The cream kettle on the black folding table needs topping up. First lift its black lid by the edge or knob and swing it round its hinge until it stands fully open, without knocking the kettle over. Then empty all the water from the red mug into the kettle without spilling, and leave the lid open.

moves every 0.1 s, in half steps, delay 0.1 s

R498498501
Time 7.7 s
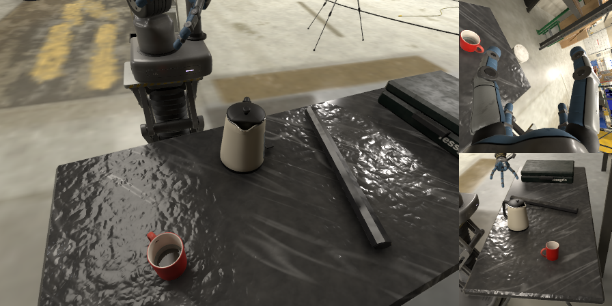C546 R464531375433547443430486570126t500427623i572500623m500572623r428500623e454477445

R498502501
R496512501e500514500
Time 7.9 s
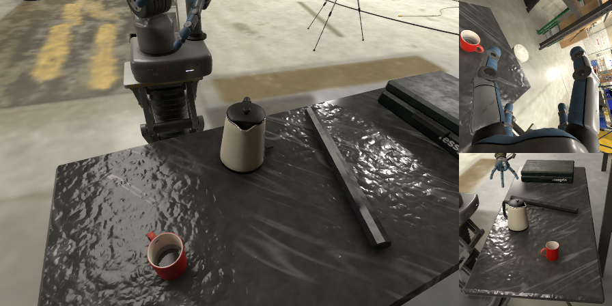C546 R465532375433547443430485570126t500427623i572500623m500572623r428500623e454477445

R496526501e498530500
R498538501e500542500
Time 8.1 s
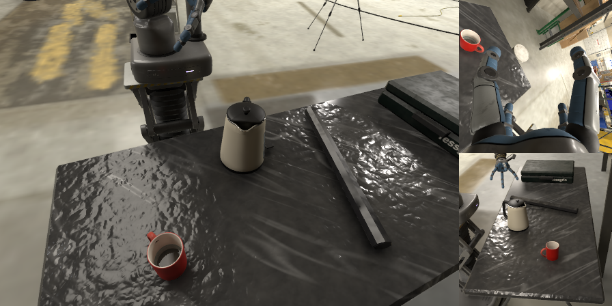C546 R464534375433547443430485570126t500427623i572500623m500572623r428500623e454478445

R498546500e502544499
R498548500e502544499
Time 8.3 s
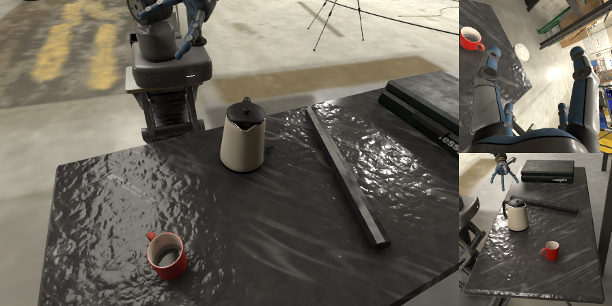C546 R465539375433547443430485570126t500427623i572500623m500572623r428500623e454482445

R496542501e500542500
R496536501e498540501
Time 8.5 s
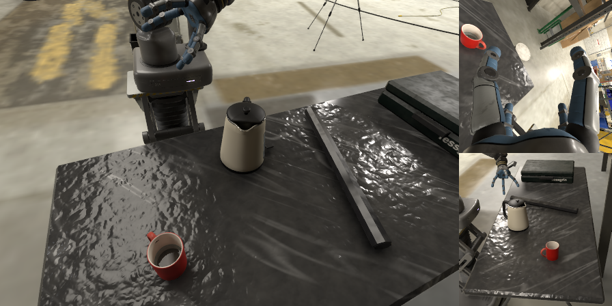C546 R465545375433547443430485570126t500427623i572500623m500572623r428500623e455487444

R496536501e498540501
R498536501e500540502
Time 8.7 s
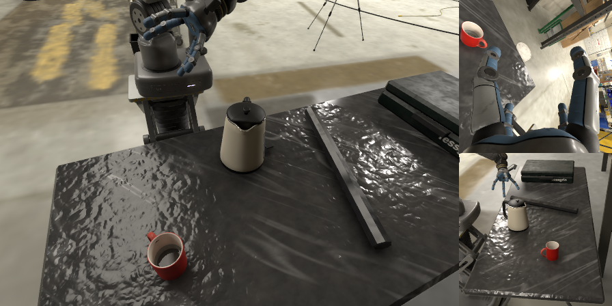C546 R464549375433547443430485570126t500427623i572500623m500572623r428500623e454491444

R498536501e500540502
R498538501e500540500
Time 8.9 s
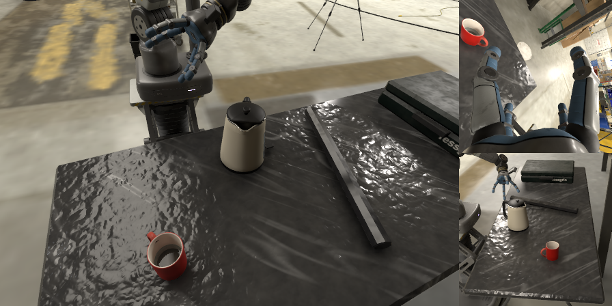C546 R464553375433547443430485570126t500427623i572500623m500572623r428500623e454496444

R498538501e500540500
R498538501e500540500
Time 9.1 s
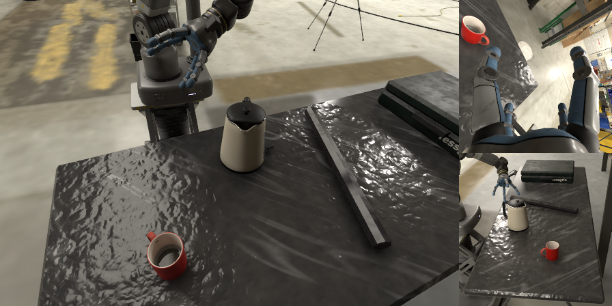C546 R464558375433547443430485570126t500427623i572500623m500572623r428500623e454500445

R496536501e498540500
R496532501e498540501
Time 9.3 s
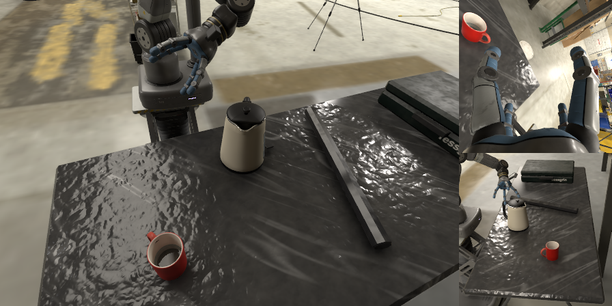C546 R465562375433547443430485570126t500427623i572500623m500572623r428500623e454505444

R498522501e495536503
R498510501e498520501
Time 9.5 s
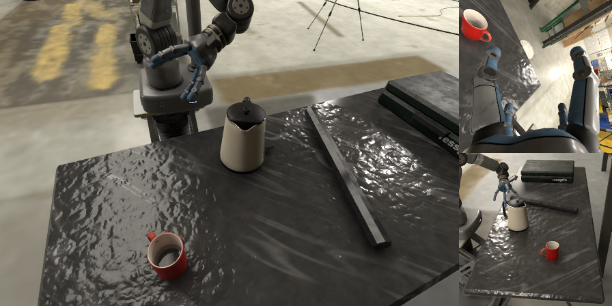C546 R464565375433547443430485570126t500427623i572500623m500572623r428500623e454509445

hold
hold
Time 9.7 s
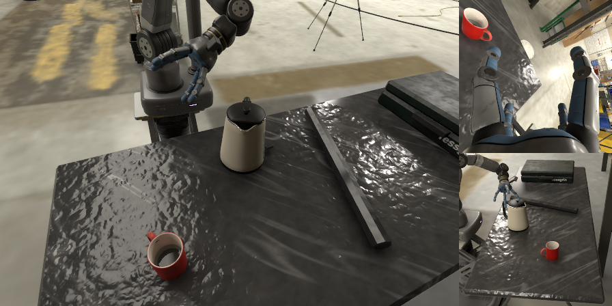C546 R464566375433547443430485570126t500427623i572500623m500572623r428500623e454512445

hold
hold
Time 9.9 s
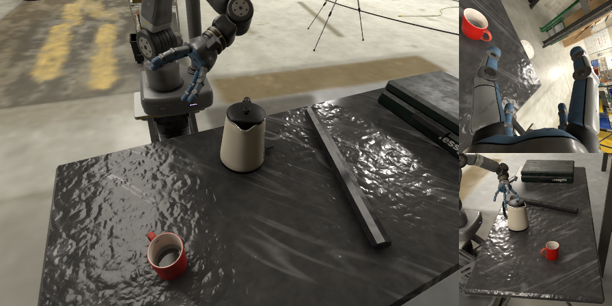C546 R464566375433547443430485570126t500427623i572500623m500572623r428500623e454512445

hold
Ri503500499r497500499
Ri510500495r490500495
Ri512500494r488500494
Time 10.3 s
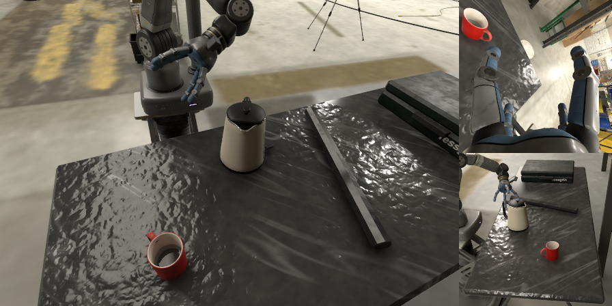C546 R464566375433547443430485570126t500427623i574500623m500572623r426500623e454512445

Ri518500489r482500489
Ri514500490r486500490
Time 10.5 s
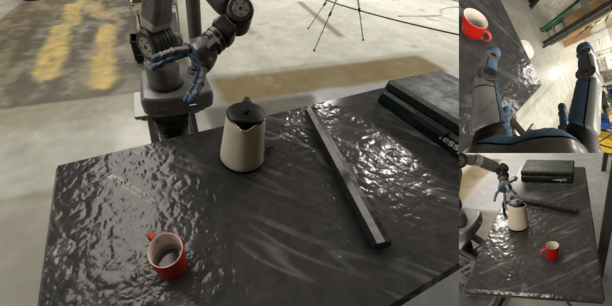C546 R464566375433547443430485570126t500427623i582500619m500572623r418500619e454512445

Ri510500493r490500493
Ri506500495r494500495
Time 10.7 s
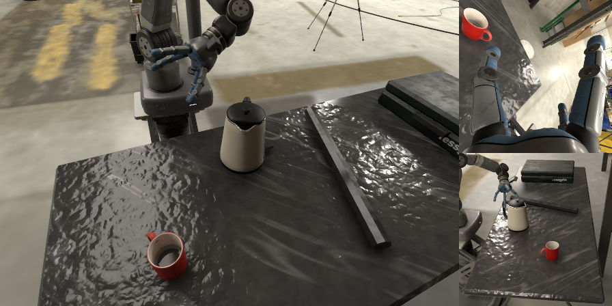C546 R464566375433547443430485570126t500427623i591500613m500572623r409500613e454512445

hold
Rt500503500m500497500
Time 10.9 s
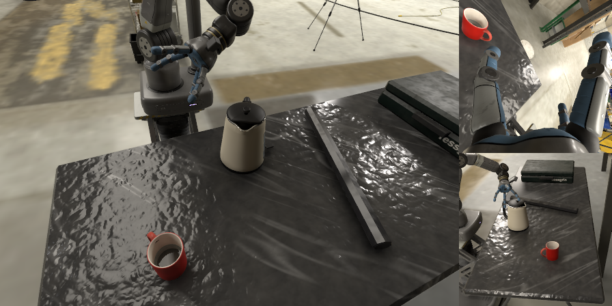C546 R464566375433547443430485570126t500427623i595500610m500572623r405500610e454512445

R503500503498504491500t500512500m500488500
R509500504496510483500t500512500
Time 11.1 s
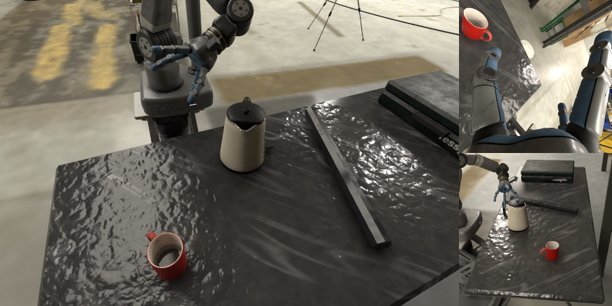C546 R465566375433547443430486570126t500429623i596500609m500570624r404500609e454512445

R515500508493516476500t500510499m500490499
R521502509491522469500t500507499m500490499
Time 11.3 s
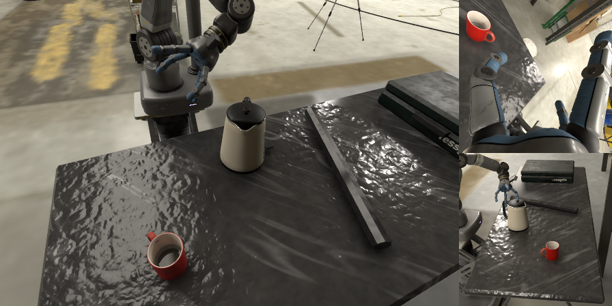C546 R466567376434551445433493574109t500439623i596500609m500561624r404500609e454512445

R524502510488524464500t500505500m500489500
R526500512486526462500t500505500m500488500
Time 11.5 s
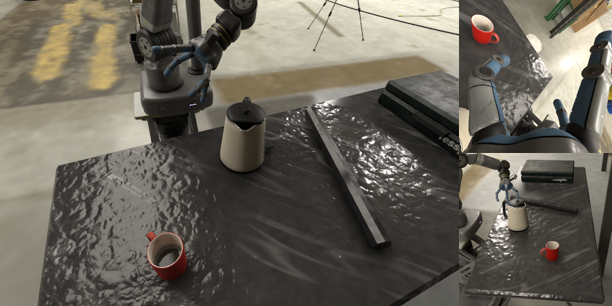C546 R469567377436557449439504579099t500443623i596500609m500556623r404500609e454512445

R527500515485528459500t500506500m500488500
R528500513484528461500t500507500m500488500
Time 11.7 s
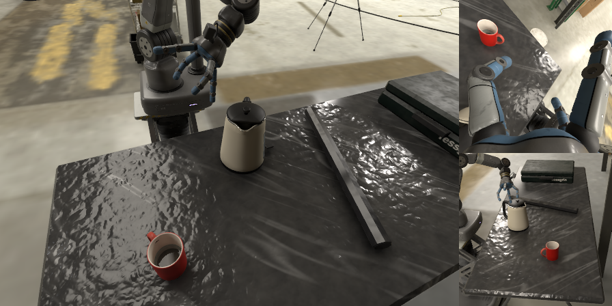C546 R472567378440564452449516585089t500446623i596500609m500549623r404500609e455512445

R528500513486528464500t500508500m500488500
R528502513486528464500t500508500m500488500
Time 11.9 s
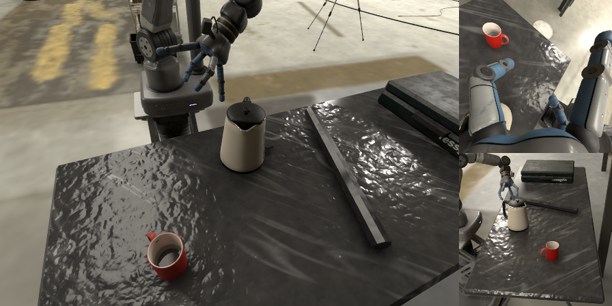C546 R476568379444569454461528588078t500450623i596500609m500542623r404500609e455512445

R528500513486530464500t500508500m500495500
R528498513486530464500t500510500m500495500
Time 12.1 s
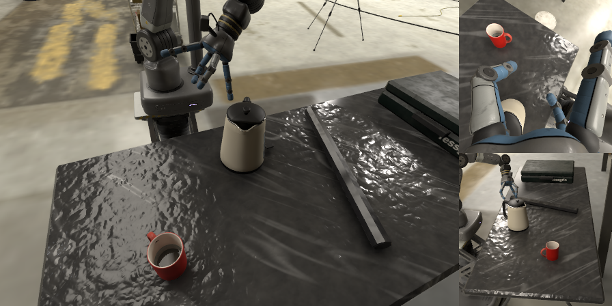C546 R479568381449574456476537590066t500455623i596500609m500535623r404500609e455512445

R528500513488532464500t500512500m500496500
R530500513488532464500t500502500m500495499
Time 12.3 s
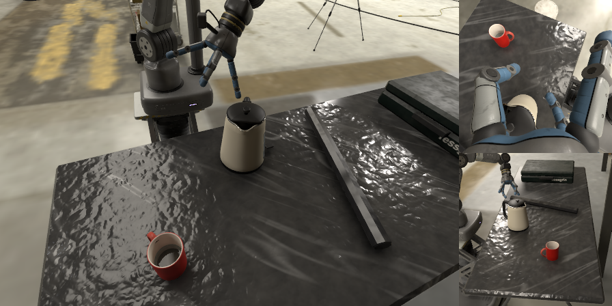C546 R483568382455578458492544590059t500461623i596500609m500533623r404500609e455512445

R530502513489532467500t500510497i498500501m500481494r502500501
R529500515489534467500t500502500i500500499m500497500r500500499
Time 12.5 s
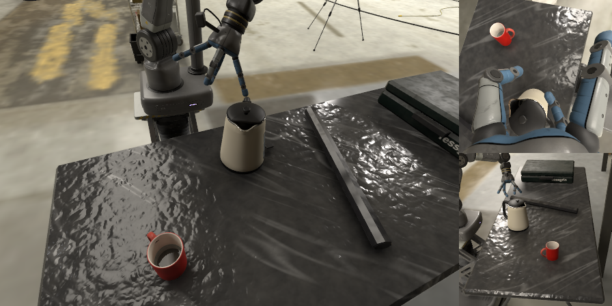C546 R487569384460582459509547588052t500465623i596500609m500530623r404500609e455512445

R528502513491536467500t500512497i498500502m500488496r502500502
R528502513493536468500t500500501i502500499m500509502r498500499
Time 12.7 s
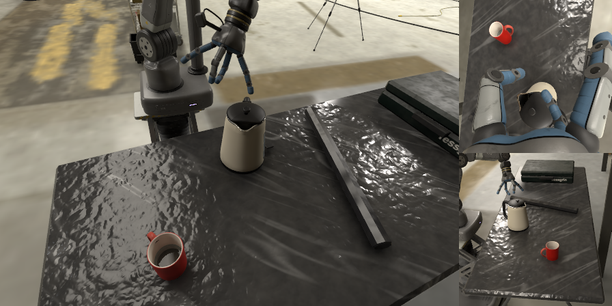C546 R490569385465585461526548584040t500469622i594500610m500523621r406500610e455512446

R528502513493536468500t500499501m500508502
R528502513495536468500i501500499r499500499
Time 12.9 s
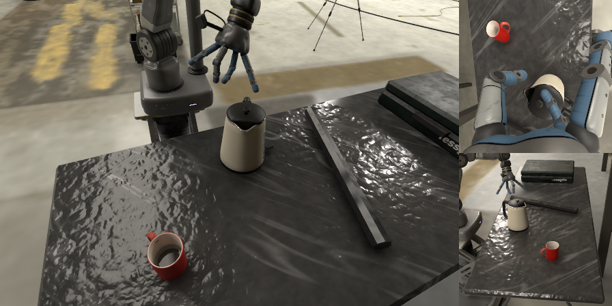C546 R494570386471588464543546578038t500472622i596500609m500524621r404500609e455512445

R528502513497538470500
R528504513497540470500
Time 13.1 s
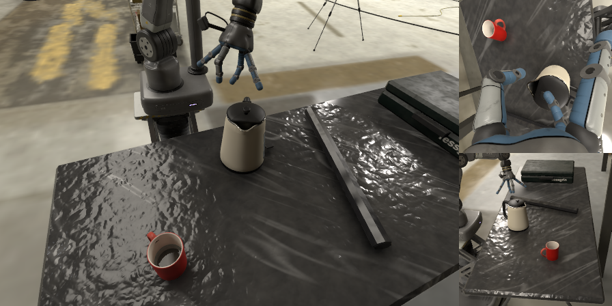C546 R497570388477591466558541570046t500470623i596500609m500530623r404500609e455512446

R526504510499540471500
R524504510501540471500i502500498r498500498
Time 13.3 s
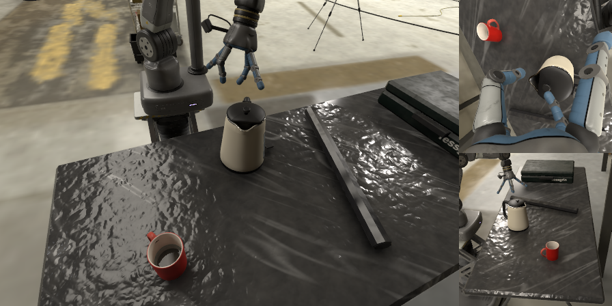C546 R501571389482593468573535559047t500470623i595500610m500530623r405500610e455512445

R524508510502542474500
R524510510504542476500
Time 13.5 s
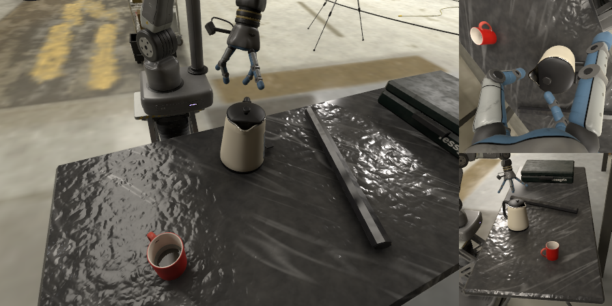C546 R504572390487595471584526547047t500470623i595500610m500530623r405500610e456512445

R521510509505542477500
R519512507505542479500
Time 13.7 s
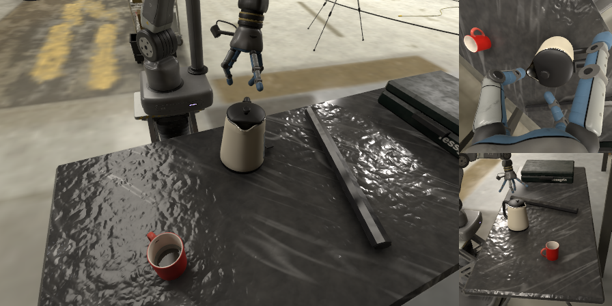C546 R507573391490596474592518534047t500470623i595500610m500530623r405500610e456512444

R516516504507544481500
R512520503508542483500
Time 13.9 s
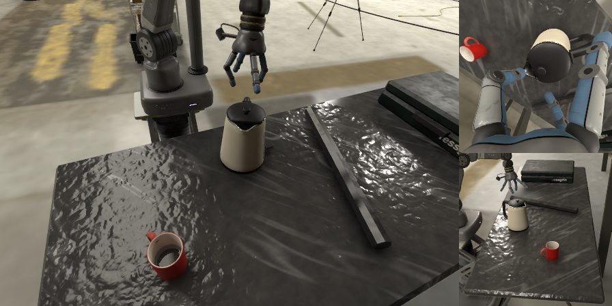C546 R509575392494597478598510518047t500470623i595500610m500530623r405500610e457513444

R506520501508536485500
R502518500507530489500
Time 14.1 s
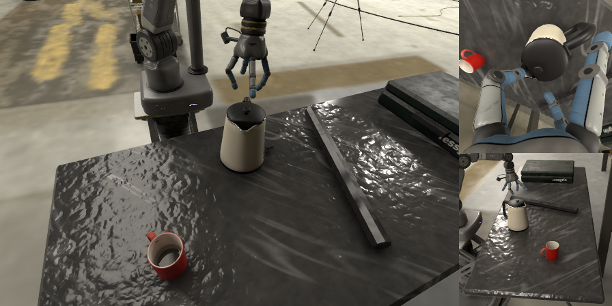C546 R511577392497598481600504503047t500470623i595500610m500530623r405500610e458513443

R498510500503518495500
hold
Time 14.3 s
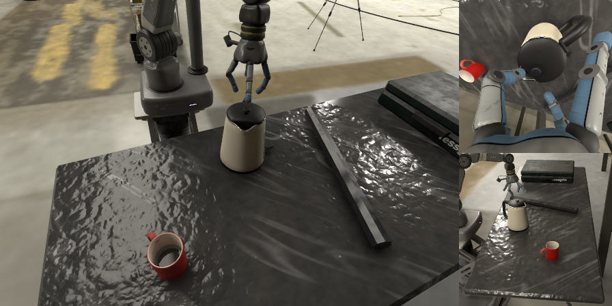C546 R511579392498599484600501493047t500470623i595500610m500530623r405500610e458514442

R498498501500500498500
hold
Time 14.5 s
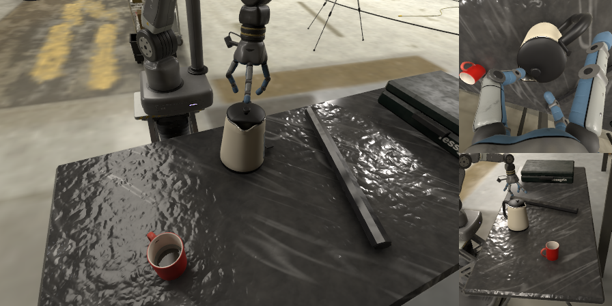C546 R511580392499599484600500492047t500470623i595500610m500530623r405500610e458514442

hold
hold
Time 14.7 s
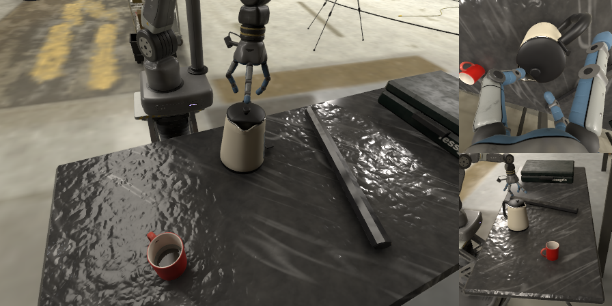C546 R511580392499599484600500492047t500470623i595500610m500530623r405500610e458514442

hold
R498496501
R495494503
hold
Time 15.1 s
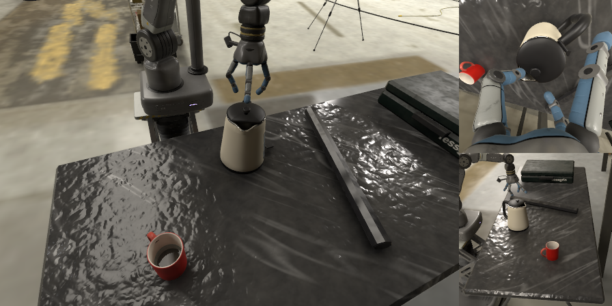C546 R511579392499599484600500492047t500470623i595500610m500530623r405500610e458514442

hold
hold
R497516497500502500500t500504500m500495500
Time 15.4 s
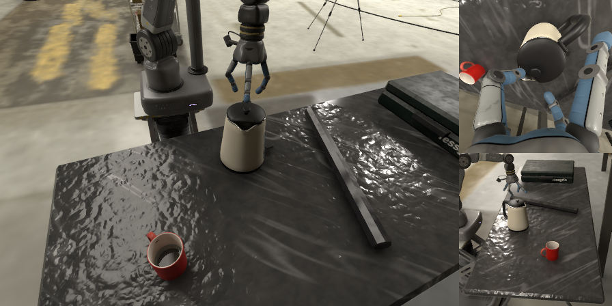C546 R511579392499599484600500492047t500470623i595500610m500530623r405500610e458514442

R495536495
R496550493500502500500t500504500m500495500
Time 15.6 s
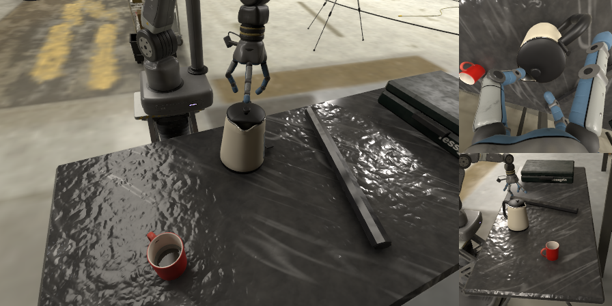C546 R510581392499599484600500492046t500470623i595500610m500530623r405500610e458514442

R496554491500502500500t500504500m500496500
R496544493t500504499i501500499m500494498r499500499
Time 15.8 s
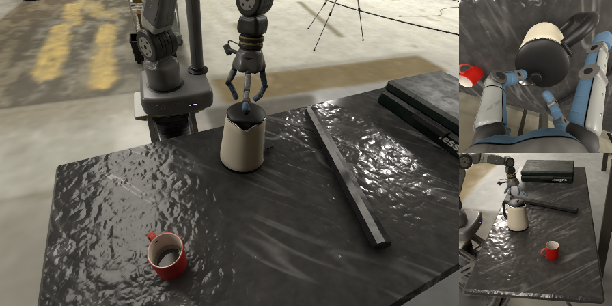C546 R510586391499599484600500491039t500473623i595500610m500526623r405500610e459514440

R497530497t500502500i502500498m500498500
R498514500t500505498i501500499m500492497
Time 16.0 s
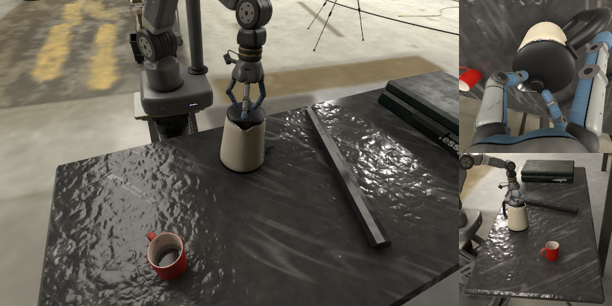C546 R510592390498599485600500491034t500476623i595500610m500524623r405500610e460515439

Rt500510496i498500501m500486494r501500501
Rt500511495i496500504m500482492r504500503
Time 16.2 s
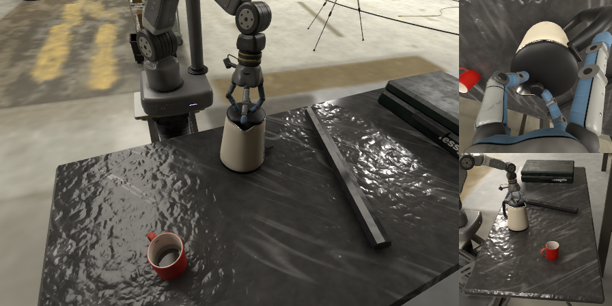C546 R510594390499599485600500491031t500477622i594500610m500522622r406500611e461516439

Rt500504499i494500504m500489496r506500505
Rt500504498i496500503m500487493r506500504
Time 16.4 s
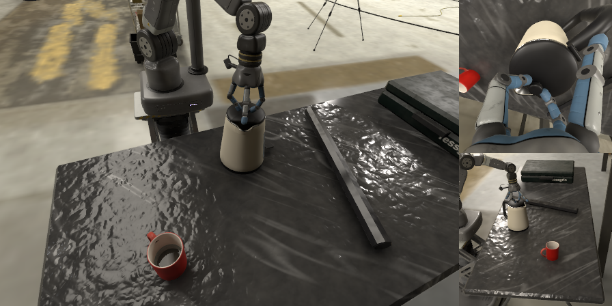C546 R511594390499599484600500491019t500485619i591500613m500517621r407500612e461516439

Rt500506497i495500503m500485492r505500504
Rt500509496i494500504m500483491r505500503
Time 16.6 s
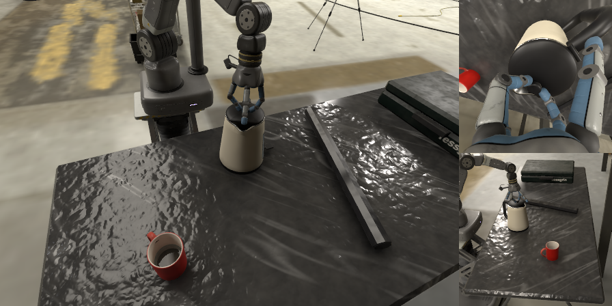C546 R511594390499599484600500491019t500485620i588500615m500517621r411500615e461516439

Rr505500503
Ri495500503r503500502
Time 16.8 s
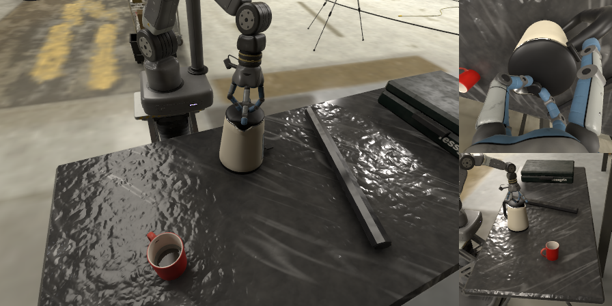C546 R510594390499599484600500491018t500485619i585500617m500516620r414500617e461516439

Rm500483492r504500502
R495496503
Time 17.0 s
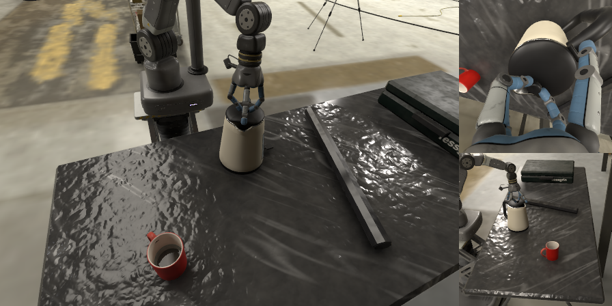C546 R510594390499599484600500491017t500486619i582500619m500516620r417500618e461516439

R495488505498500500500i498500501m500482491
R496480507494500501500t500508496i498500501r503500501
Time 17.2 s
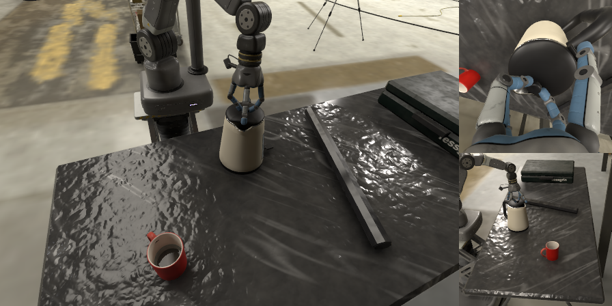C546 R510594390499599484600500491017t500486620i581500620m500516621r419500620e461516439

R497470514489500502500t500508496m500483491r503500502
R500462518485500501500t500506498i498500501m500485492r504500502
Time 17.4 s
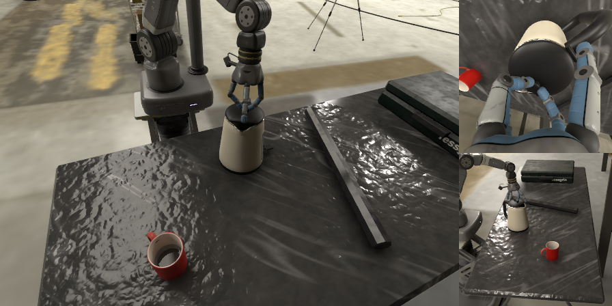C546 R510592390499598483600500490010t500489618i580500620m500512620r421500620e460515440

R502460527484500500500t500503500m500493497
R502460533483500502500t500504499m500494498r501500500
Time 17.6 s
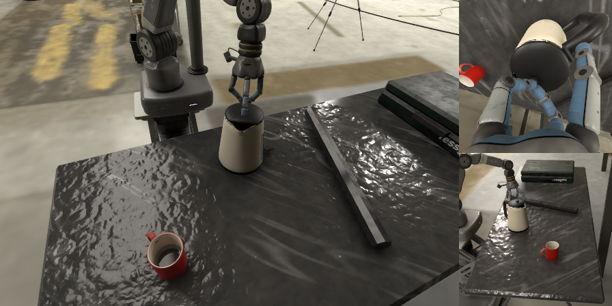C546 R510588392498597477600500490000t500493617i579500621m500503615r422500621e458514443

R501470531487500503500t500496506i518500487m500508508r480500487
R500486518494500501500t500499505
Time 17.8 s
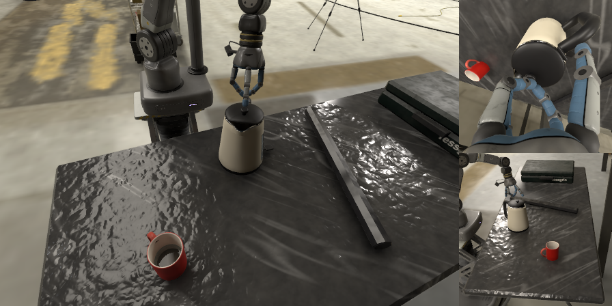C546 R511584395497596471600500490000t500493618i578500621m500502616r424500622e456512446

Rt500499504i515500489
Rt500502500m500502502
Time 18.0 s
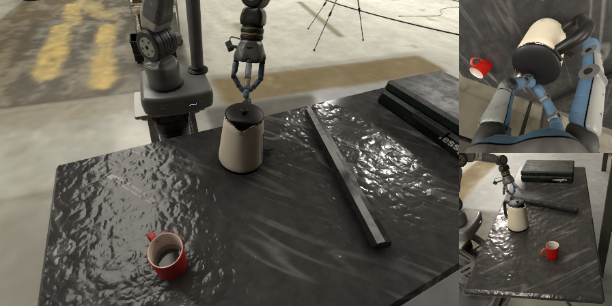C546 R511583397497595468600500490003t500490622i590500614m500507621r410500614e455511448

Rt500493500m500508501
R497498495502500499500t500485500m500515500
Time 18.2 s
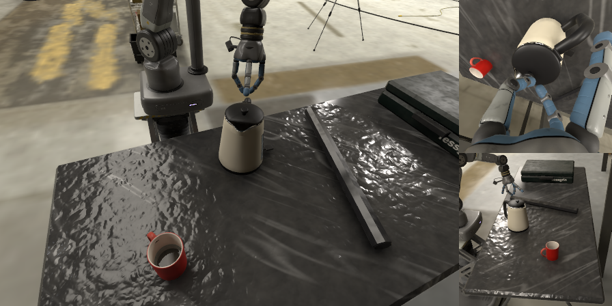C546 R511583397497595468600500490005t500491623i595500609m500510623r405500609e455511448

R496498491506502499500
R495500486508502500500
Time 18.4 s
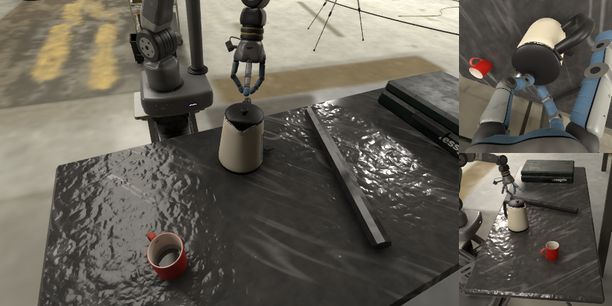C546 R511583397497595469600500490017t500485623i596500609m500515623r404500609e455512447

R496504483511502498500m500504500
R495506478513504497500
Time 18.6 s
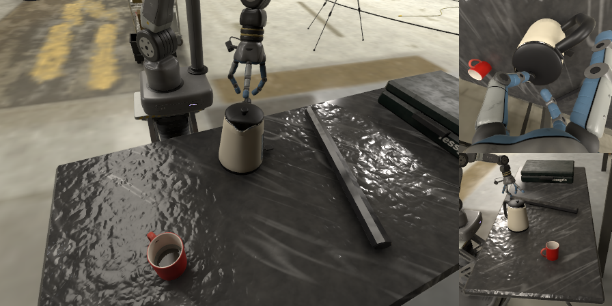C546 R511583396497596472599500490032t500477623i596500609m500523623r404500609e456512446

R496512474515504499500
R495524476513504499500
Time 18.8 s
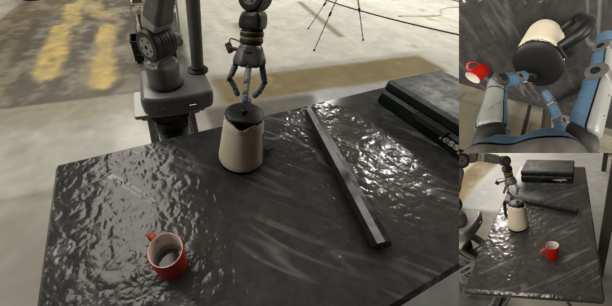C546 R510584393498597477599500488034t500476623i596500609m500524623r404500609e457513444

R494532480509502498500
R495530486
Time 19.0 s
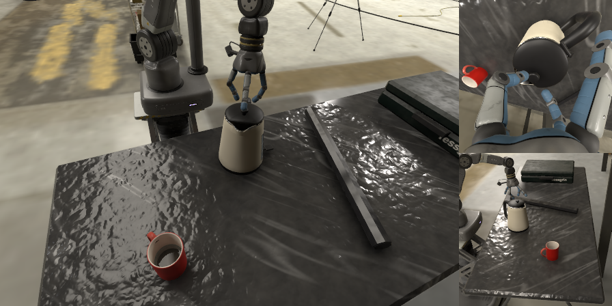C546 R510586391497598482599500487034t500476623i596500609m500524623r404500609e459514441

R496524493502500499500
R497520497
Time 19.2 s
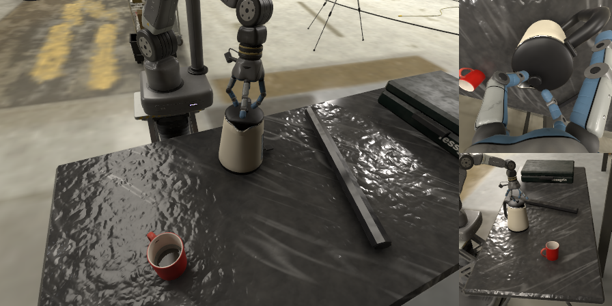C546 R510590389498599484599500487034t500476623i596500609m500524623r404500609e460515439

R499516498
R498514500
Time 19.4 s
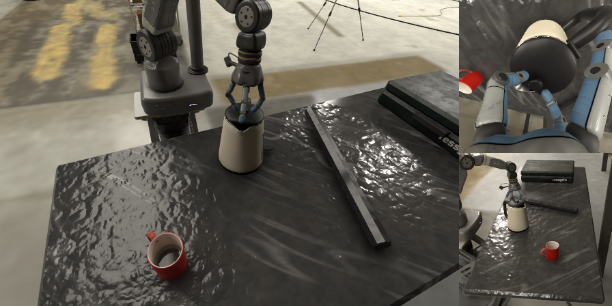C546 R510593388498599485599500486034t500476623i596500609m500524623r404500609e461516438

R496510499
hold
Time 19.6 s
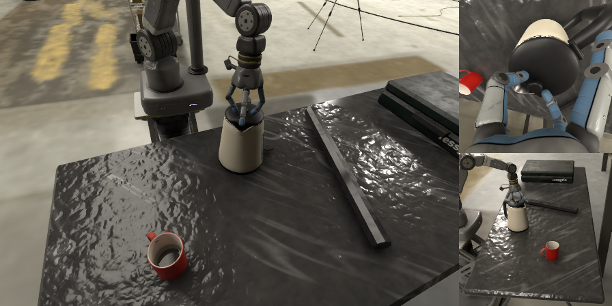C546 R510594388498599485599500487034t500476623i596500609m500524623r404500609e461516438

hold
Rt500505500m500496500
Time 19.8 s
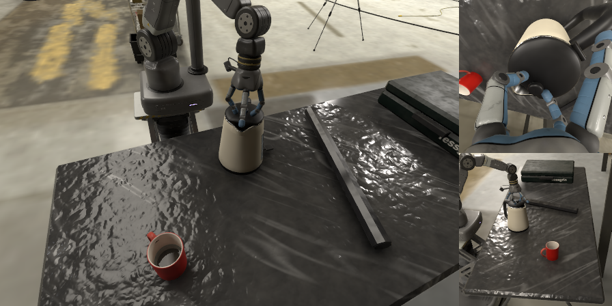C546 R510595388498599485599500487034t500476623i596500609m500524623r404500609e461516437

hold
Rt500505500m500495500
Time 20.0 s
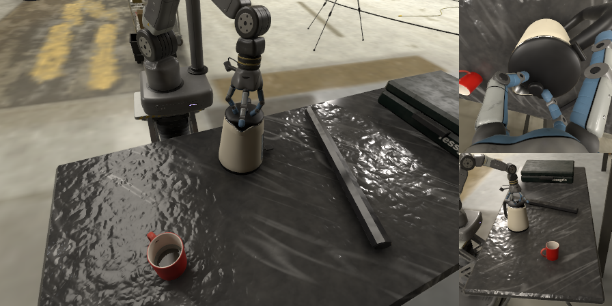C546 R510595388498599485599500487031t500478623i596500609m500523623r404500609e461516437

Rt500505500m500495500
Rt500505500m500495500
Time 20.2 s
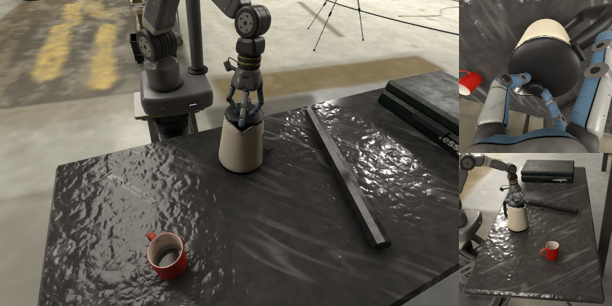C546 R510595388498599485599500487026t500481623i596500609m500520623r404500609e461516437

Rt500505500m500495500
Rt500505500m500495500
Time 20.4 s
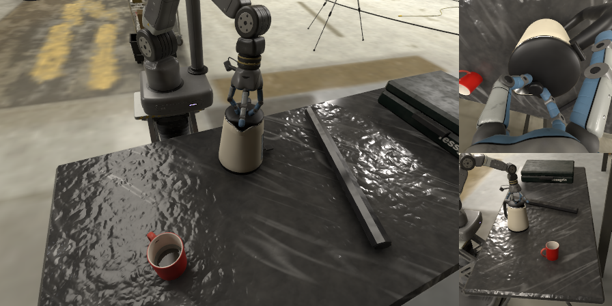C546 R510595388498599485599500487020t500484623i596500609m500518623r404500609e461516437

R498500501t500502500m500495500
Rt500500499m500495500
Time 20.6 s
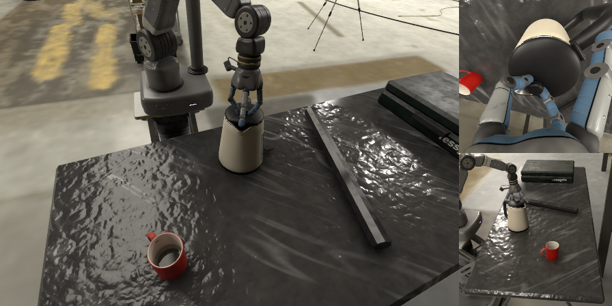C546 R510595388498599484599500487016t500486624i596500609m500516623r404500609e461516438

Rm500494500
Rt500503499m500497499
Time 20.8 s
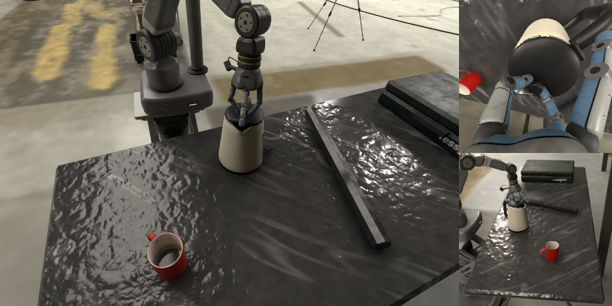C546 R510595388499599484599499487016t500485624i596500609m500514624r404500609e461516438

Rt500510496i498500502m500490494r501500501
Rt500515493i496500504m500482489r504500503
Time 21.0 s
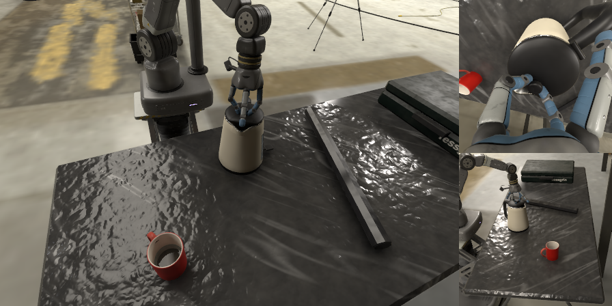C546 R510595388499599484599499487015t500485624i596500609m500513624r404500609e461516438

Rt500517491i495500504m500478486r506500505
Ri495500504
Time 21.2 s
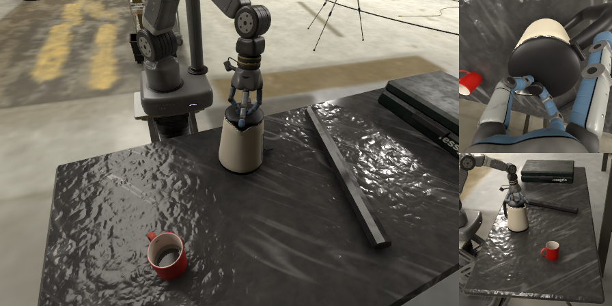C546 R510595388499599485599499487011t500487623i594500611m500512622r407500611e461516438

Ri495500504m500480487r505500504
Ri495500504r505500504
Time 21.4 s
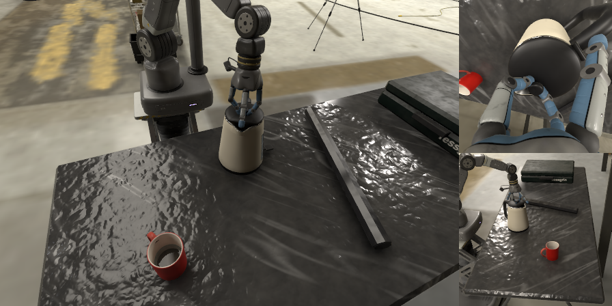C546 R510595388498599485599500487010t500488623i591500613m500512622r409500613e461516437

Ri494500504m500480488r506500504
hold
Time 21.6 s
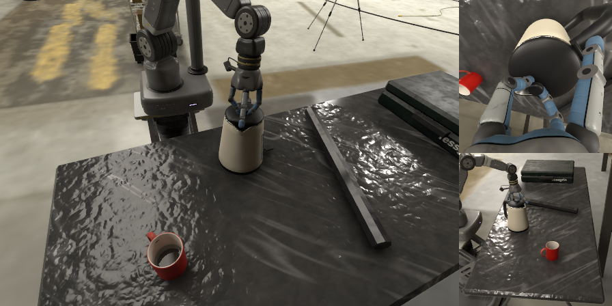C546 R510595388498599485599500487010t500488623i588500615m500512622r412500615e461516437

R500496502i496500503
R499488506496500501500i495500503r504500502
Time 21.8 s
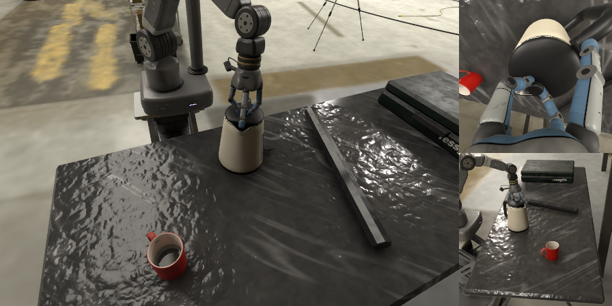C546 R510595388498599485599500487010t500488623i585500617m500512622r416500618e461516437

R500478510492500500500
R500466516489500502500i499500500r504500502
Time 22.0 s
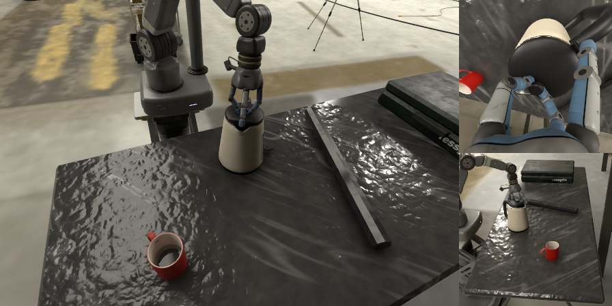C546 R510594388498598483599500486010t500488623i582500619m500512622r417500619e461516438

R501462523487500501500i499500500r504500502
R503460530483500502500i498500501r504500502
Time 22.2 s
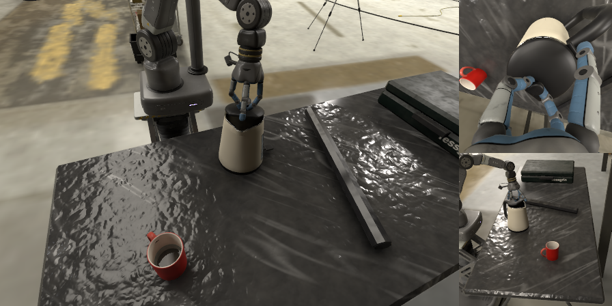C546 R510590390497598479599500486010t500489622i581500620m500512622r419500620e460515440

R504460536483500502500i496500502r504500502
R504464542483500502500
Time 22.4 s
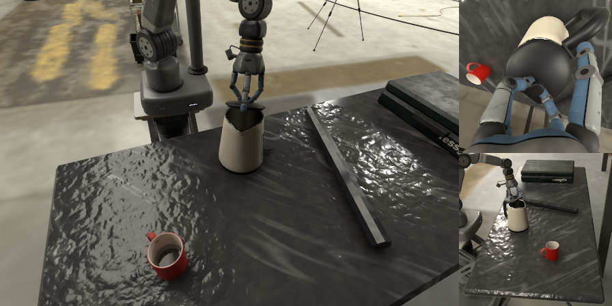C546 R510586393496596472599500486009t500489622i580500620m500512622r422500621e458513443

R504470546483500502500
R505478548483500502500
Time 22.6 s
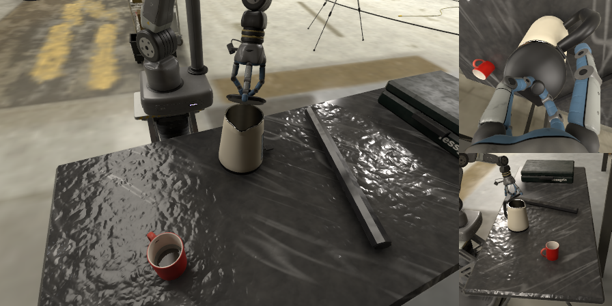C546 R511583397495594466599500486009t500489622i578500621m500512622r423500622e457512447

R504484546485500501500
R501490539489500502500i498500501r501500500
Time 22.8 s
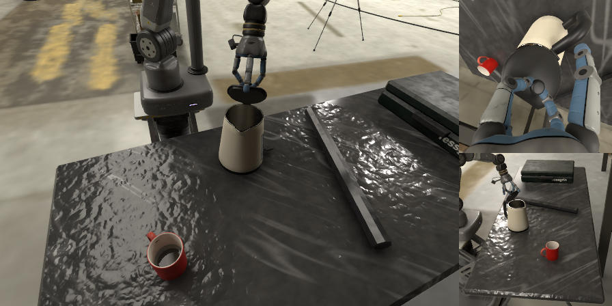C546 R512581401495591460599500486009t500489622i577500621m500512622r424500622e455511450

R501496531491500502500
R499498522492500500500
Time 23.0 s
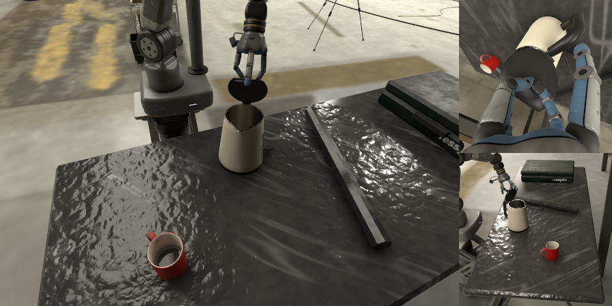C546 R513580405494590456599500486006t500491621i577500622m500511622r424500622e454511452

R496498516494500501500t500510493m500482489
R498496510t500510494m500483490
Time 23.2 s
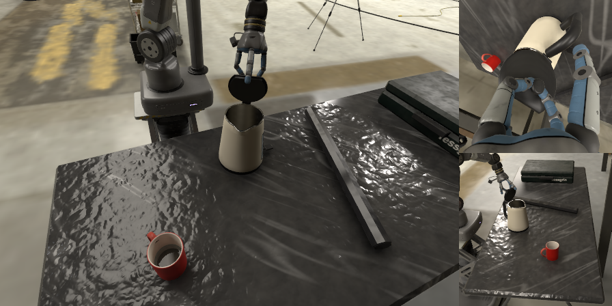C546 R513581407494588454599499486007t500491622i576500622m500511622r425500622e454510453

Rt500511493m500481489
Rt500510494m500484491
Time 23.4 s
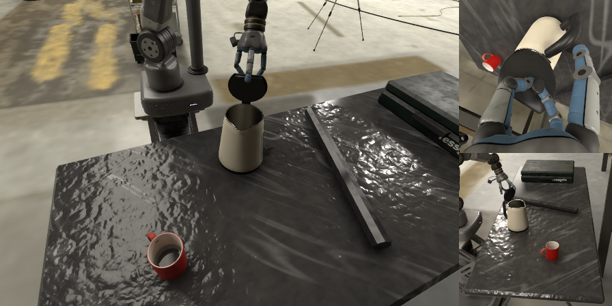C546 R513581408494588453599500486007t500490622i576500622m500511622r425500622e454510454

R496496499t500512493m500482489
hold
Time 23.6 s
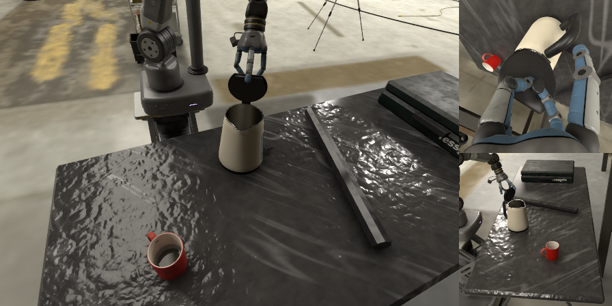C546 R513581408494588453599500486007t500490622i576500622m500511622r425500622e454510454

Rt500507496m500487493
Rt500488504i499500500m500508503r501500500
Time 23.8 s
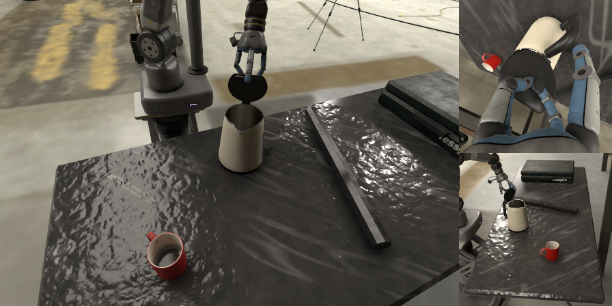C546 R513581408494588453599500486007t500490622i576500622m500511622r425500622e454510454

Rt500464508i498500501m500532507r502500501
Rt500448504i498500501m500551504
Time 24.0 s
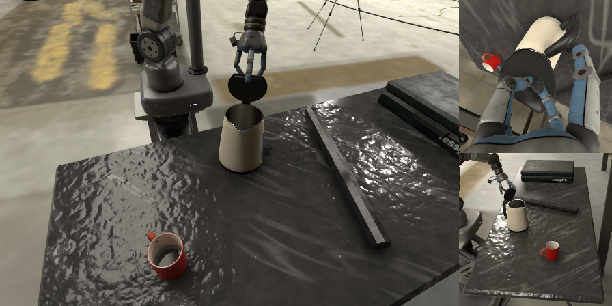C546 R513580408494588453599500486015t500485624i575500622m500514623r425500622e454510454

Rt500452498i498500501m500553498r502500501
Rt500473495
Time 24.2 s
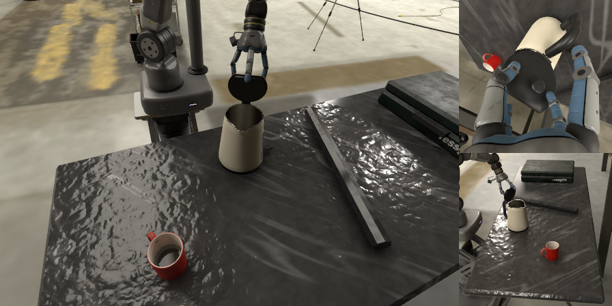C546 R512580408494588453599500486083t500449629i574500623m500546629r426500622e454510454

Rt500486496
Rt500493497
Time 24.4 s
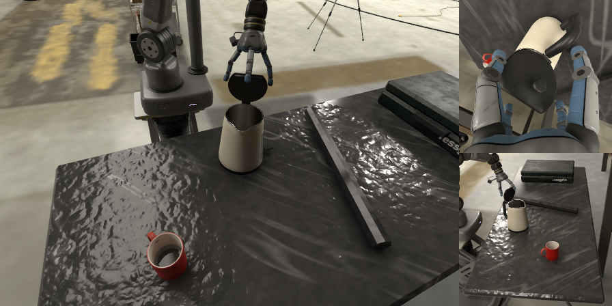C546 R512580408494588453599500486122t500433625i573500623m500568625r427500623e454510454

Rt500498498i497500500m500501499r503500500
R497486503506504493500t500502500i496500501m500497501r505500502
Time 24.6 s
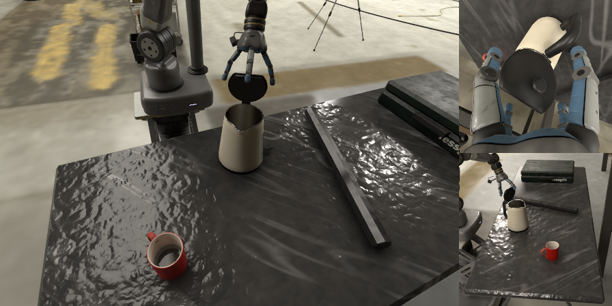C546 R513580408494588453599500486126t500428624i573500623m500572624r427500623e454510454

R496472507511512486500t500501500i499500500m500500499r502500501
R492452500519522480500t500504501i495500502m500495502r506500502
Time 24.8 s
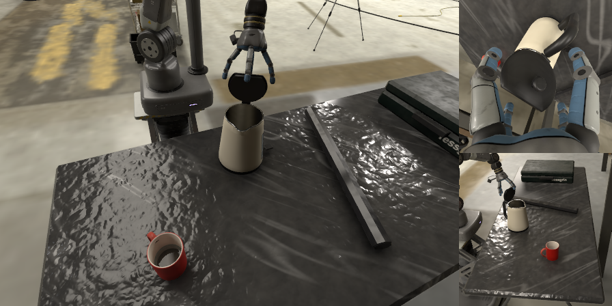C546 R512579408495590456599497484126t500430624i570500624m500570624r430500624e453510454

R486438489527530473500t500500499i500500499m500501499r499500499
R476436462531536474500t500504501i494500502m500494502r505500502
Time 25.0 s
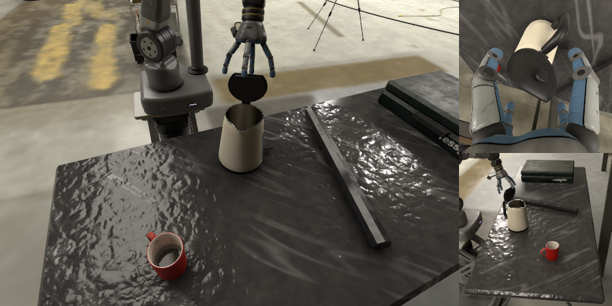C546 R512573408499593464596491474124t500431624i569500624m500569624r432500624e451509454

R466442435530538478500t500499500i502500499m500502499r498500499
R459458414525534483500t500504501i496500501m500496501r505500501
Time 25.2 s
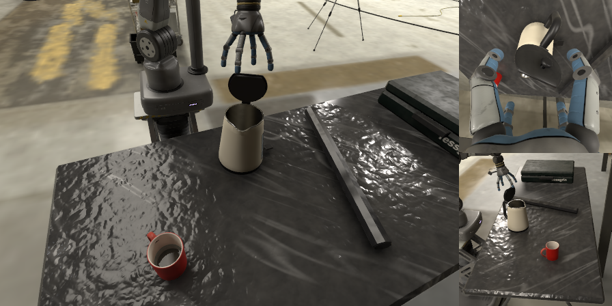C546 R509567404504597475590486460121t500432624i567500625m500567625r433500625e448509452

R454476407517528490500t500509502i487500503m500487503r513500503
R451490404510526492500t500499499i502500499m500502499r498500499
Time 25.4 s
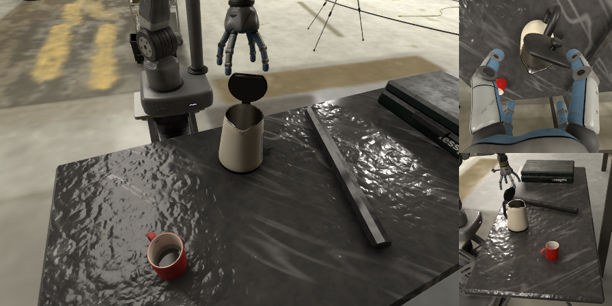C546 R505563394507598483584485448119t500434624i566500625m500566625r435500625e449510449

R449500404506524493500i505500498m500505498
R448510406503522495500r492500497
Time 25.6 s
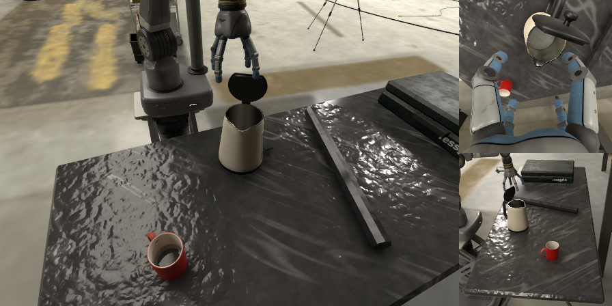C546 R500562384508599486578485440114t500436625i563500626m500563626r438500626e450511444

R448518408501522494500
R447524410499522494500
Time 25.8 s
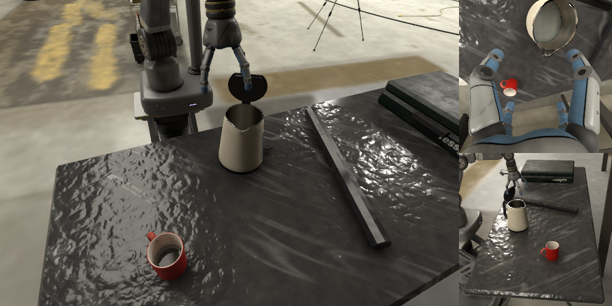C546 R494564373509599487573484433123t500432623i568500624m500568624r433500624e451513438

R447528411498520491500
R446534413496520491500
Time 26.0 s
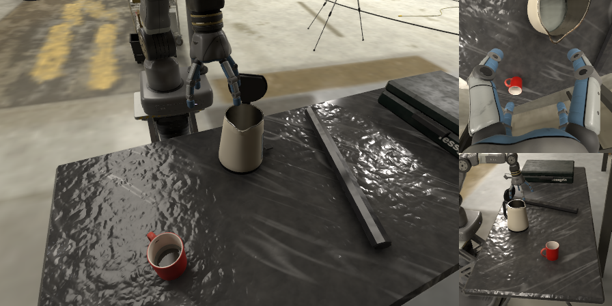C546 R489567363511598486567482428124t500431623i568500623m500569624r432500623e451515432

R448538416496522489500
R447542420496524489500
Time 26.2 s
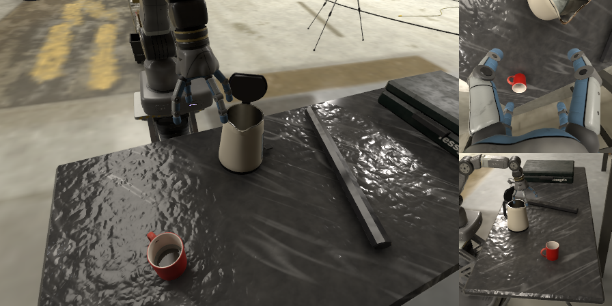C546 R483571354513598484560479423124t500431623i569500623m500569624r432500623e450518426

R446546422494524488500
R446550426493524486500
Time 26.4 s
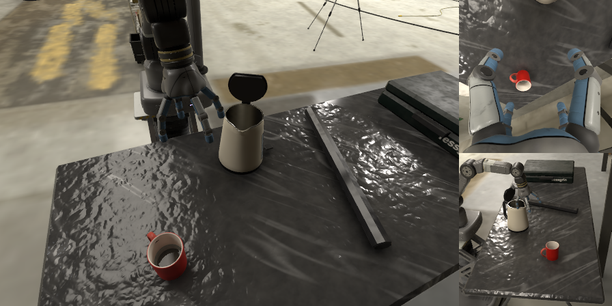C546 R478576344516597482552476418124t500431623i569500623m500569623r432500623e448521421

R445552428493526484500
R447558430494528482500
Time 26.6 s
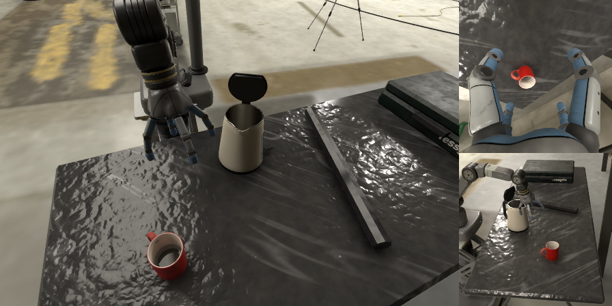C546 R472582336519596478543472414124t500431623i569500623m500569623r432500623e446524416

R448562432492532482500
R449566437491534477500
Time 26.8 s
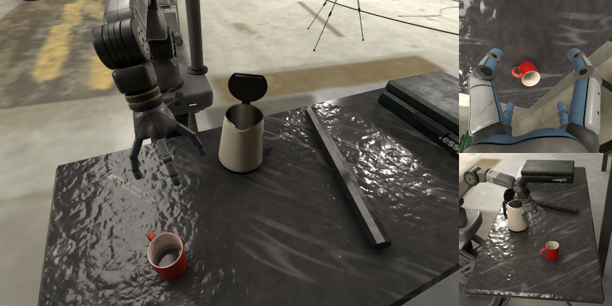C546 R467589328523594474531468411124t500431623i569500623m500569623r432500623e443528411

R453570440491538475500
R457568447490542473500
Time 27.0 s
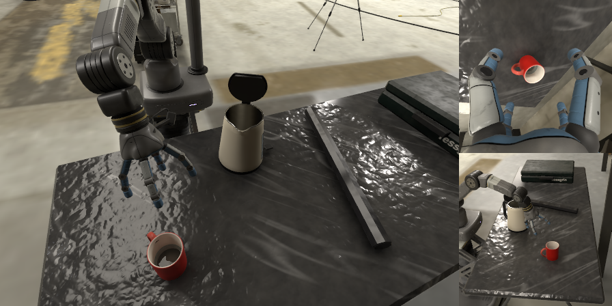C546 R462596321528591468516463409124t500431623i569500623m500569623r432500623e440532407

R467564455489544469500
R480550471488540471500
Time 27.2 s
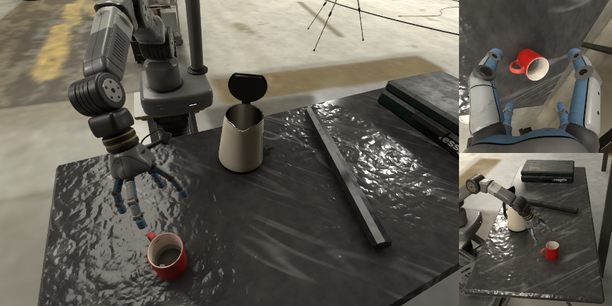C546 R458603315531586460497459409124t500431623i569500623m500569623r432500623e438536403

R492532484491532477500
R496514493495520486500
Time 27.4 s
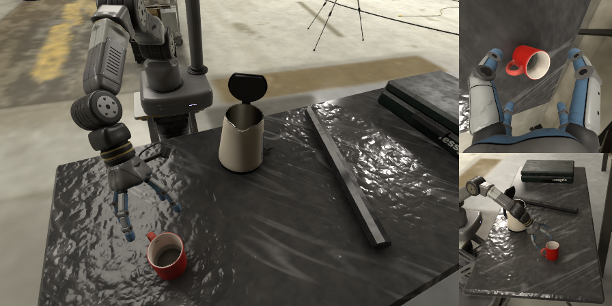C546 R456609311534581452479457412124t500431623i569500623m500569623r432500623e436538402

R498504500
hold
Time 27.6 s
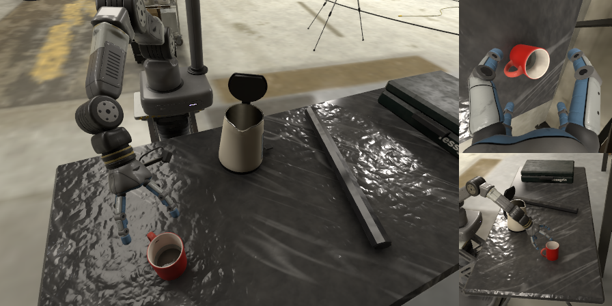C546 R456610311534579449473457414124t500431623i569500623m500569623r432500623e435538402

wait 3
R501498502
hold
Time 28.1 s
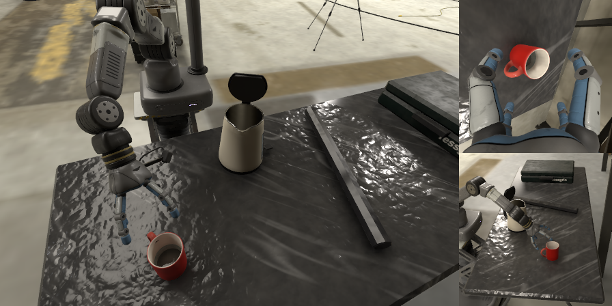C546 R456610311534579449473457414124t500431623i569500623m500569623r432500623e435538402

hold
hold
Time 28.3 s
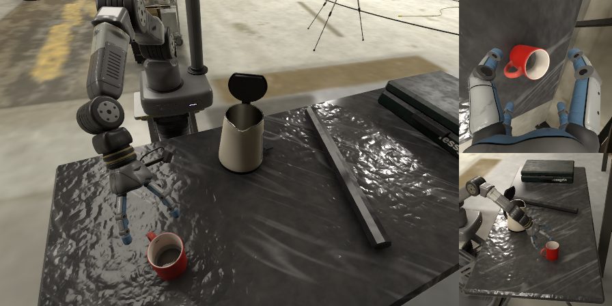C546 R456610311534579449473457414124t500431623i569500623m500569623r432500623e436538402

R506508493498498500500t500505500i496500500m500496500r505500500
R512522484498496500500
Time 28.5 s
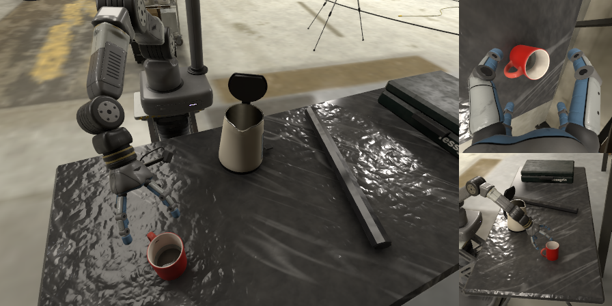C546 R456610311535579449473457414124t500432623i568500623m500569624r432500623e436538402

R520538476500494500500i496500500m500496500
R525550471500494500500t500503501i496500501m500496501r504500501
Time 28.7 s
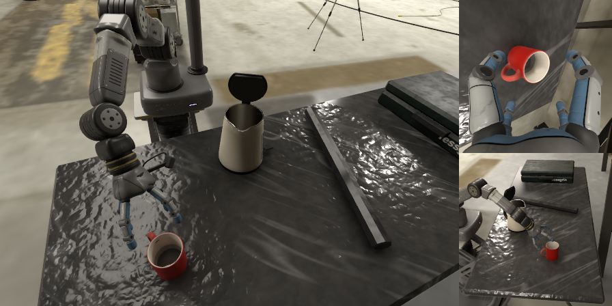C546 R458614308535579450475456414116t500436623i565500624m500565624r436500623e436541400

R526556469500496500500t500510502i485500503m500485503r515500503
R521556472t500501501i496500501m500496501r505500501
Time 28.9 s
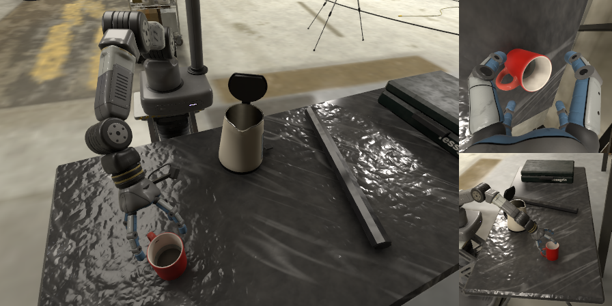C546 R461620305536579451477457413112t500437624i563500624m500563624r438500624e437547397

R515548481t500506501i488500501m500488501r512500501
R509540488t500494499i507500498m500507498r491500498
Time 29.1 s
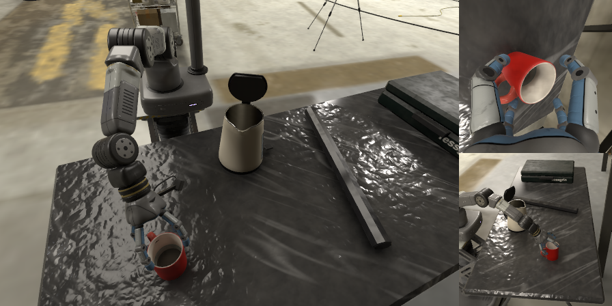C546 R463626302537579451477457413102t500441625i557500625m500557626r445500625e438555394

R506528491498498500500i508500498r491500498
R505520495t500495498m500509498
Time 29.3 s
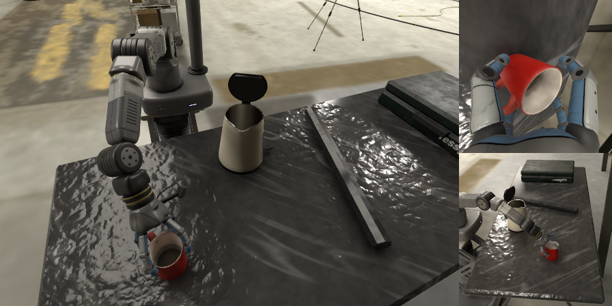C546 R464630300537579451477457413104t500440625i557500625m500557625r443500625e439560392

R502510499
hold
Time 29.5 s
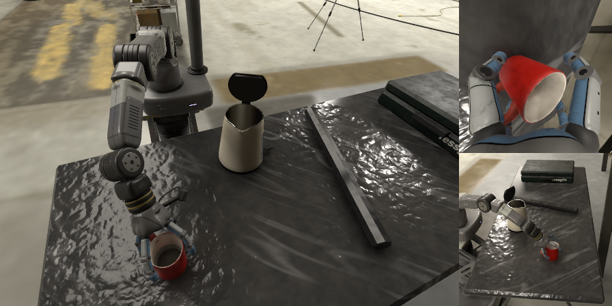C546 R465632300537579451478456413112t500437623i562500624m500562624r438500624e439563392

hold
Rt500507501i495500500m500495500r505500500
Rt500515500i489500500m500489500r512500500
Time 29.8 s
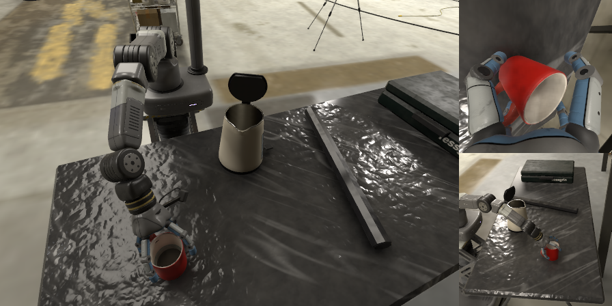C546 R465632300537579451478456413113t500437623i563500624m500563624r437500623e439564392

Rt500513500i489500500m500489500
Ri489500500m500489500r511500500
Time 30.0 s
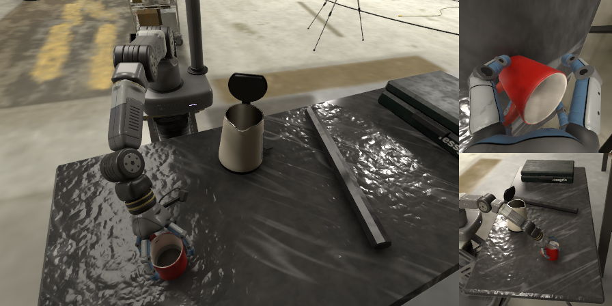C546 R465632300537579451478456413096t500447624i556500624m500556624r444500623e439564391

Ri489500500m500489500r512500500
Rt500502500i489500500m500489500r499500500
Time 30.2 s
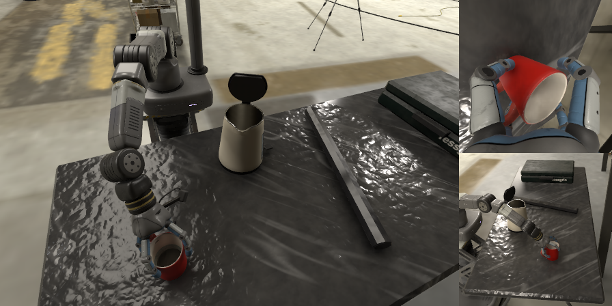C546 R465632300537579451478456413086t500451623i550500624m500551624r449500623e439564391

Rt500501500i489500500m500493500r498500500
Rt500500501i493500499m500493499r509500499
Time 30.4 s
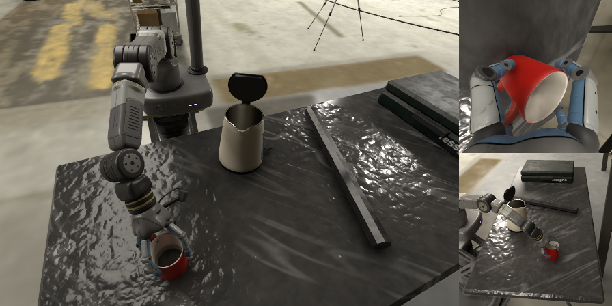C546 R465632299537579451478456413083t500451623i546500624m500547624r449500623e439564391

Rt500513499i477500495m500475495r528500496
Rt500525495i463500487m500460487r542500488
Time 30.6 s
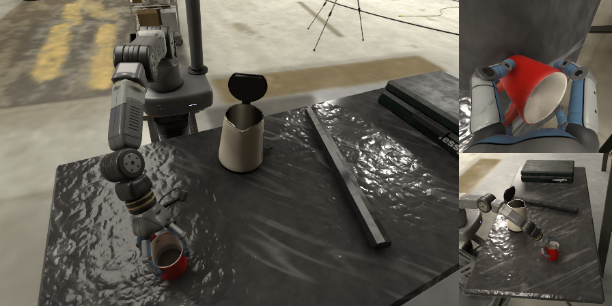C546 R465632300537579451478456413083t500451624i545500624m500547623r450500623e439564391

Rt500528494i459500485m500458485r544500486
Rt500526494
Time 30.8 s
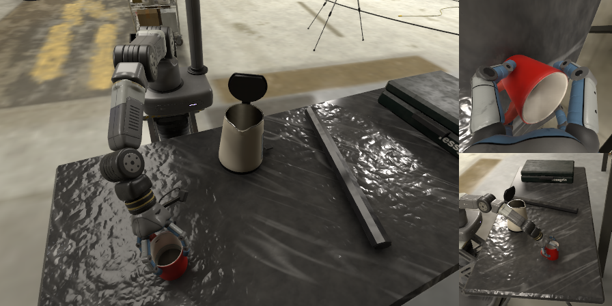C546 R465632300537579451478456413078t500453623i544500623m500545623r452500623e439564391

hold
hold
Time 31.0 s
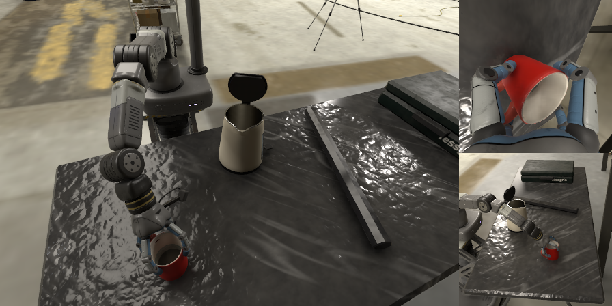C546 R465632300537579451478456413078t500453623i544500623m500545623r452500623e439564392

R501482504500506500500
R504464509502512500500
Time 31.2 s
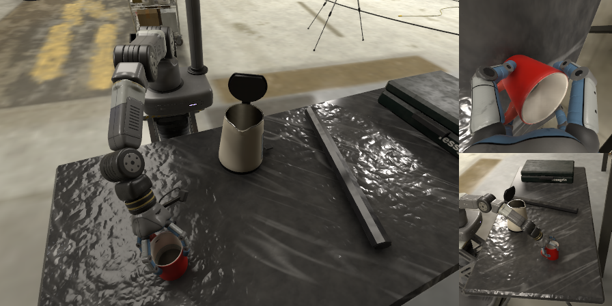C546 R465632300537579451477457413078t500453623i544500623m500545623r452500623e439564392

R515438516504520501500
R524424530507526504500
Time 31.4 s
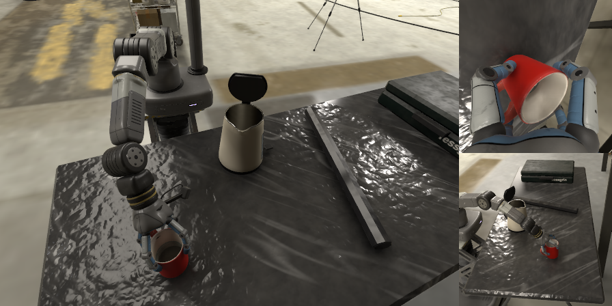C546 R466628301534580450472458414078t500453623i544500623m500545623r452500623e440560392

R537418544509532504500
R545420554511536505500
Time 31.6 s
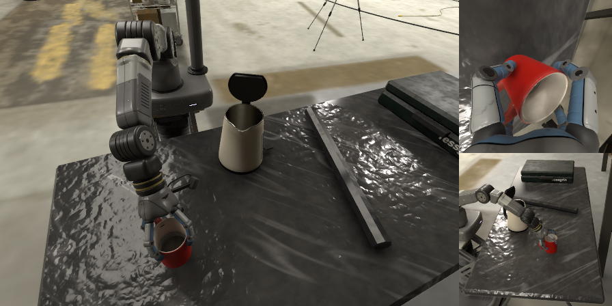C546 R469620304527582449464460416078t500453623i544500623m500545623r452500623e443552395

R550424559513536505500
R553428562513538505500
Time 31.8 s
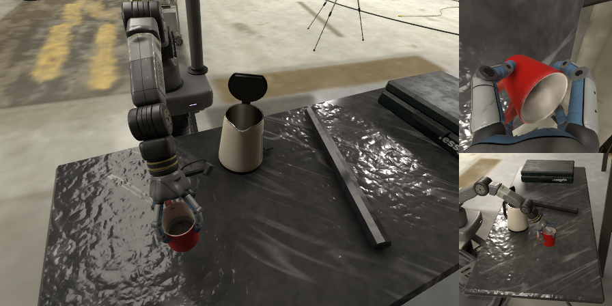C546 R474612310519584450453463420078t500453623i544500623m500545623r452500623e447543400

R557432565513538505500
R558434569512538503500
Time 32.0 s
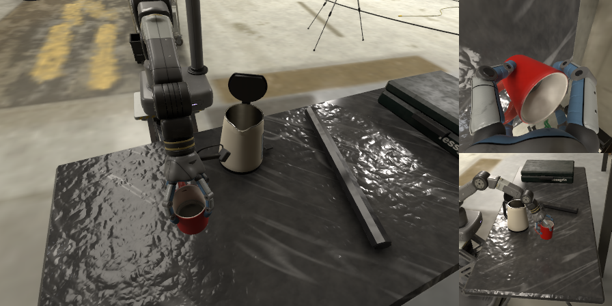C546 R480605317511587452443466425078t500453623i544500623m500545623r452500623e452537405

R558438569510538500500
R557442571513540499500
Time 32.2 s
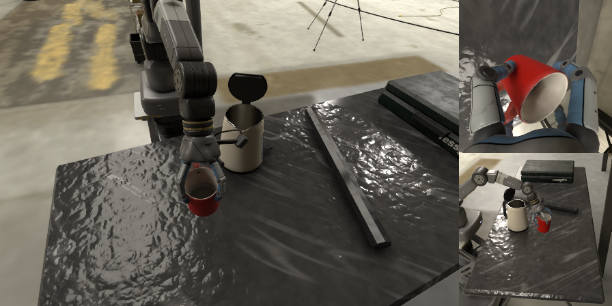C546 R486599325503589455433468433078t500453623i544500623m500545623r452500623e456533410

R559444571513540497500
R559448573514540495500
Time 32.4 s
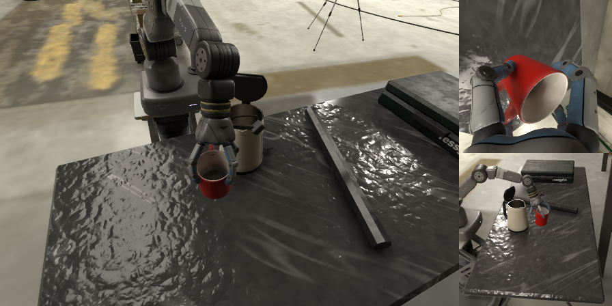C546 R493593332497591459423472442078t500453623i544500623m500545623r452500623e460531414

R560450576512542494500
R560452576512542494500i460499486r542499486
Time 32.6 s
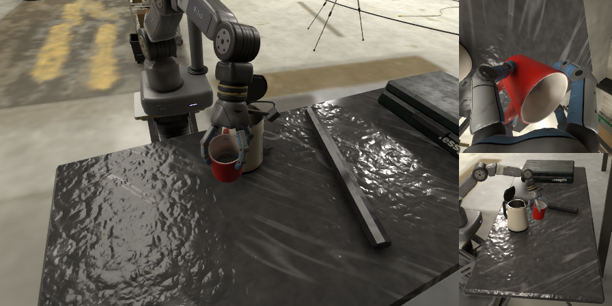C546 R499588340493593464415476453078t500453623i544500623m500545623r452500623e463530416

R560458578512542493500i460499486r542499486
R557462579512544491500i460499486m501460486r542499486
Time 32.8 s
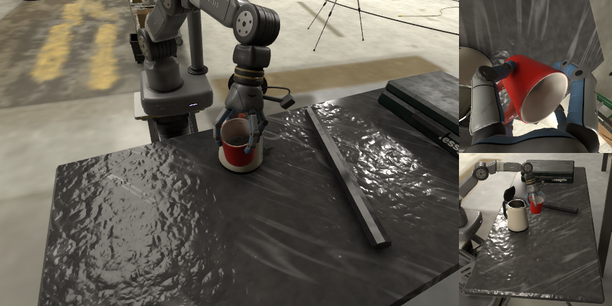C546 R506584349490594469408479467078t500453623i544500623m500545623r452500623e467531419

R557466581511544488500i460499486m501460486r542499486
R555470581509544488500i460498486m501460486r542499486
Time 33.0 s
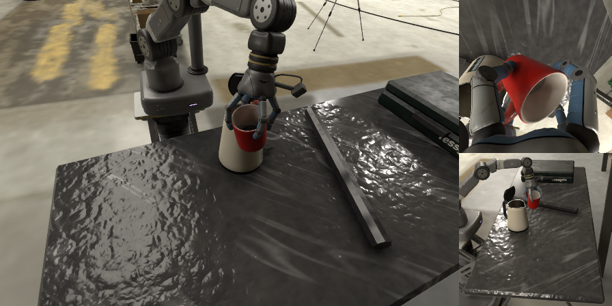C546 R512580357489596475403484482078t500453623i544500623m500545623r452500623e471532420

R552476578507546487500i460498486m501460486r542498486
R548484575507546487500i460498486m501460486r542498486
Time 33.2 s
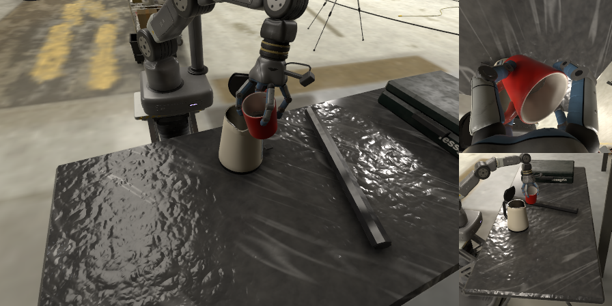C546 R519578366490597479401489498078t500453623i544500623m500545623r452500623e474533423

R544490568505542487500i460498486m501460486r542498486
R537494560503536488500i460498486m501460486r542498486
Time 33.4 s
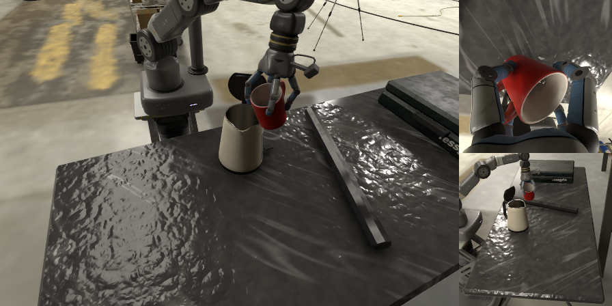C546 R524577374491598483401493514078t500453623i544500623m500545623r452500623e476533425

R528496548502528492500i460498486m501460486r542498486
R517496535501522494500i460498486m501460486r542498486
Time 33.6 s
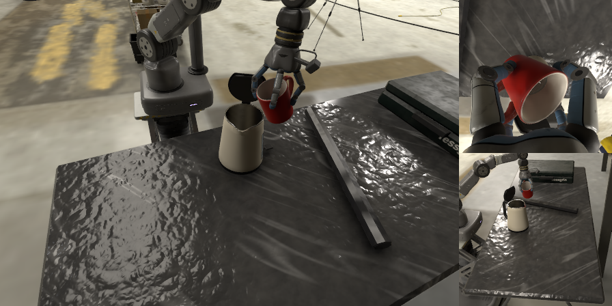C546 R528577380493599485404497527078t500453623i544500623m500545623r452500623e478532428

R508496518i460498486m501460486r542498486
Ri460498486m501460486r542498486
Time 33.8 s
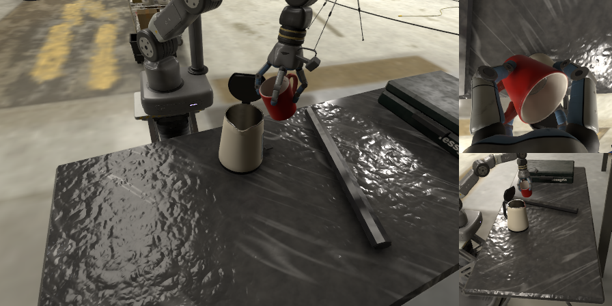C546 R530577383493599486406498533078t500453623i544500623m500545623r452500623e479532429

Ri460498486m501460486r542498486
Ri460498486m501460486r542498486
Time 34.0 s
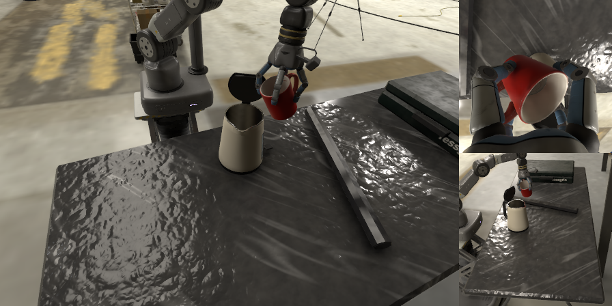C546 R530577383493599486406498533078t500453623i544500623m500545623r452500623e479532429

Ri460498486m501460486r542498486
Ri460498486m501460486r542498486
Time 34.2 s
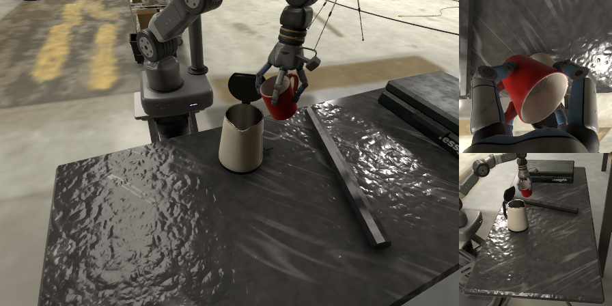C546 R530577383493599486406498533078t500453623i544500623m500545623r452500623e479532429

R495494503i460498486m501460486r542498486
R493494503i460498486m501460486r542498486
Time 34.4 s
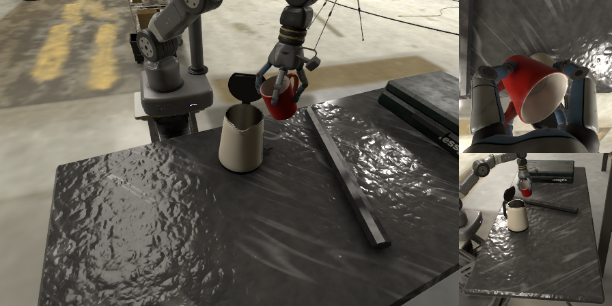C546 R530577383493599486406498533078t500453623i544500623m500545623r452500623e479532429

Ri460498486m501460486r542498486
Ri460498486m501460486r542498486
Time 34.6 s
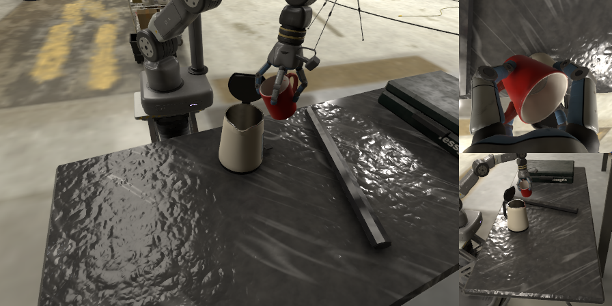C546 R530577383493599486406498533078t500453623i544500623m500545623r452500623e478532429

Ri460498486m501460486r542498486
Ri460497486m501460486r542498486
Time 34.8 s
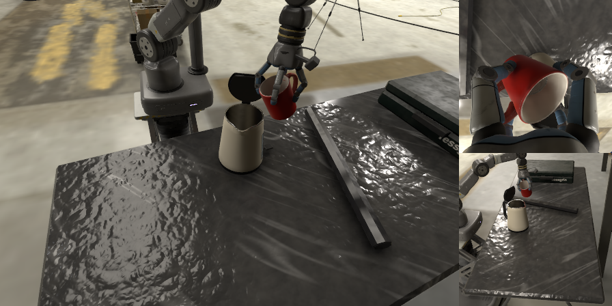C546 R530577383493599486406498533078t500453623i544500623m500545623r452500623e478532429

R492502506502506490500i460497486m501460486r542497486
R480514514508514473500i460497486m501460486r542497486
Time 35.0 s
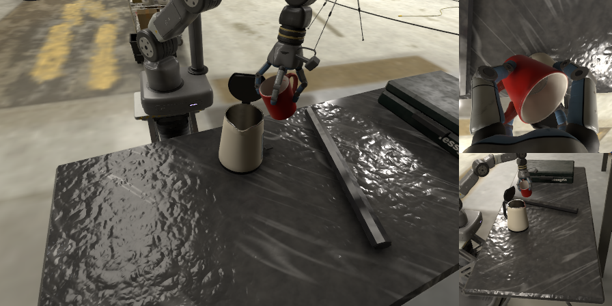C546 R530577383494599486406499534078t500453623i544500623m500545623r452500623e478532429

R471520520516526457500i460497486m501460486r542497486
R466526521522538440500i460497486m501460486r542497486
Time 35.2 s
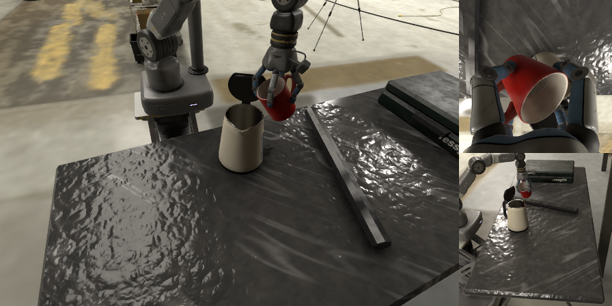C546 R528580385505599490409509540078t500453623i544500623m500545623r452500623e473526431

R470528514525548430500i460497486m501460486r542497486
R475522502523550427500i460497486m501460486r542497486
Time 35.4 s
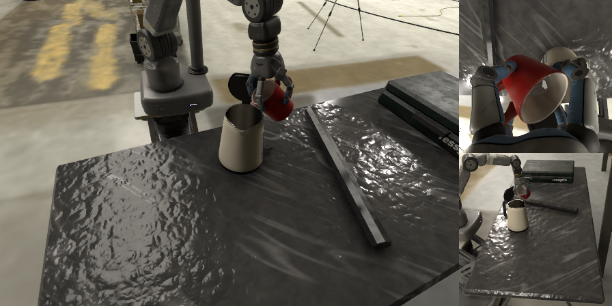C546 R525584387528596497420525555078t500453623i544500623m500545623r452500623e463519434

R479514495518548430500i460497486m501460486r542497486
R479508491512540439500i460497486m502459486r542497486
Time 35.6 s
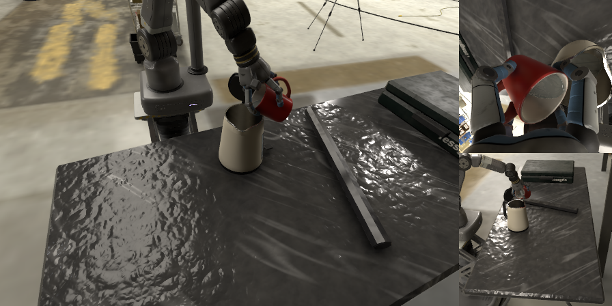C546 R524586387552585497441539571078t500453623i544500623m500545623r452500623e455514437

R479504491507532446500i460497486m502459486r542497486
R481500493504526448500i460497486m502459486r542497486
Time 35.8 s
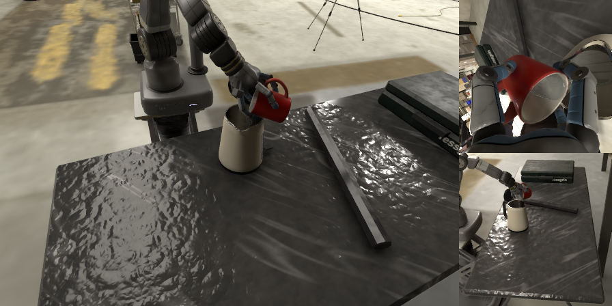C546 R523587386568572492460546579078t500453623i544500623m500545623r452500623e450512438

R481494495499522444500i460497486m502460486r542497486
R479492493493520441500i460497486m502460486r542497486
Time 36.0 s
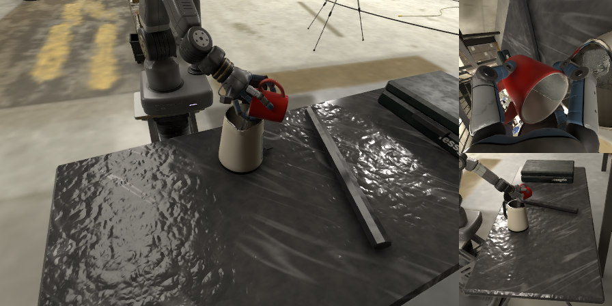C546 R521587385580558486477551583078t500453623i544500623m500545623r452500623e448512439

R481490492491516453500i460497486m502460486r542497486
R487490495490510471500i460497486m502460486r542497486
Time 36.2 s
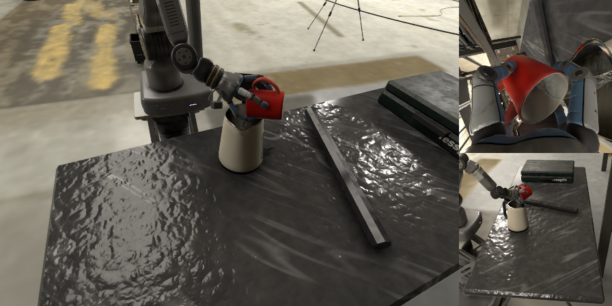C546 R519586384589540479495557582078t500453623i544500623m500545623r452500623e447512437

R492492498495504486500i460497486m502460486r542497486
R496494501i460497486m502460486r542497486
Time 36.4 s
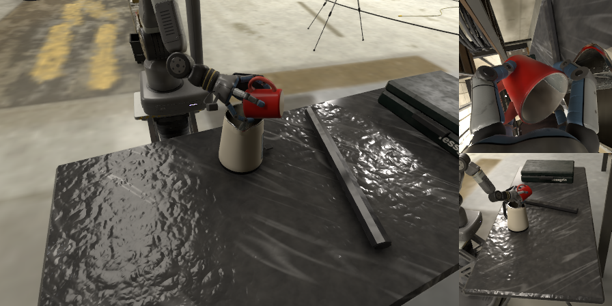C546 R518586384591532475502559581078t500453623i544500623m500545623r452500623e447513435

Ri460497486m502460486r542497486
Ri460497486m502460486r542497486
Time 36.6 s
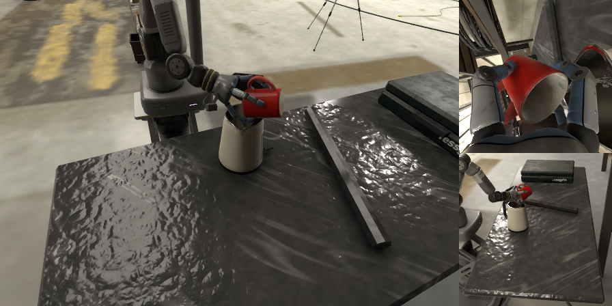C546 R518585383592531475502559581078t500453623i544500623m500545623r452500623e447513434

Ri460497486m502460486r542497486
Ri460497486m502460486r542497486
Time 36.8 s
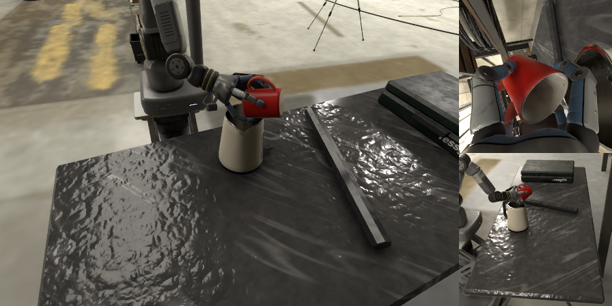C546 R518585383592531475502559581078t500453623i544500623m500545623r452500623e447513434

Ri460497486m502460486r542497486
Ri460497486m502460486r542497486
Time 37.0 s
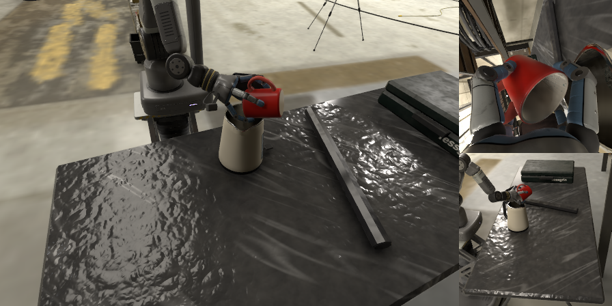C546 R518585383592531475502559581078t500453623i544500623m500545623r452500623e447513434

Ri460497486m502460487r542497487
R500494502501496506500t500526494i460496486m502460487r542497487
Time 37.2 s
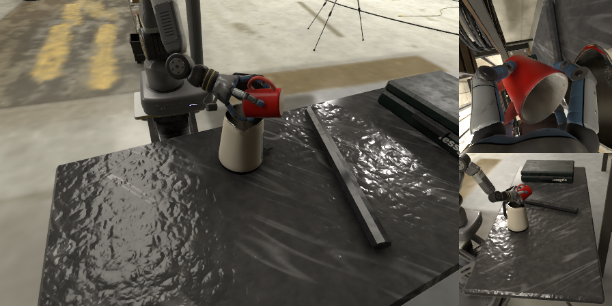C546 R518585383592531475502559581078t500453623i544500623m500545623r452500623e447513434

R503494505502492519500i460496486m502460487r542497487
R507492506503488531500i460496486m502460487r542496487
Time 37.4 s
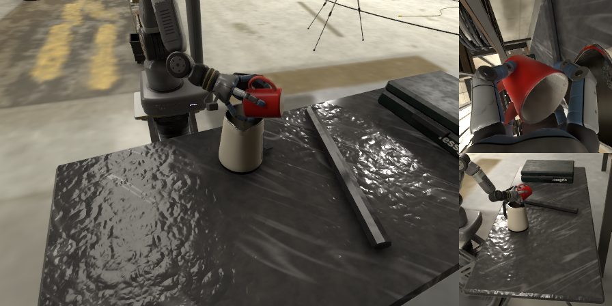C546 R518585384591535477498559581078t500453623i544500623m500545623r452500623e447513435

R509490506503482542500i460496486m502460487r542496487
R509488504501480549500i460496486m502460487r542496487
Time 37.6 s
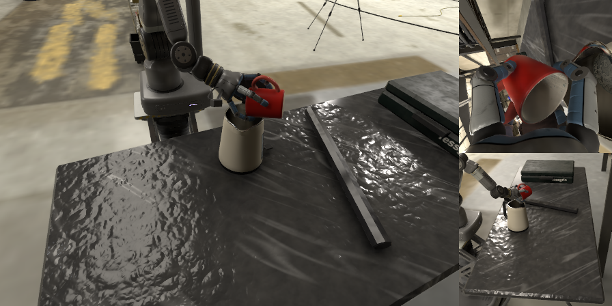C546 R520585385586547482486556581078t500453623i544500623m500545623r452500623e447512437

R512486503498478551500i460496486m502460487r542496487
R510484500495476548500i460496486m502460487r542496487
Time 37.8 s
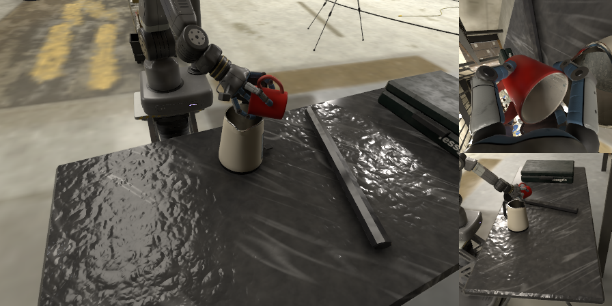C546 R521585385577563489469552579078t500453623i544500623m500545623r453500623e447511439

R509484498492474550500i460496486m502460487r542496487
R507484496491470549500i460496486m502460487r542496487
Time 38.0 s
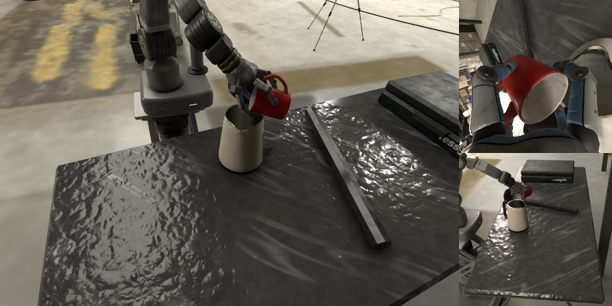C546 R522583385565576494452547574078t500453623i544500623m500545623r452500623e449512439

R504482491489468547500i460496486m502460487r542496487
R500480484486466544500i460496486m502460487r542496487
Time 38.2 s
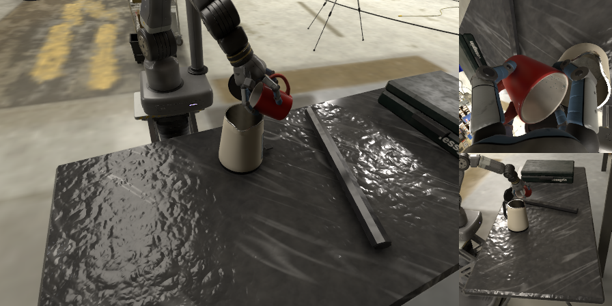C546 R523582384550587498436539566078t500453623i544500623m500545623r452500623e452513437

R497478477484462541500i460496486m502460487r542496487
R493480468485458538500i460496486m502460487r542496487
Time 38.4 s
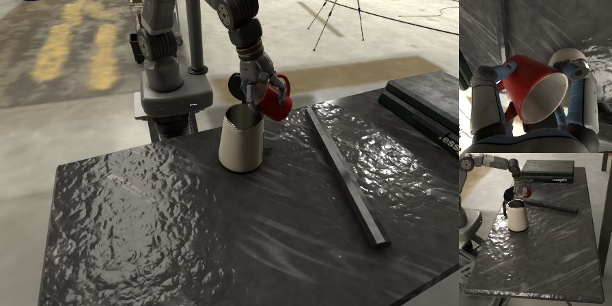C546 R523581382535594498422530555078t500453623i544500623m500545623r452500623e457516434

R489484460484456531500i460496486m502460487r542496487
R479488450485452527500i460496486m502460487r542496487
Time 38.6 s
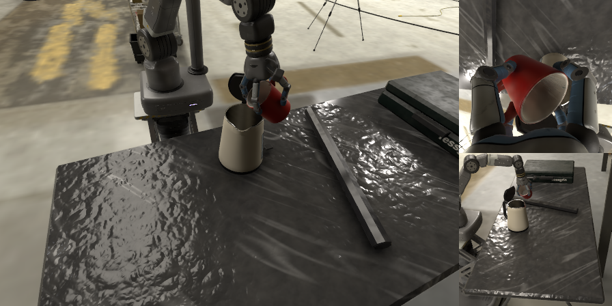C546 R522579378521598498411521540078t500453623i544500623m500545623r452500623e462520430

R471492442484448525500i460496486m502460487r542496487
R461500431485448521500i460496486m502460487r541496487
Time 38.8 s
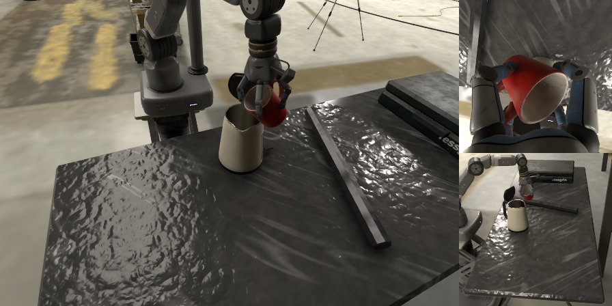C546 R519579372512599495403512521078t500453623i544500623m500545623r452500623e466524426

R452508423487448520500i460496486m502460487r541496487
R445514419488448518500i460496486m503460487r541496487
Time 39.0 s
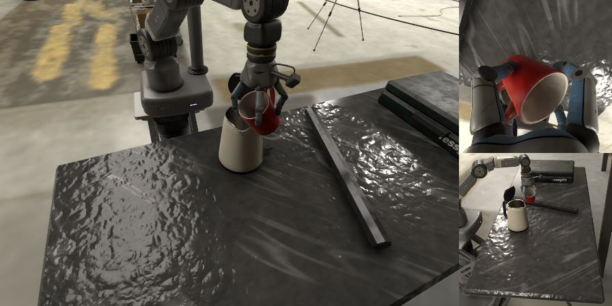C546 R515579364505600491400505501078t500453623i544500623m500545623r452500623e468528422

R441520418486448515500i460496486m503460487r541496487
R441526420483450512500i460496486m503461487r541496486
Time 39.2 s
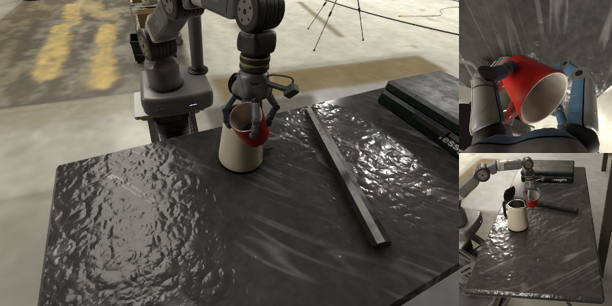C546 R509582355500599487402498482078t500453623i544500623m500545623r452500623e468533417

R440532422481452512500i460496486m503461487r541496487
R439538426481452512500t500526493i460496486m503461487r541496487
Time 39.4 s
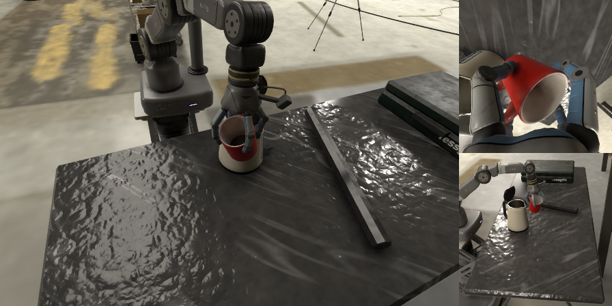C546 R502585346498598481407491464078t500453623i544500623m500545623r452500623e466535414

R439542428479454510500i460496486m503461488r541496487
R440546432478456507500i460496486m503461488r541496487
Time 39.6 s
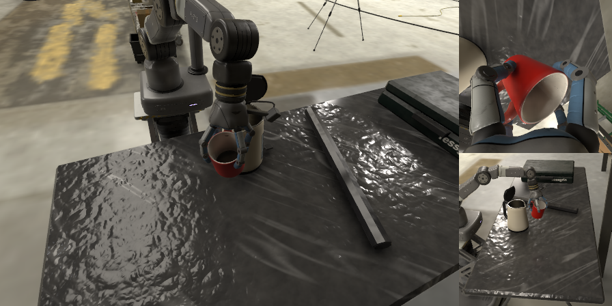C546 R496590337498596473415484449078t500453623i544500623m500545623r452500623e464535412

R439550434476458505500i460496486m503461487r541496487
R441556437479458501500i460496486m503461487r541496487
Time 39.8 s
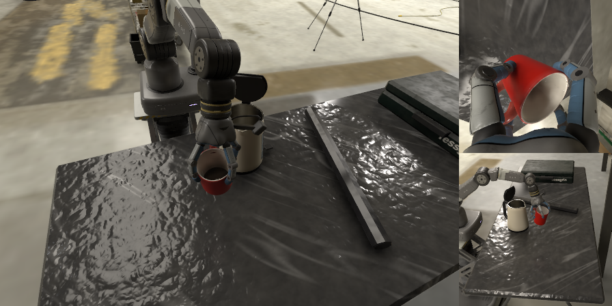C546 R490596329500594465425477438078t500453623i544500623m500545623r452500623e460535410

R442560439480458499500i460496486m503461488r541496487
R444564442482460498500i460496486m503461488r541496487
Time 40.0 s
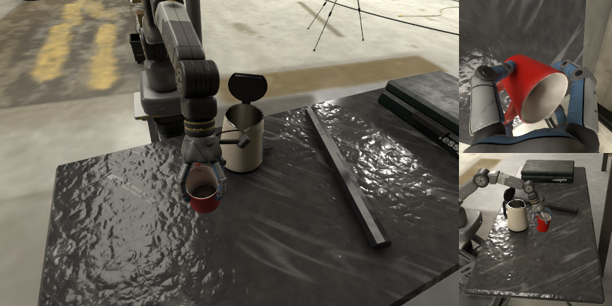C546 R484602322505591459436471429078t500453623i544500623m500545623r452500623e457535408

R443566444484462496500i460496486m503461488r541496487
R445566446487460495500i460496486m503461488r541496487
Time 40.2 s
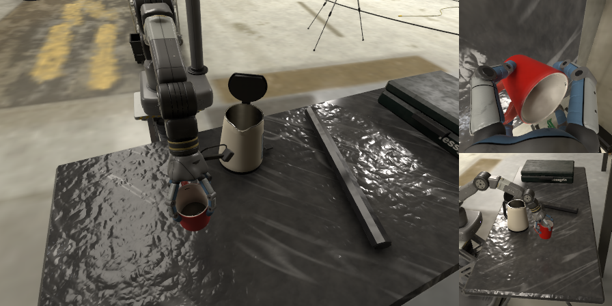C546 R478610315512588454447467422078t500453623i544500623m500545623r452500623e453538405

R447564446489460495500i460496486m503461488r541496487
R451558454491464496500i460496486m503461488r541496487
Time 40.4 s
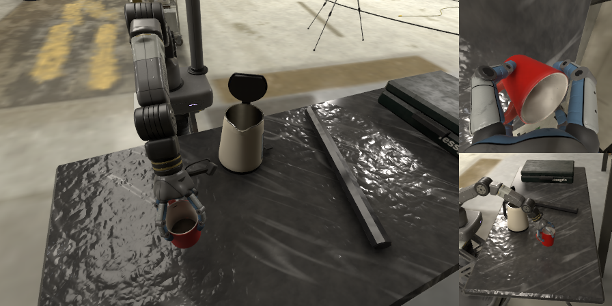C546 R473617309521586453459464416078t500453623i544500623m500545623r452500623e449544400

R462548462493470496500i460496486m503461488r541496487
R473538473495478497500i460496486m503461488r541496487
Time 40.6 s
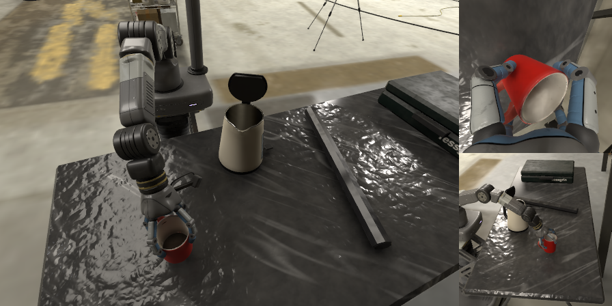C546 R468624304528584454469462413078t500453623i544500623m500545623r452500623e444552395

R481532483497484497500i460496486m503461488r541496487
R488526491497490497500i459496486m503461488r541496487
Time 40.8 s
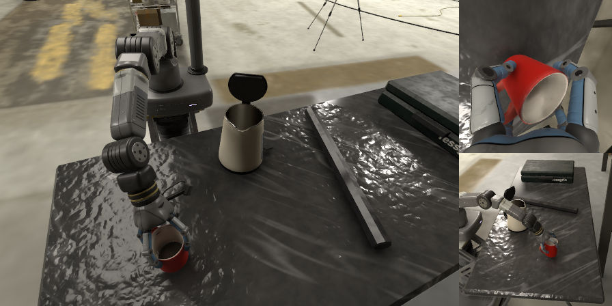C546 R465628301532583455476461411078t500453623i544500623m500545623r452500623e442559393

R493522496t500527494i459496486m503461488r541496487
R496512499500498500500i460496486m503461488r541496487
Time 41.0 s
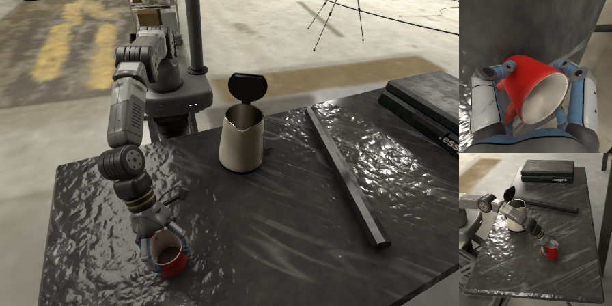C546 R465631300534583455478460411078t500453623i543500623m500545623r452500623e440564391

R498502501i460496486m503461488r541496487
Ri460496486m503461488r541496487
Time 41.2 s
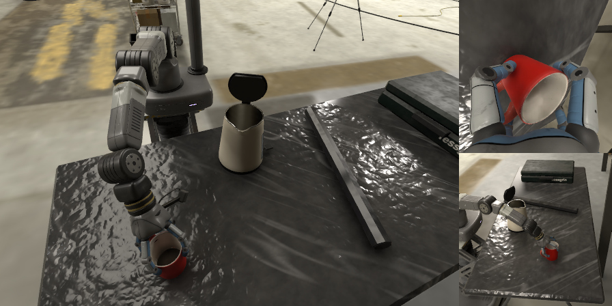C546 R464632300534583455479460411078t500453623i543500623m500545623r452500623e440567391

Ri459496486m503461488r541496487
Rt500524495i463498488m502464489r538498489
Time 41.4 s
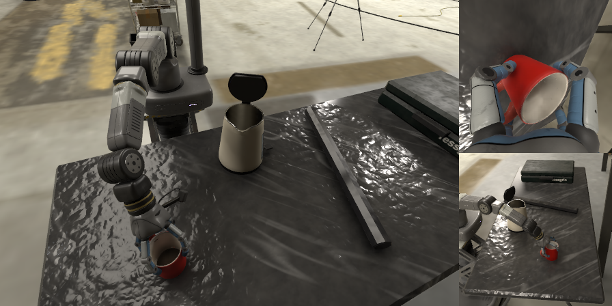C546 R464632300534583455479460411078t500453623i543500623m500545623r452500623e440567391

Rt500511499i482498497m501483498r518498498
Rt500499500i500500501m500500501r499500500
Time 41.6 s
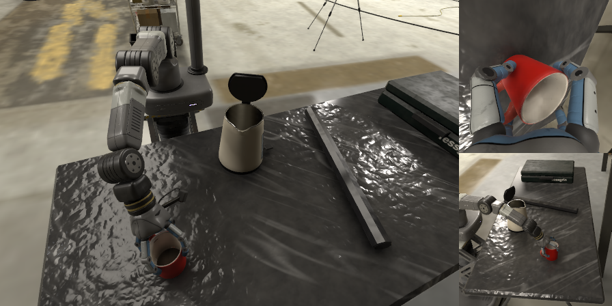C546 R464632300534583455479460411078t500453623i544500623m500545623r452500623e440567391

Rt500498500i502500500m500502500r498500500
Rt500496500i504500500m500504500r496500500
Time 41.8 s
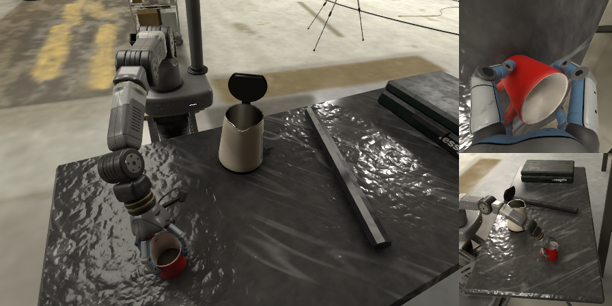C546 R464632300534583455479460411081t500452623i545500623m500546623r450500623e440567391

Rt500488500i515500499m500514499r488500500
R500498502t500486500i518500499m500516499r486500500
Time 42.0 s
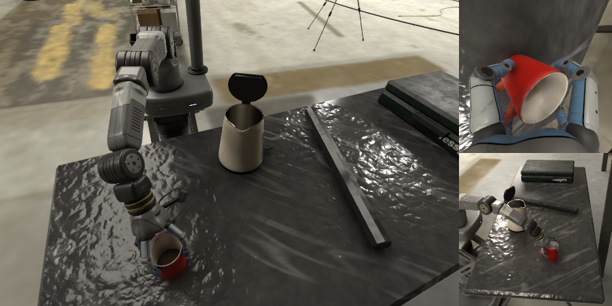C546 R464633300534583455479461411086t500449623i547500623m500548623r448500623e440567391

Rt500492500i512500500m500511500r492500500
Ri504500500m500504500r498500500
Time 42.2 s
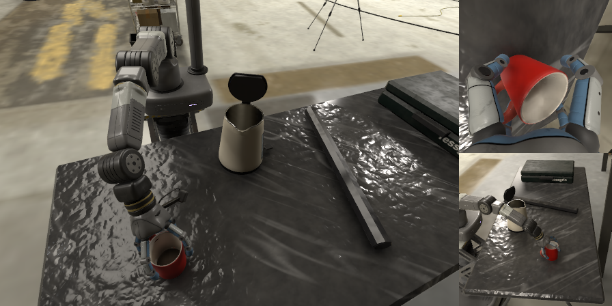C546 R464633300534583455479461411107t500439623i560500623m500559623r439500623e440567391

Rr501500500
hold
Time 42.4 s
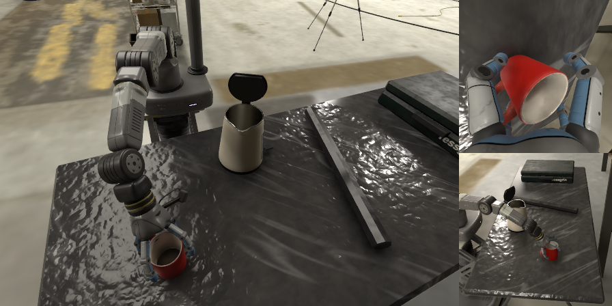C546 R464633300534583455479461411109t500439623i562500623m500561623r438500623e440567391

Rr501500500
Rt500498500i502500500m500502500r498500500
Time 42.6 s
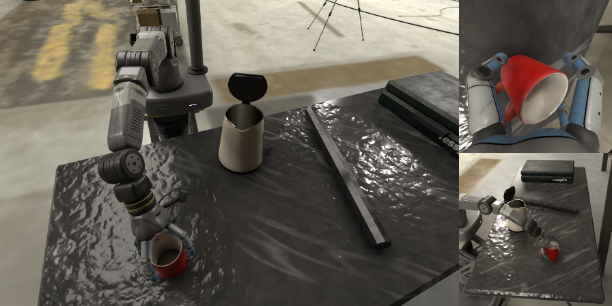C546 R464633300534583455479461411109t500439623i561500623m500561623r439500623e440567391

R494488507498500500500t500492500i507500500m500508500r493500500
R489474512496500499500i507500500m500507500r493500500
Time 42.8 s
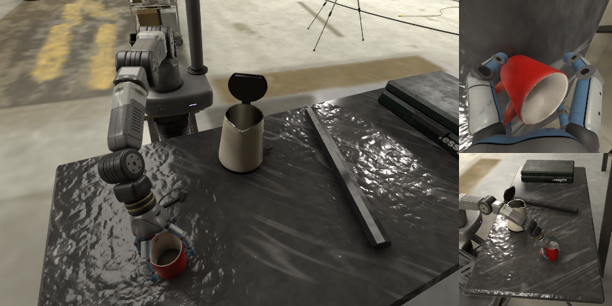C546 R464633300534583455479461411111t500438623i562500623m500562623r438500623e440567391

R482454523495500497500
R476434531493500494500
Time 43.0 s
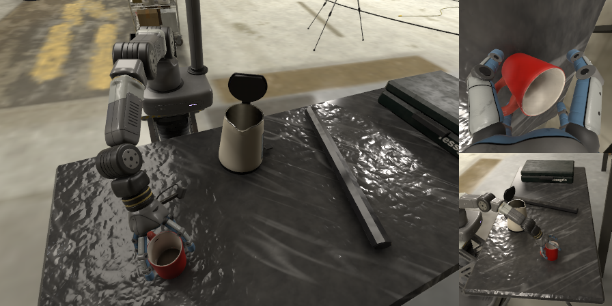C546 R463629301535582454479459411123t500432623i568500623m500568623r432500623e439562392

R473422537493500494500
R470416540493500494500
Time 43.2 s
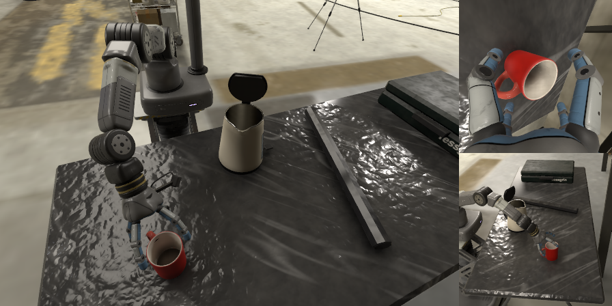C546 R460621305536579452478457413124t500431623i569500623m500569623r431500623e438553395

R470416540493500494500
R470418538495500495500
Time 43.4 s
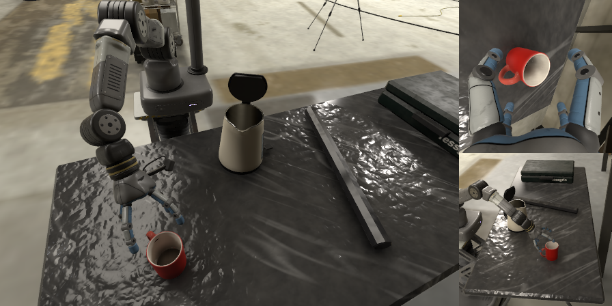C546 R457612309538577449477455414124t500431623i569500623m500569623r431500623e436543399

R476430533495500495500
R480446526
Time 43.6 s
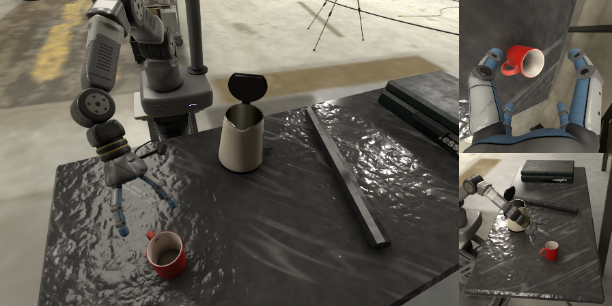C546 R454604313539575448476453415124t500431623i569500623m500569623r431500623e434535404

R488466516499500498500
R494486507
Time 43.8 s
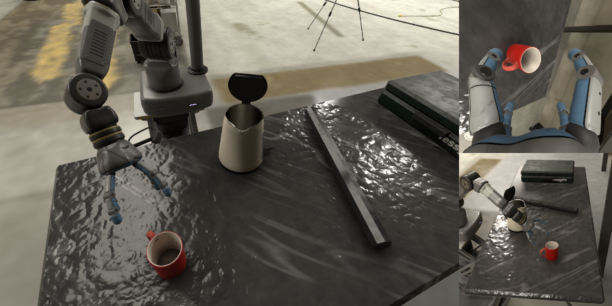C546 R452599316540574447475453415124t500431623i569500623m500569623r431500623e433531408

R498496501500500500500
hold
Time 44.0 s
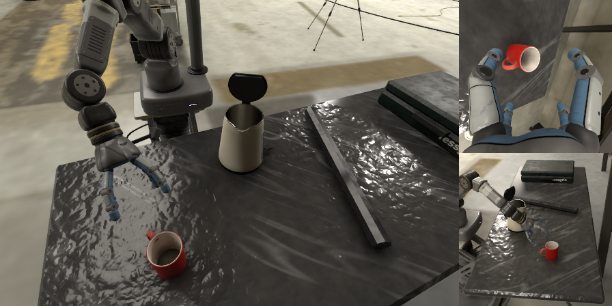C546 R452598316541574447475453416124t500431623i569500623m500569623r431500623e432529409

R500498502
hold
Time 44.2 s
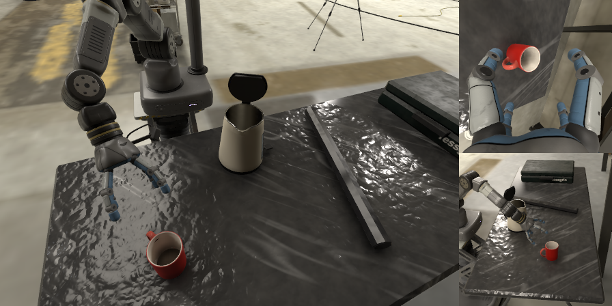C546 R452598316540574447475453415124t500431623i569500623m500569623r431500623e432530409

hold
hold
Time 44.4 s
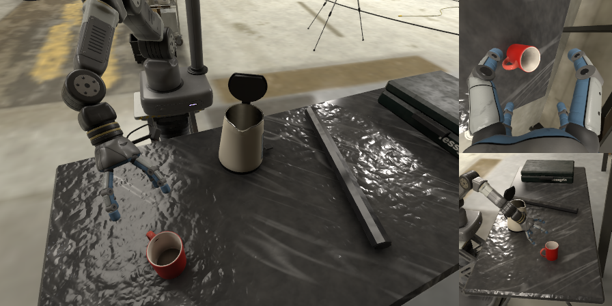C546 R452598316540574447475453415124t500431623i569500623m500569623r431500623e432529409

hold
hold
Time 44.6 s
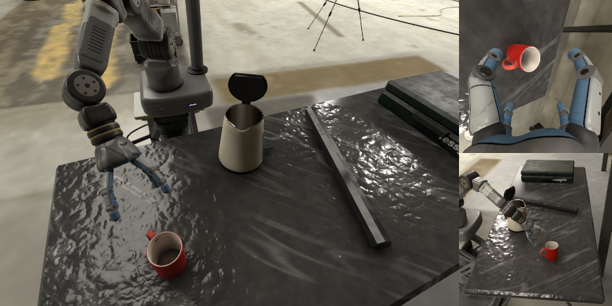C546 R452598316540574447475453415124t500431623i569500623m500569623r431500623e432529409

hold
hold
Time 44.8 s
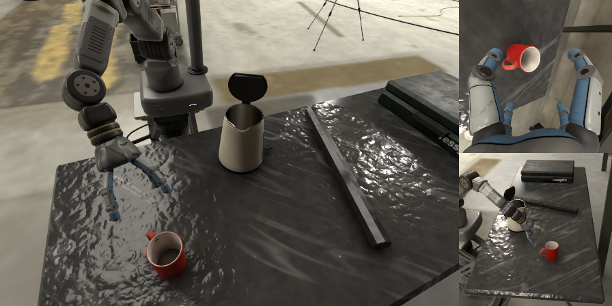C546 R452598316540574447475453415124t500431623i569500623m500569623r431500623e432530409

hold
hold
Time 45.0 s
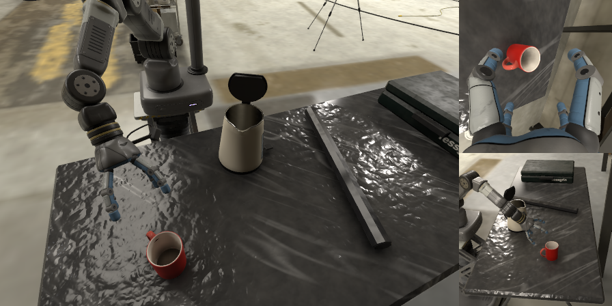C546 R452598316540574447475453415124t500431623i569500623m500569623r431500623e432530409

hold
hold
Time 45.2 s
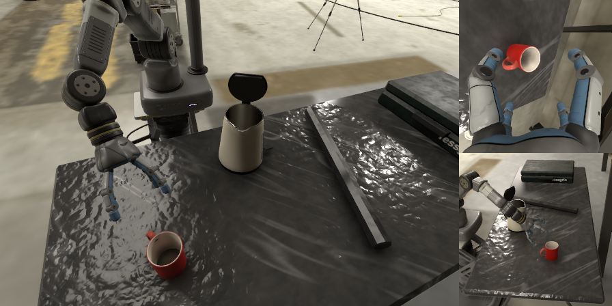C546 R452598316540574447475453415124t500431623i569500623m500569623r431500623e432530409

hold
hold
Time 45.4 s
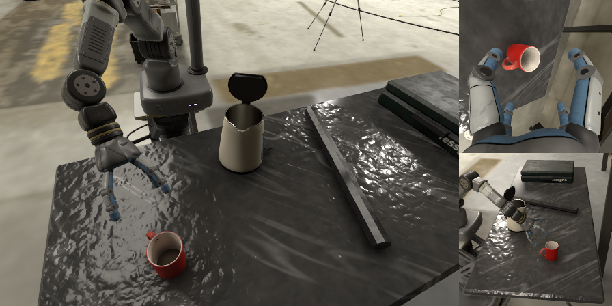C546 R452598316540574447475453415124t500431623i569500623m500569623r431500623e432530409

done
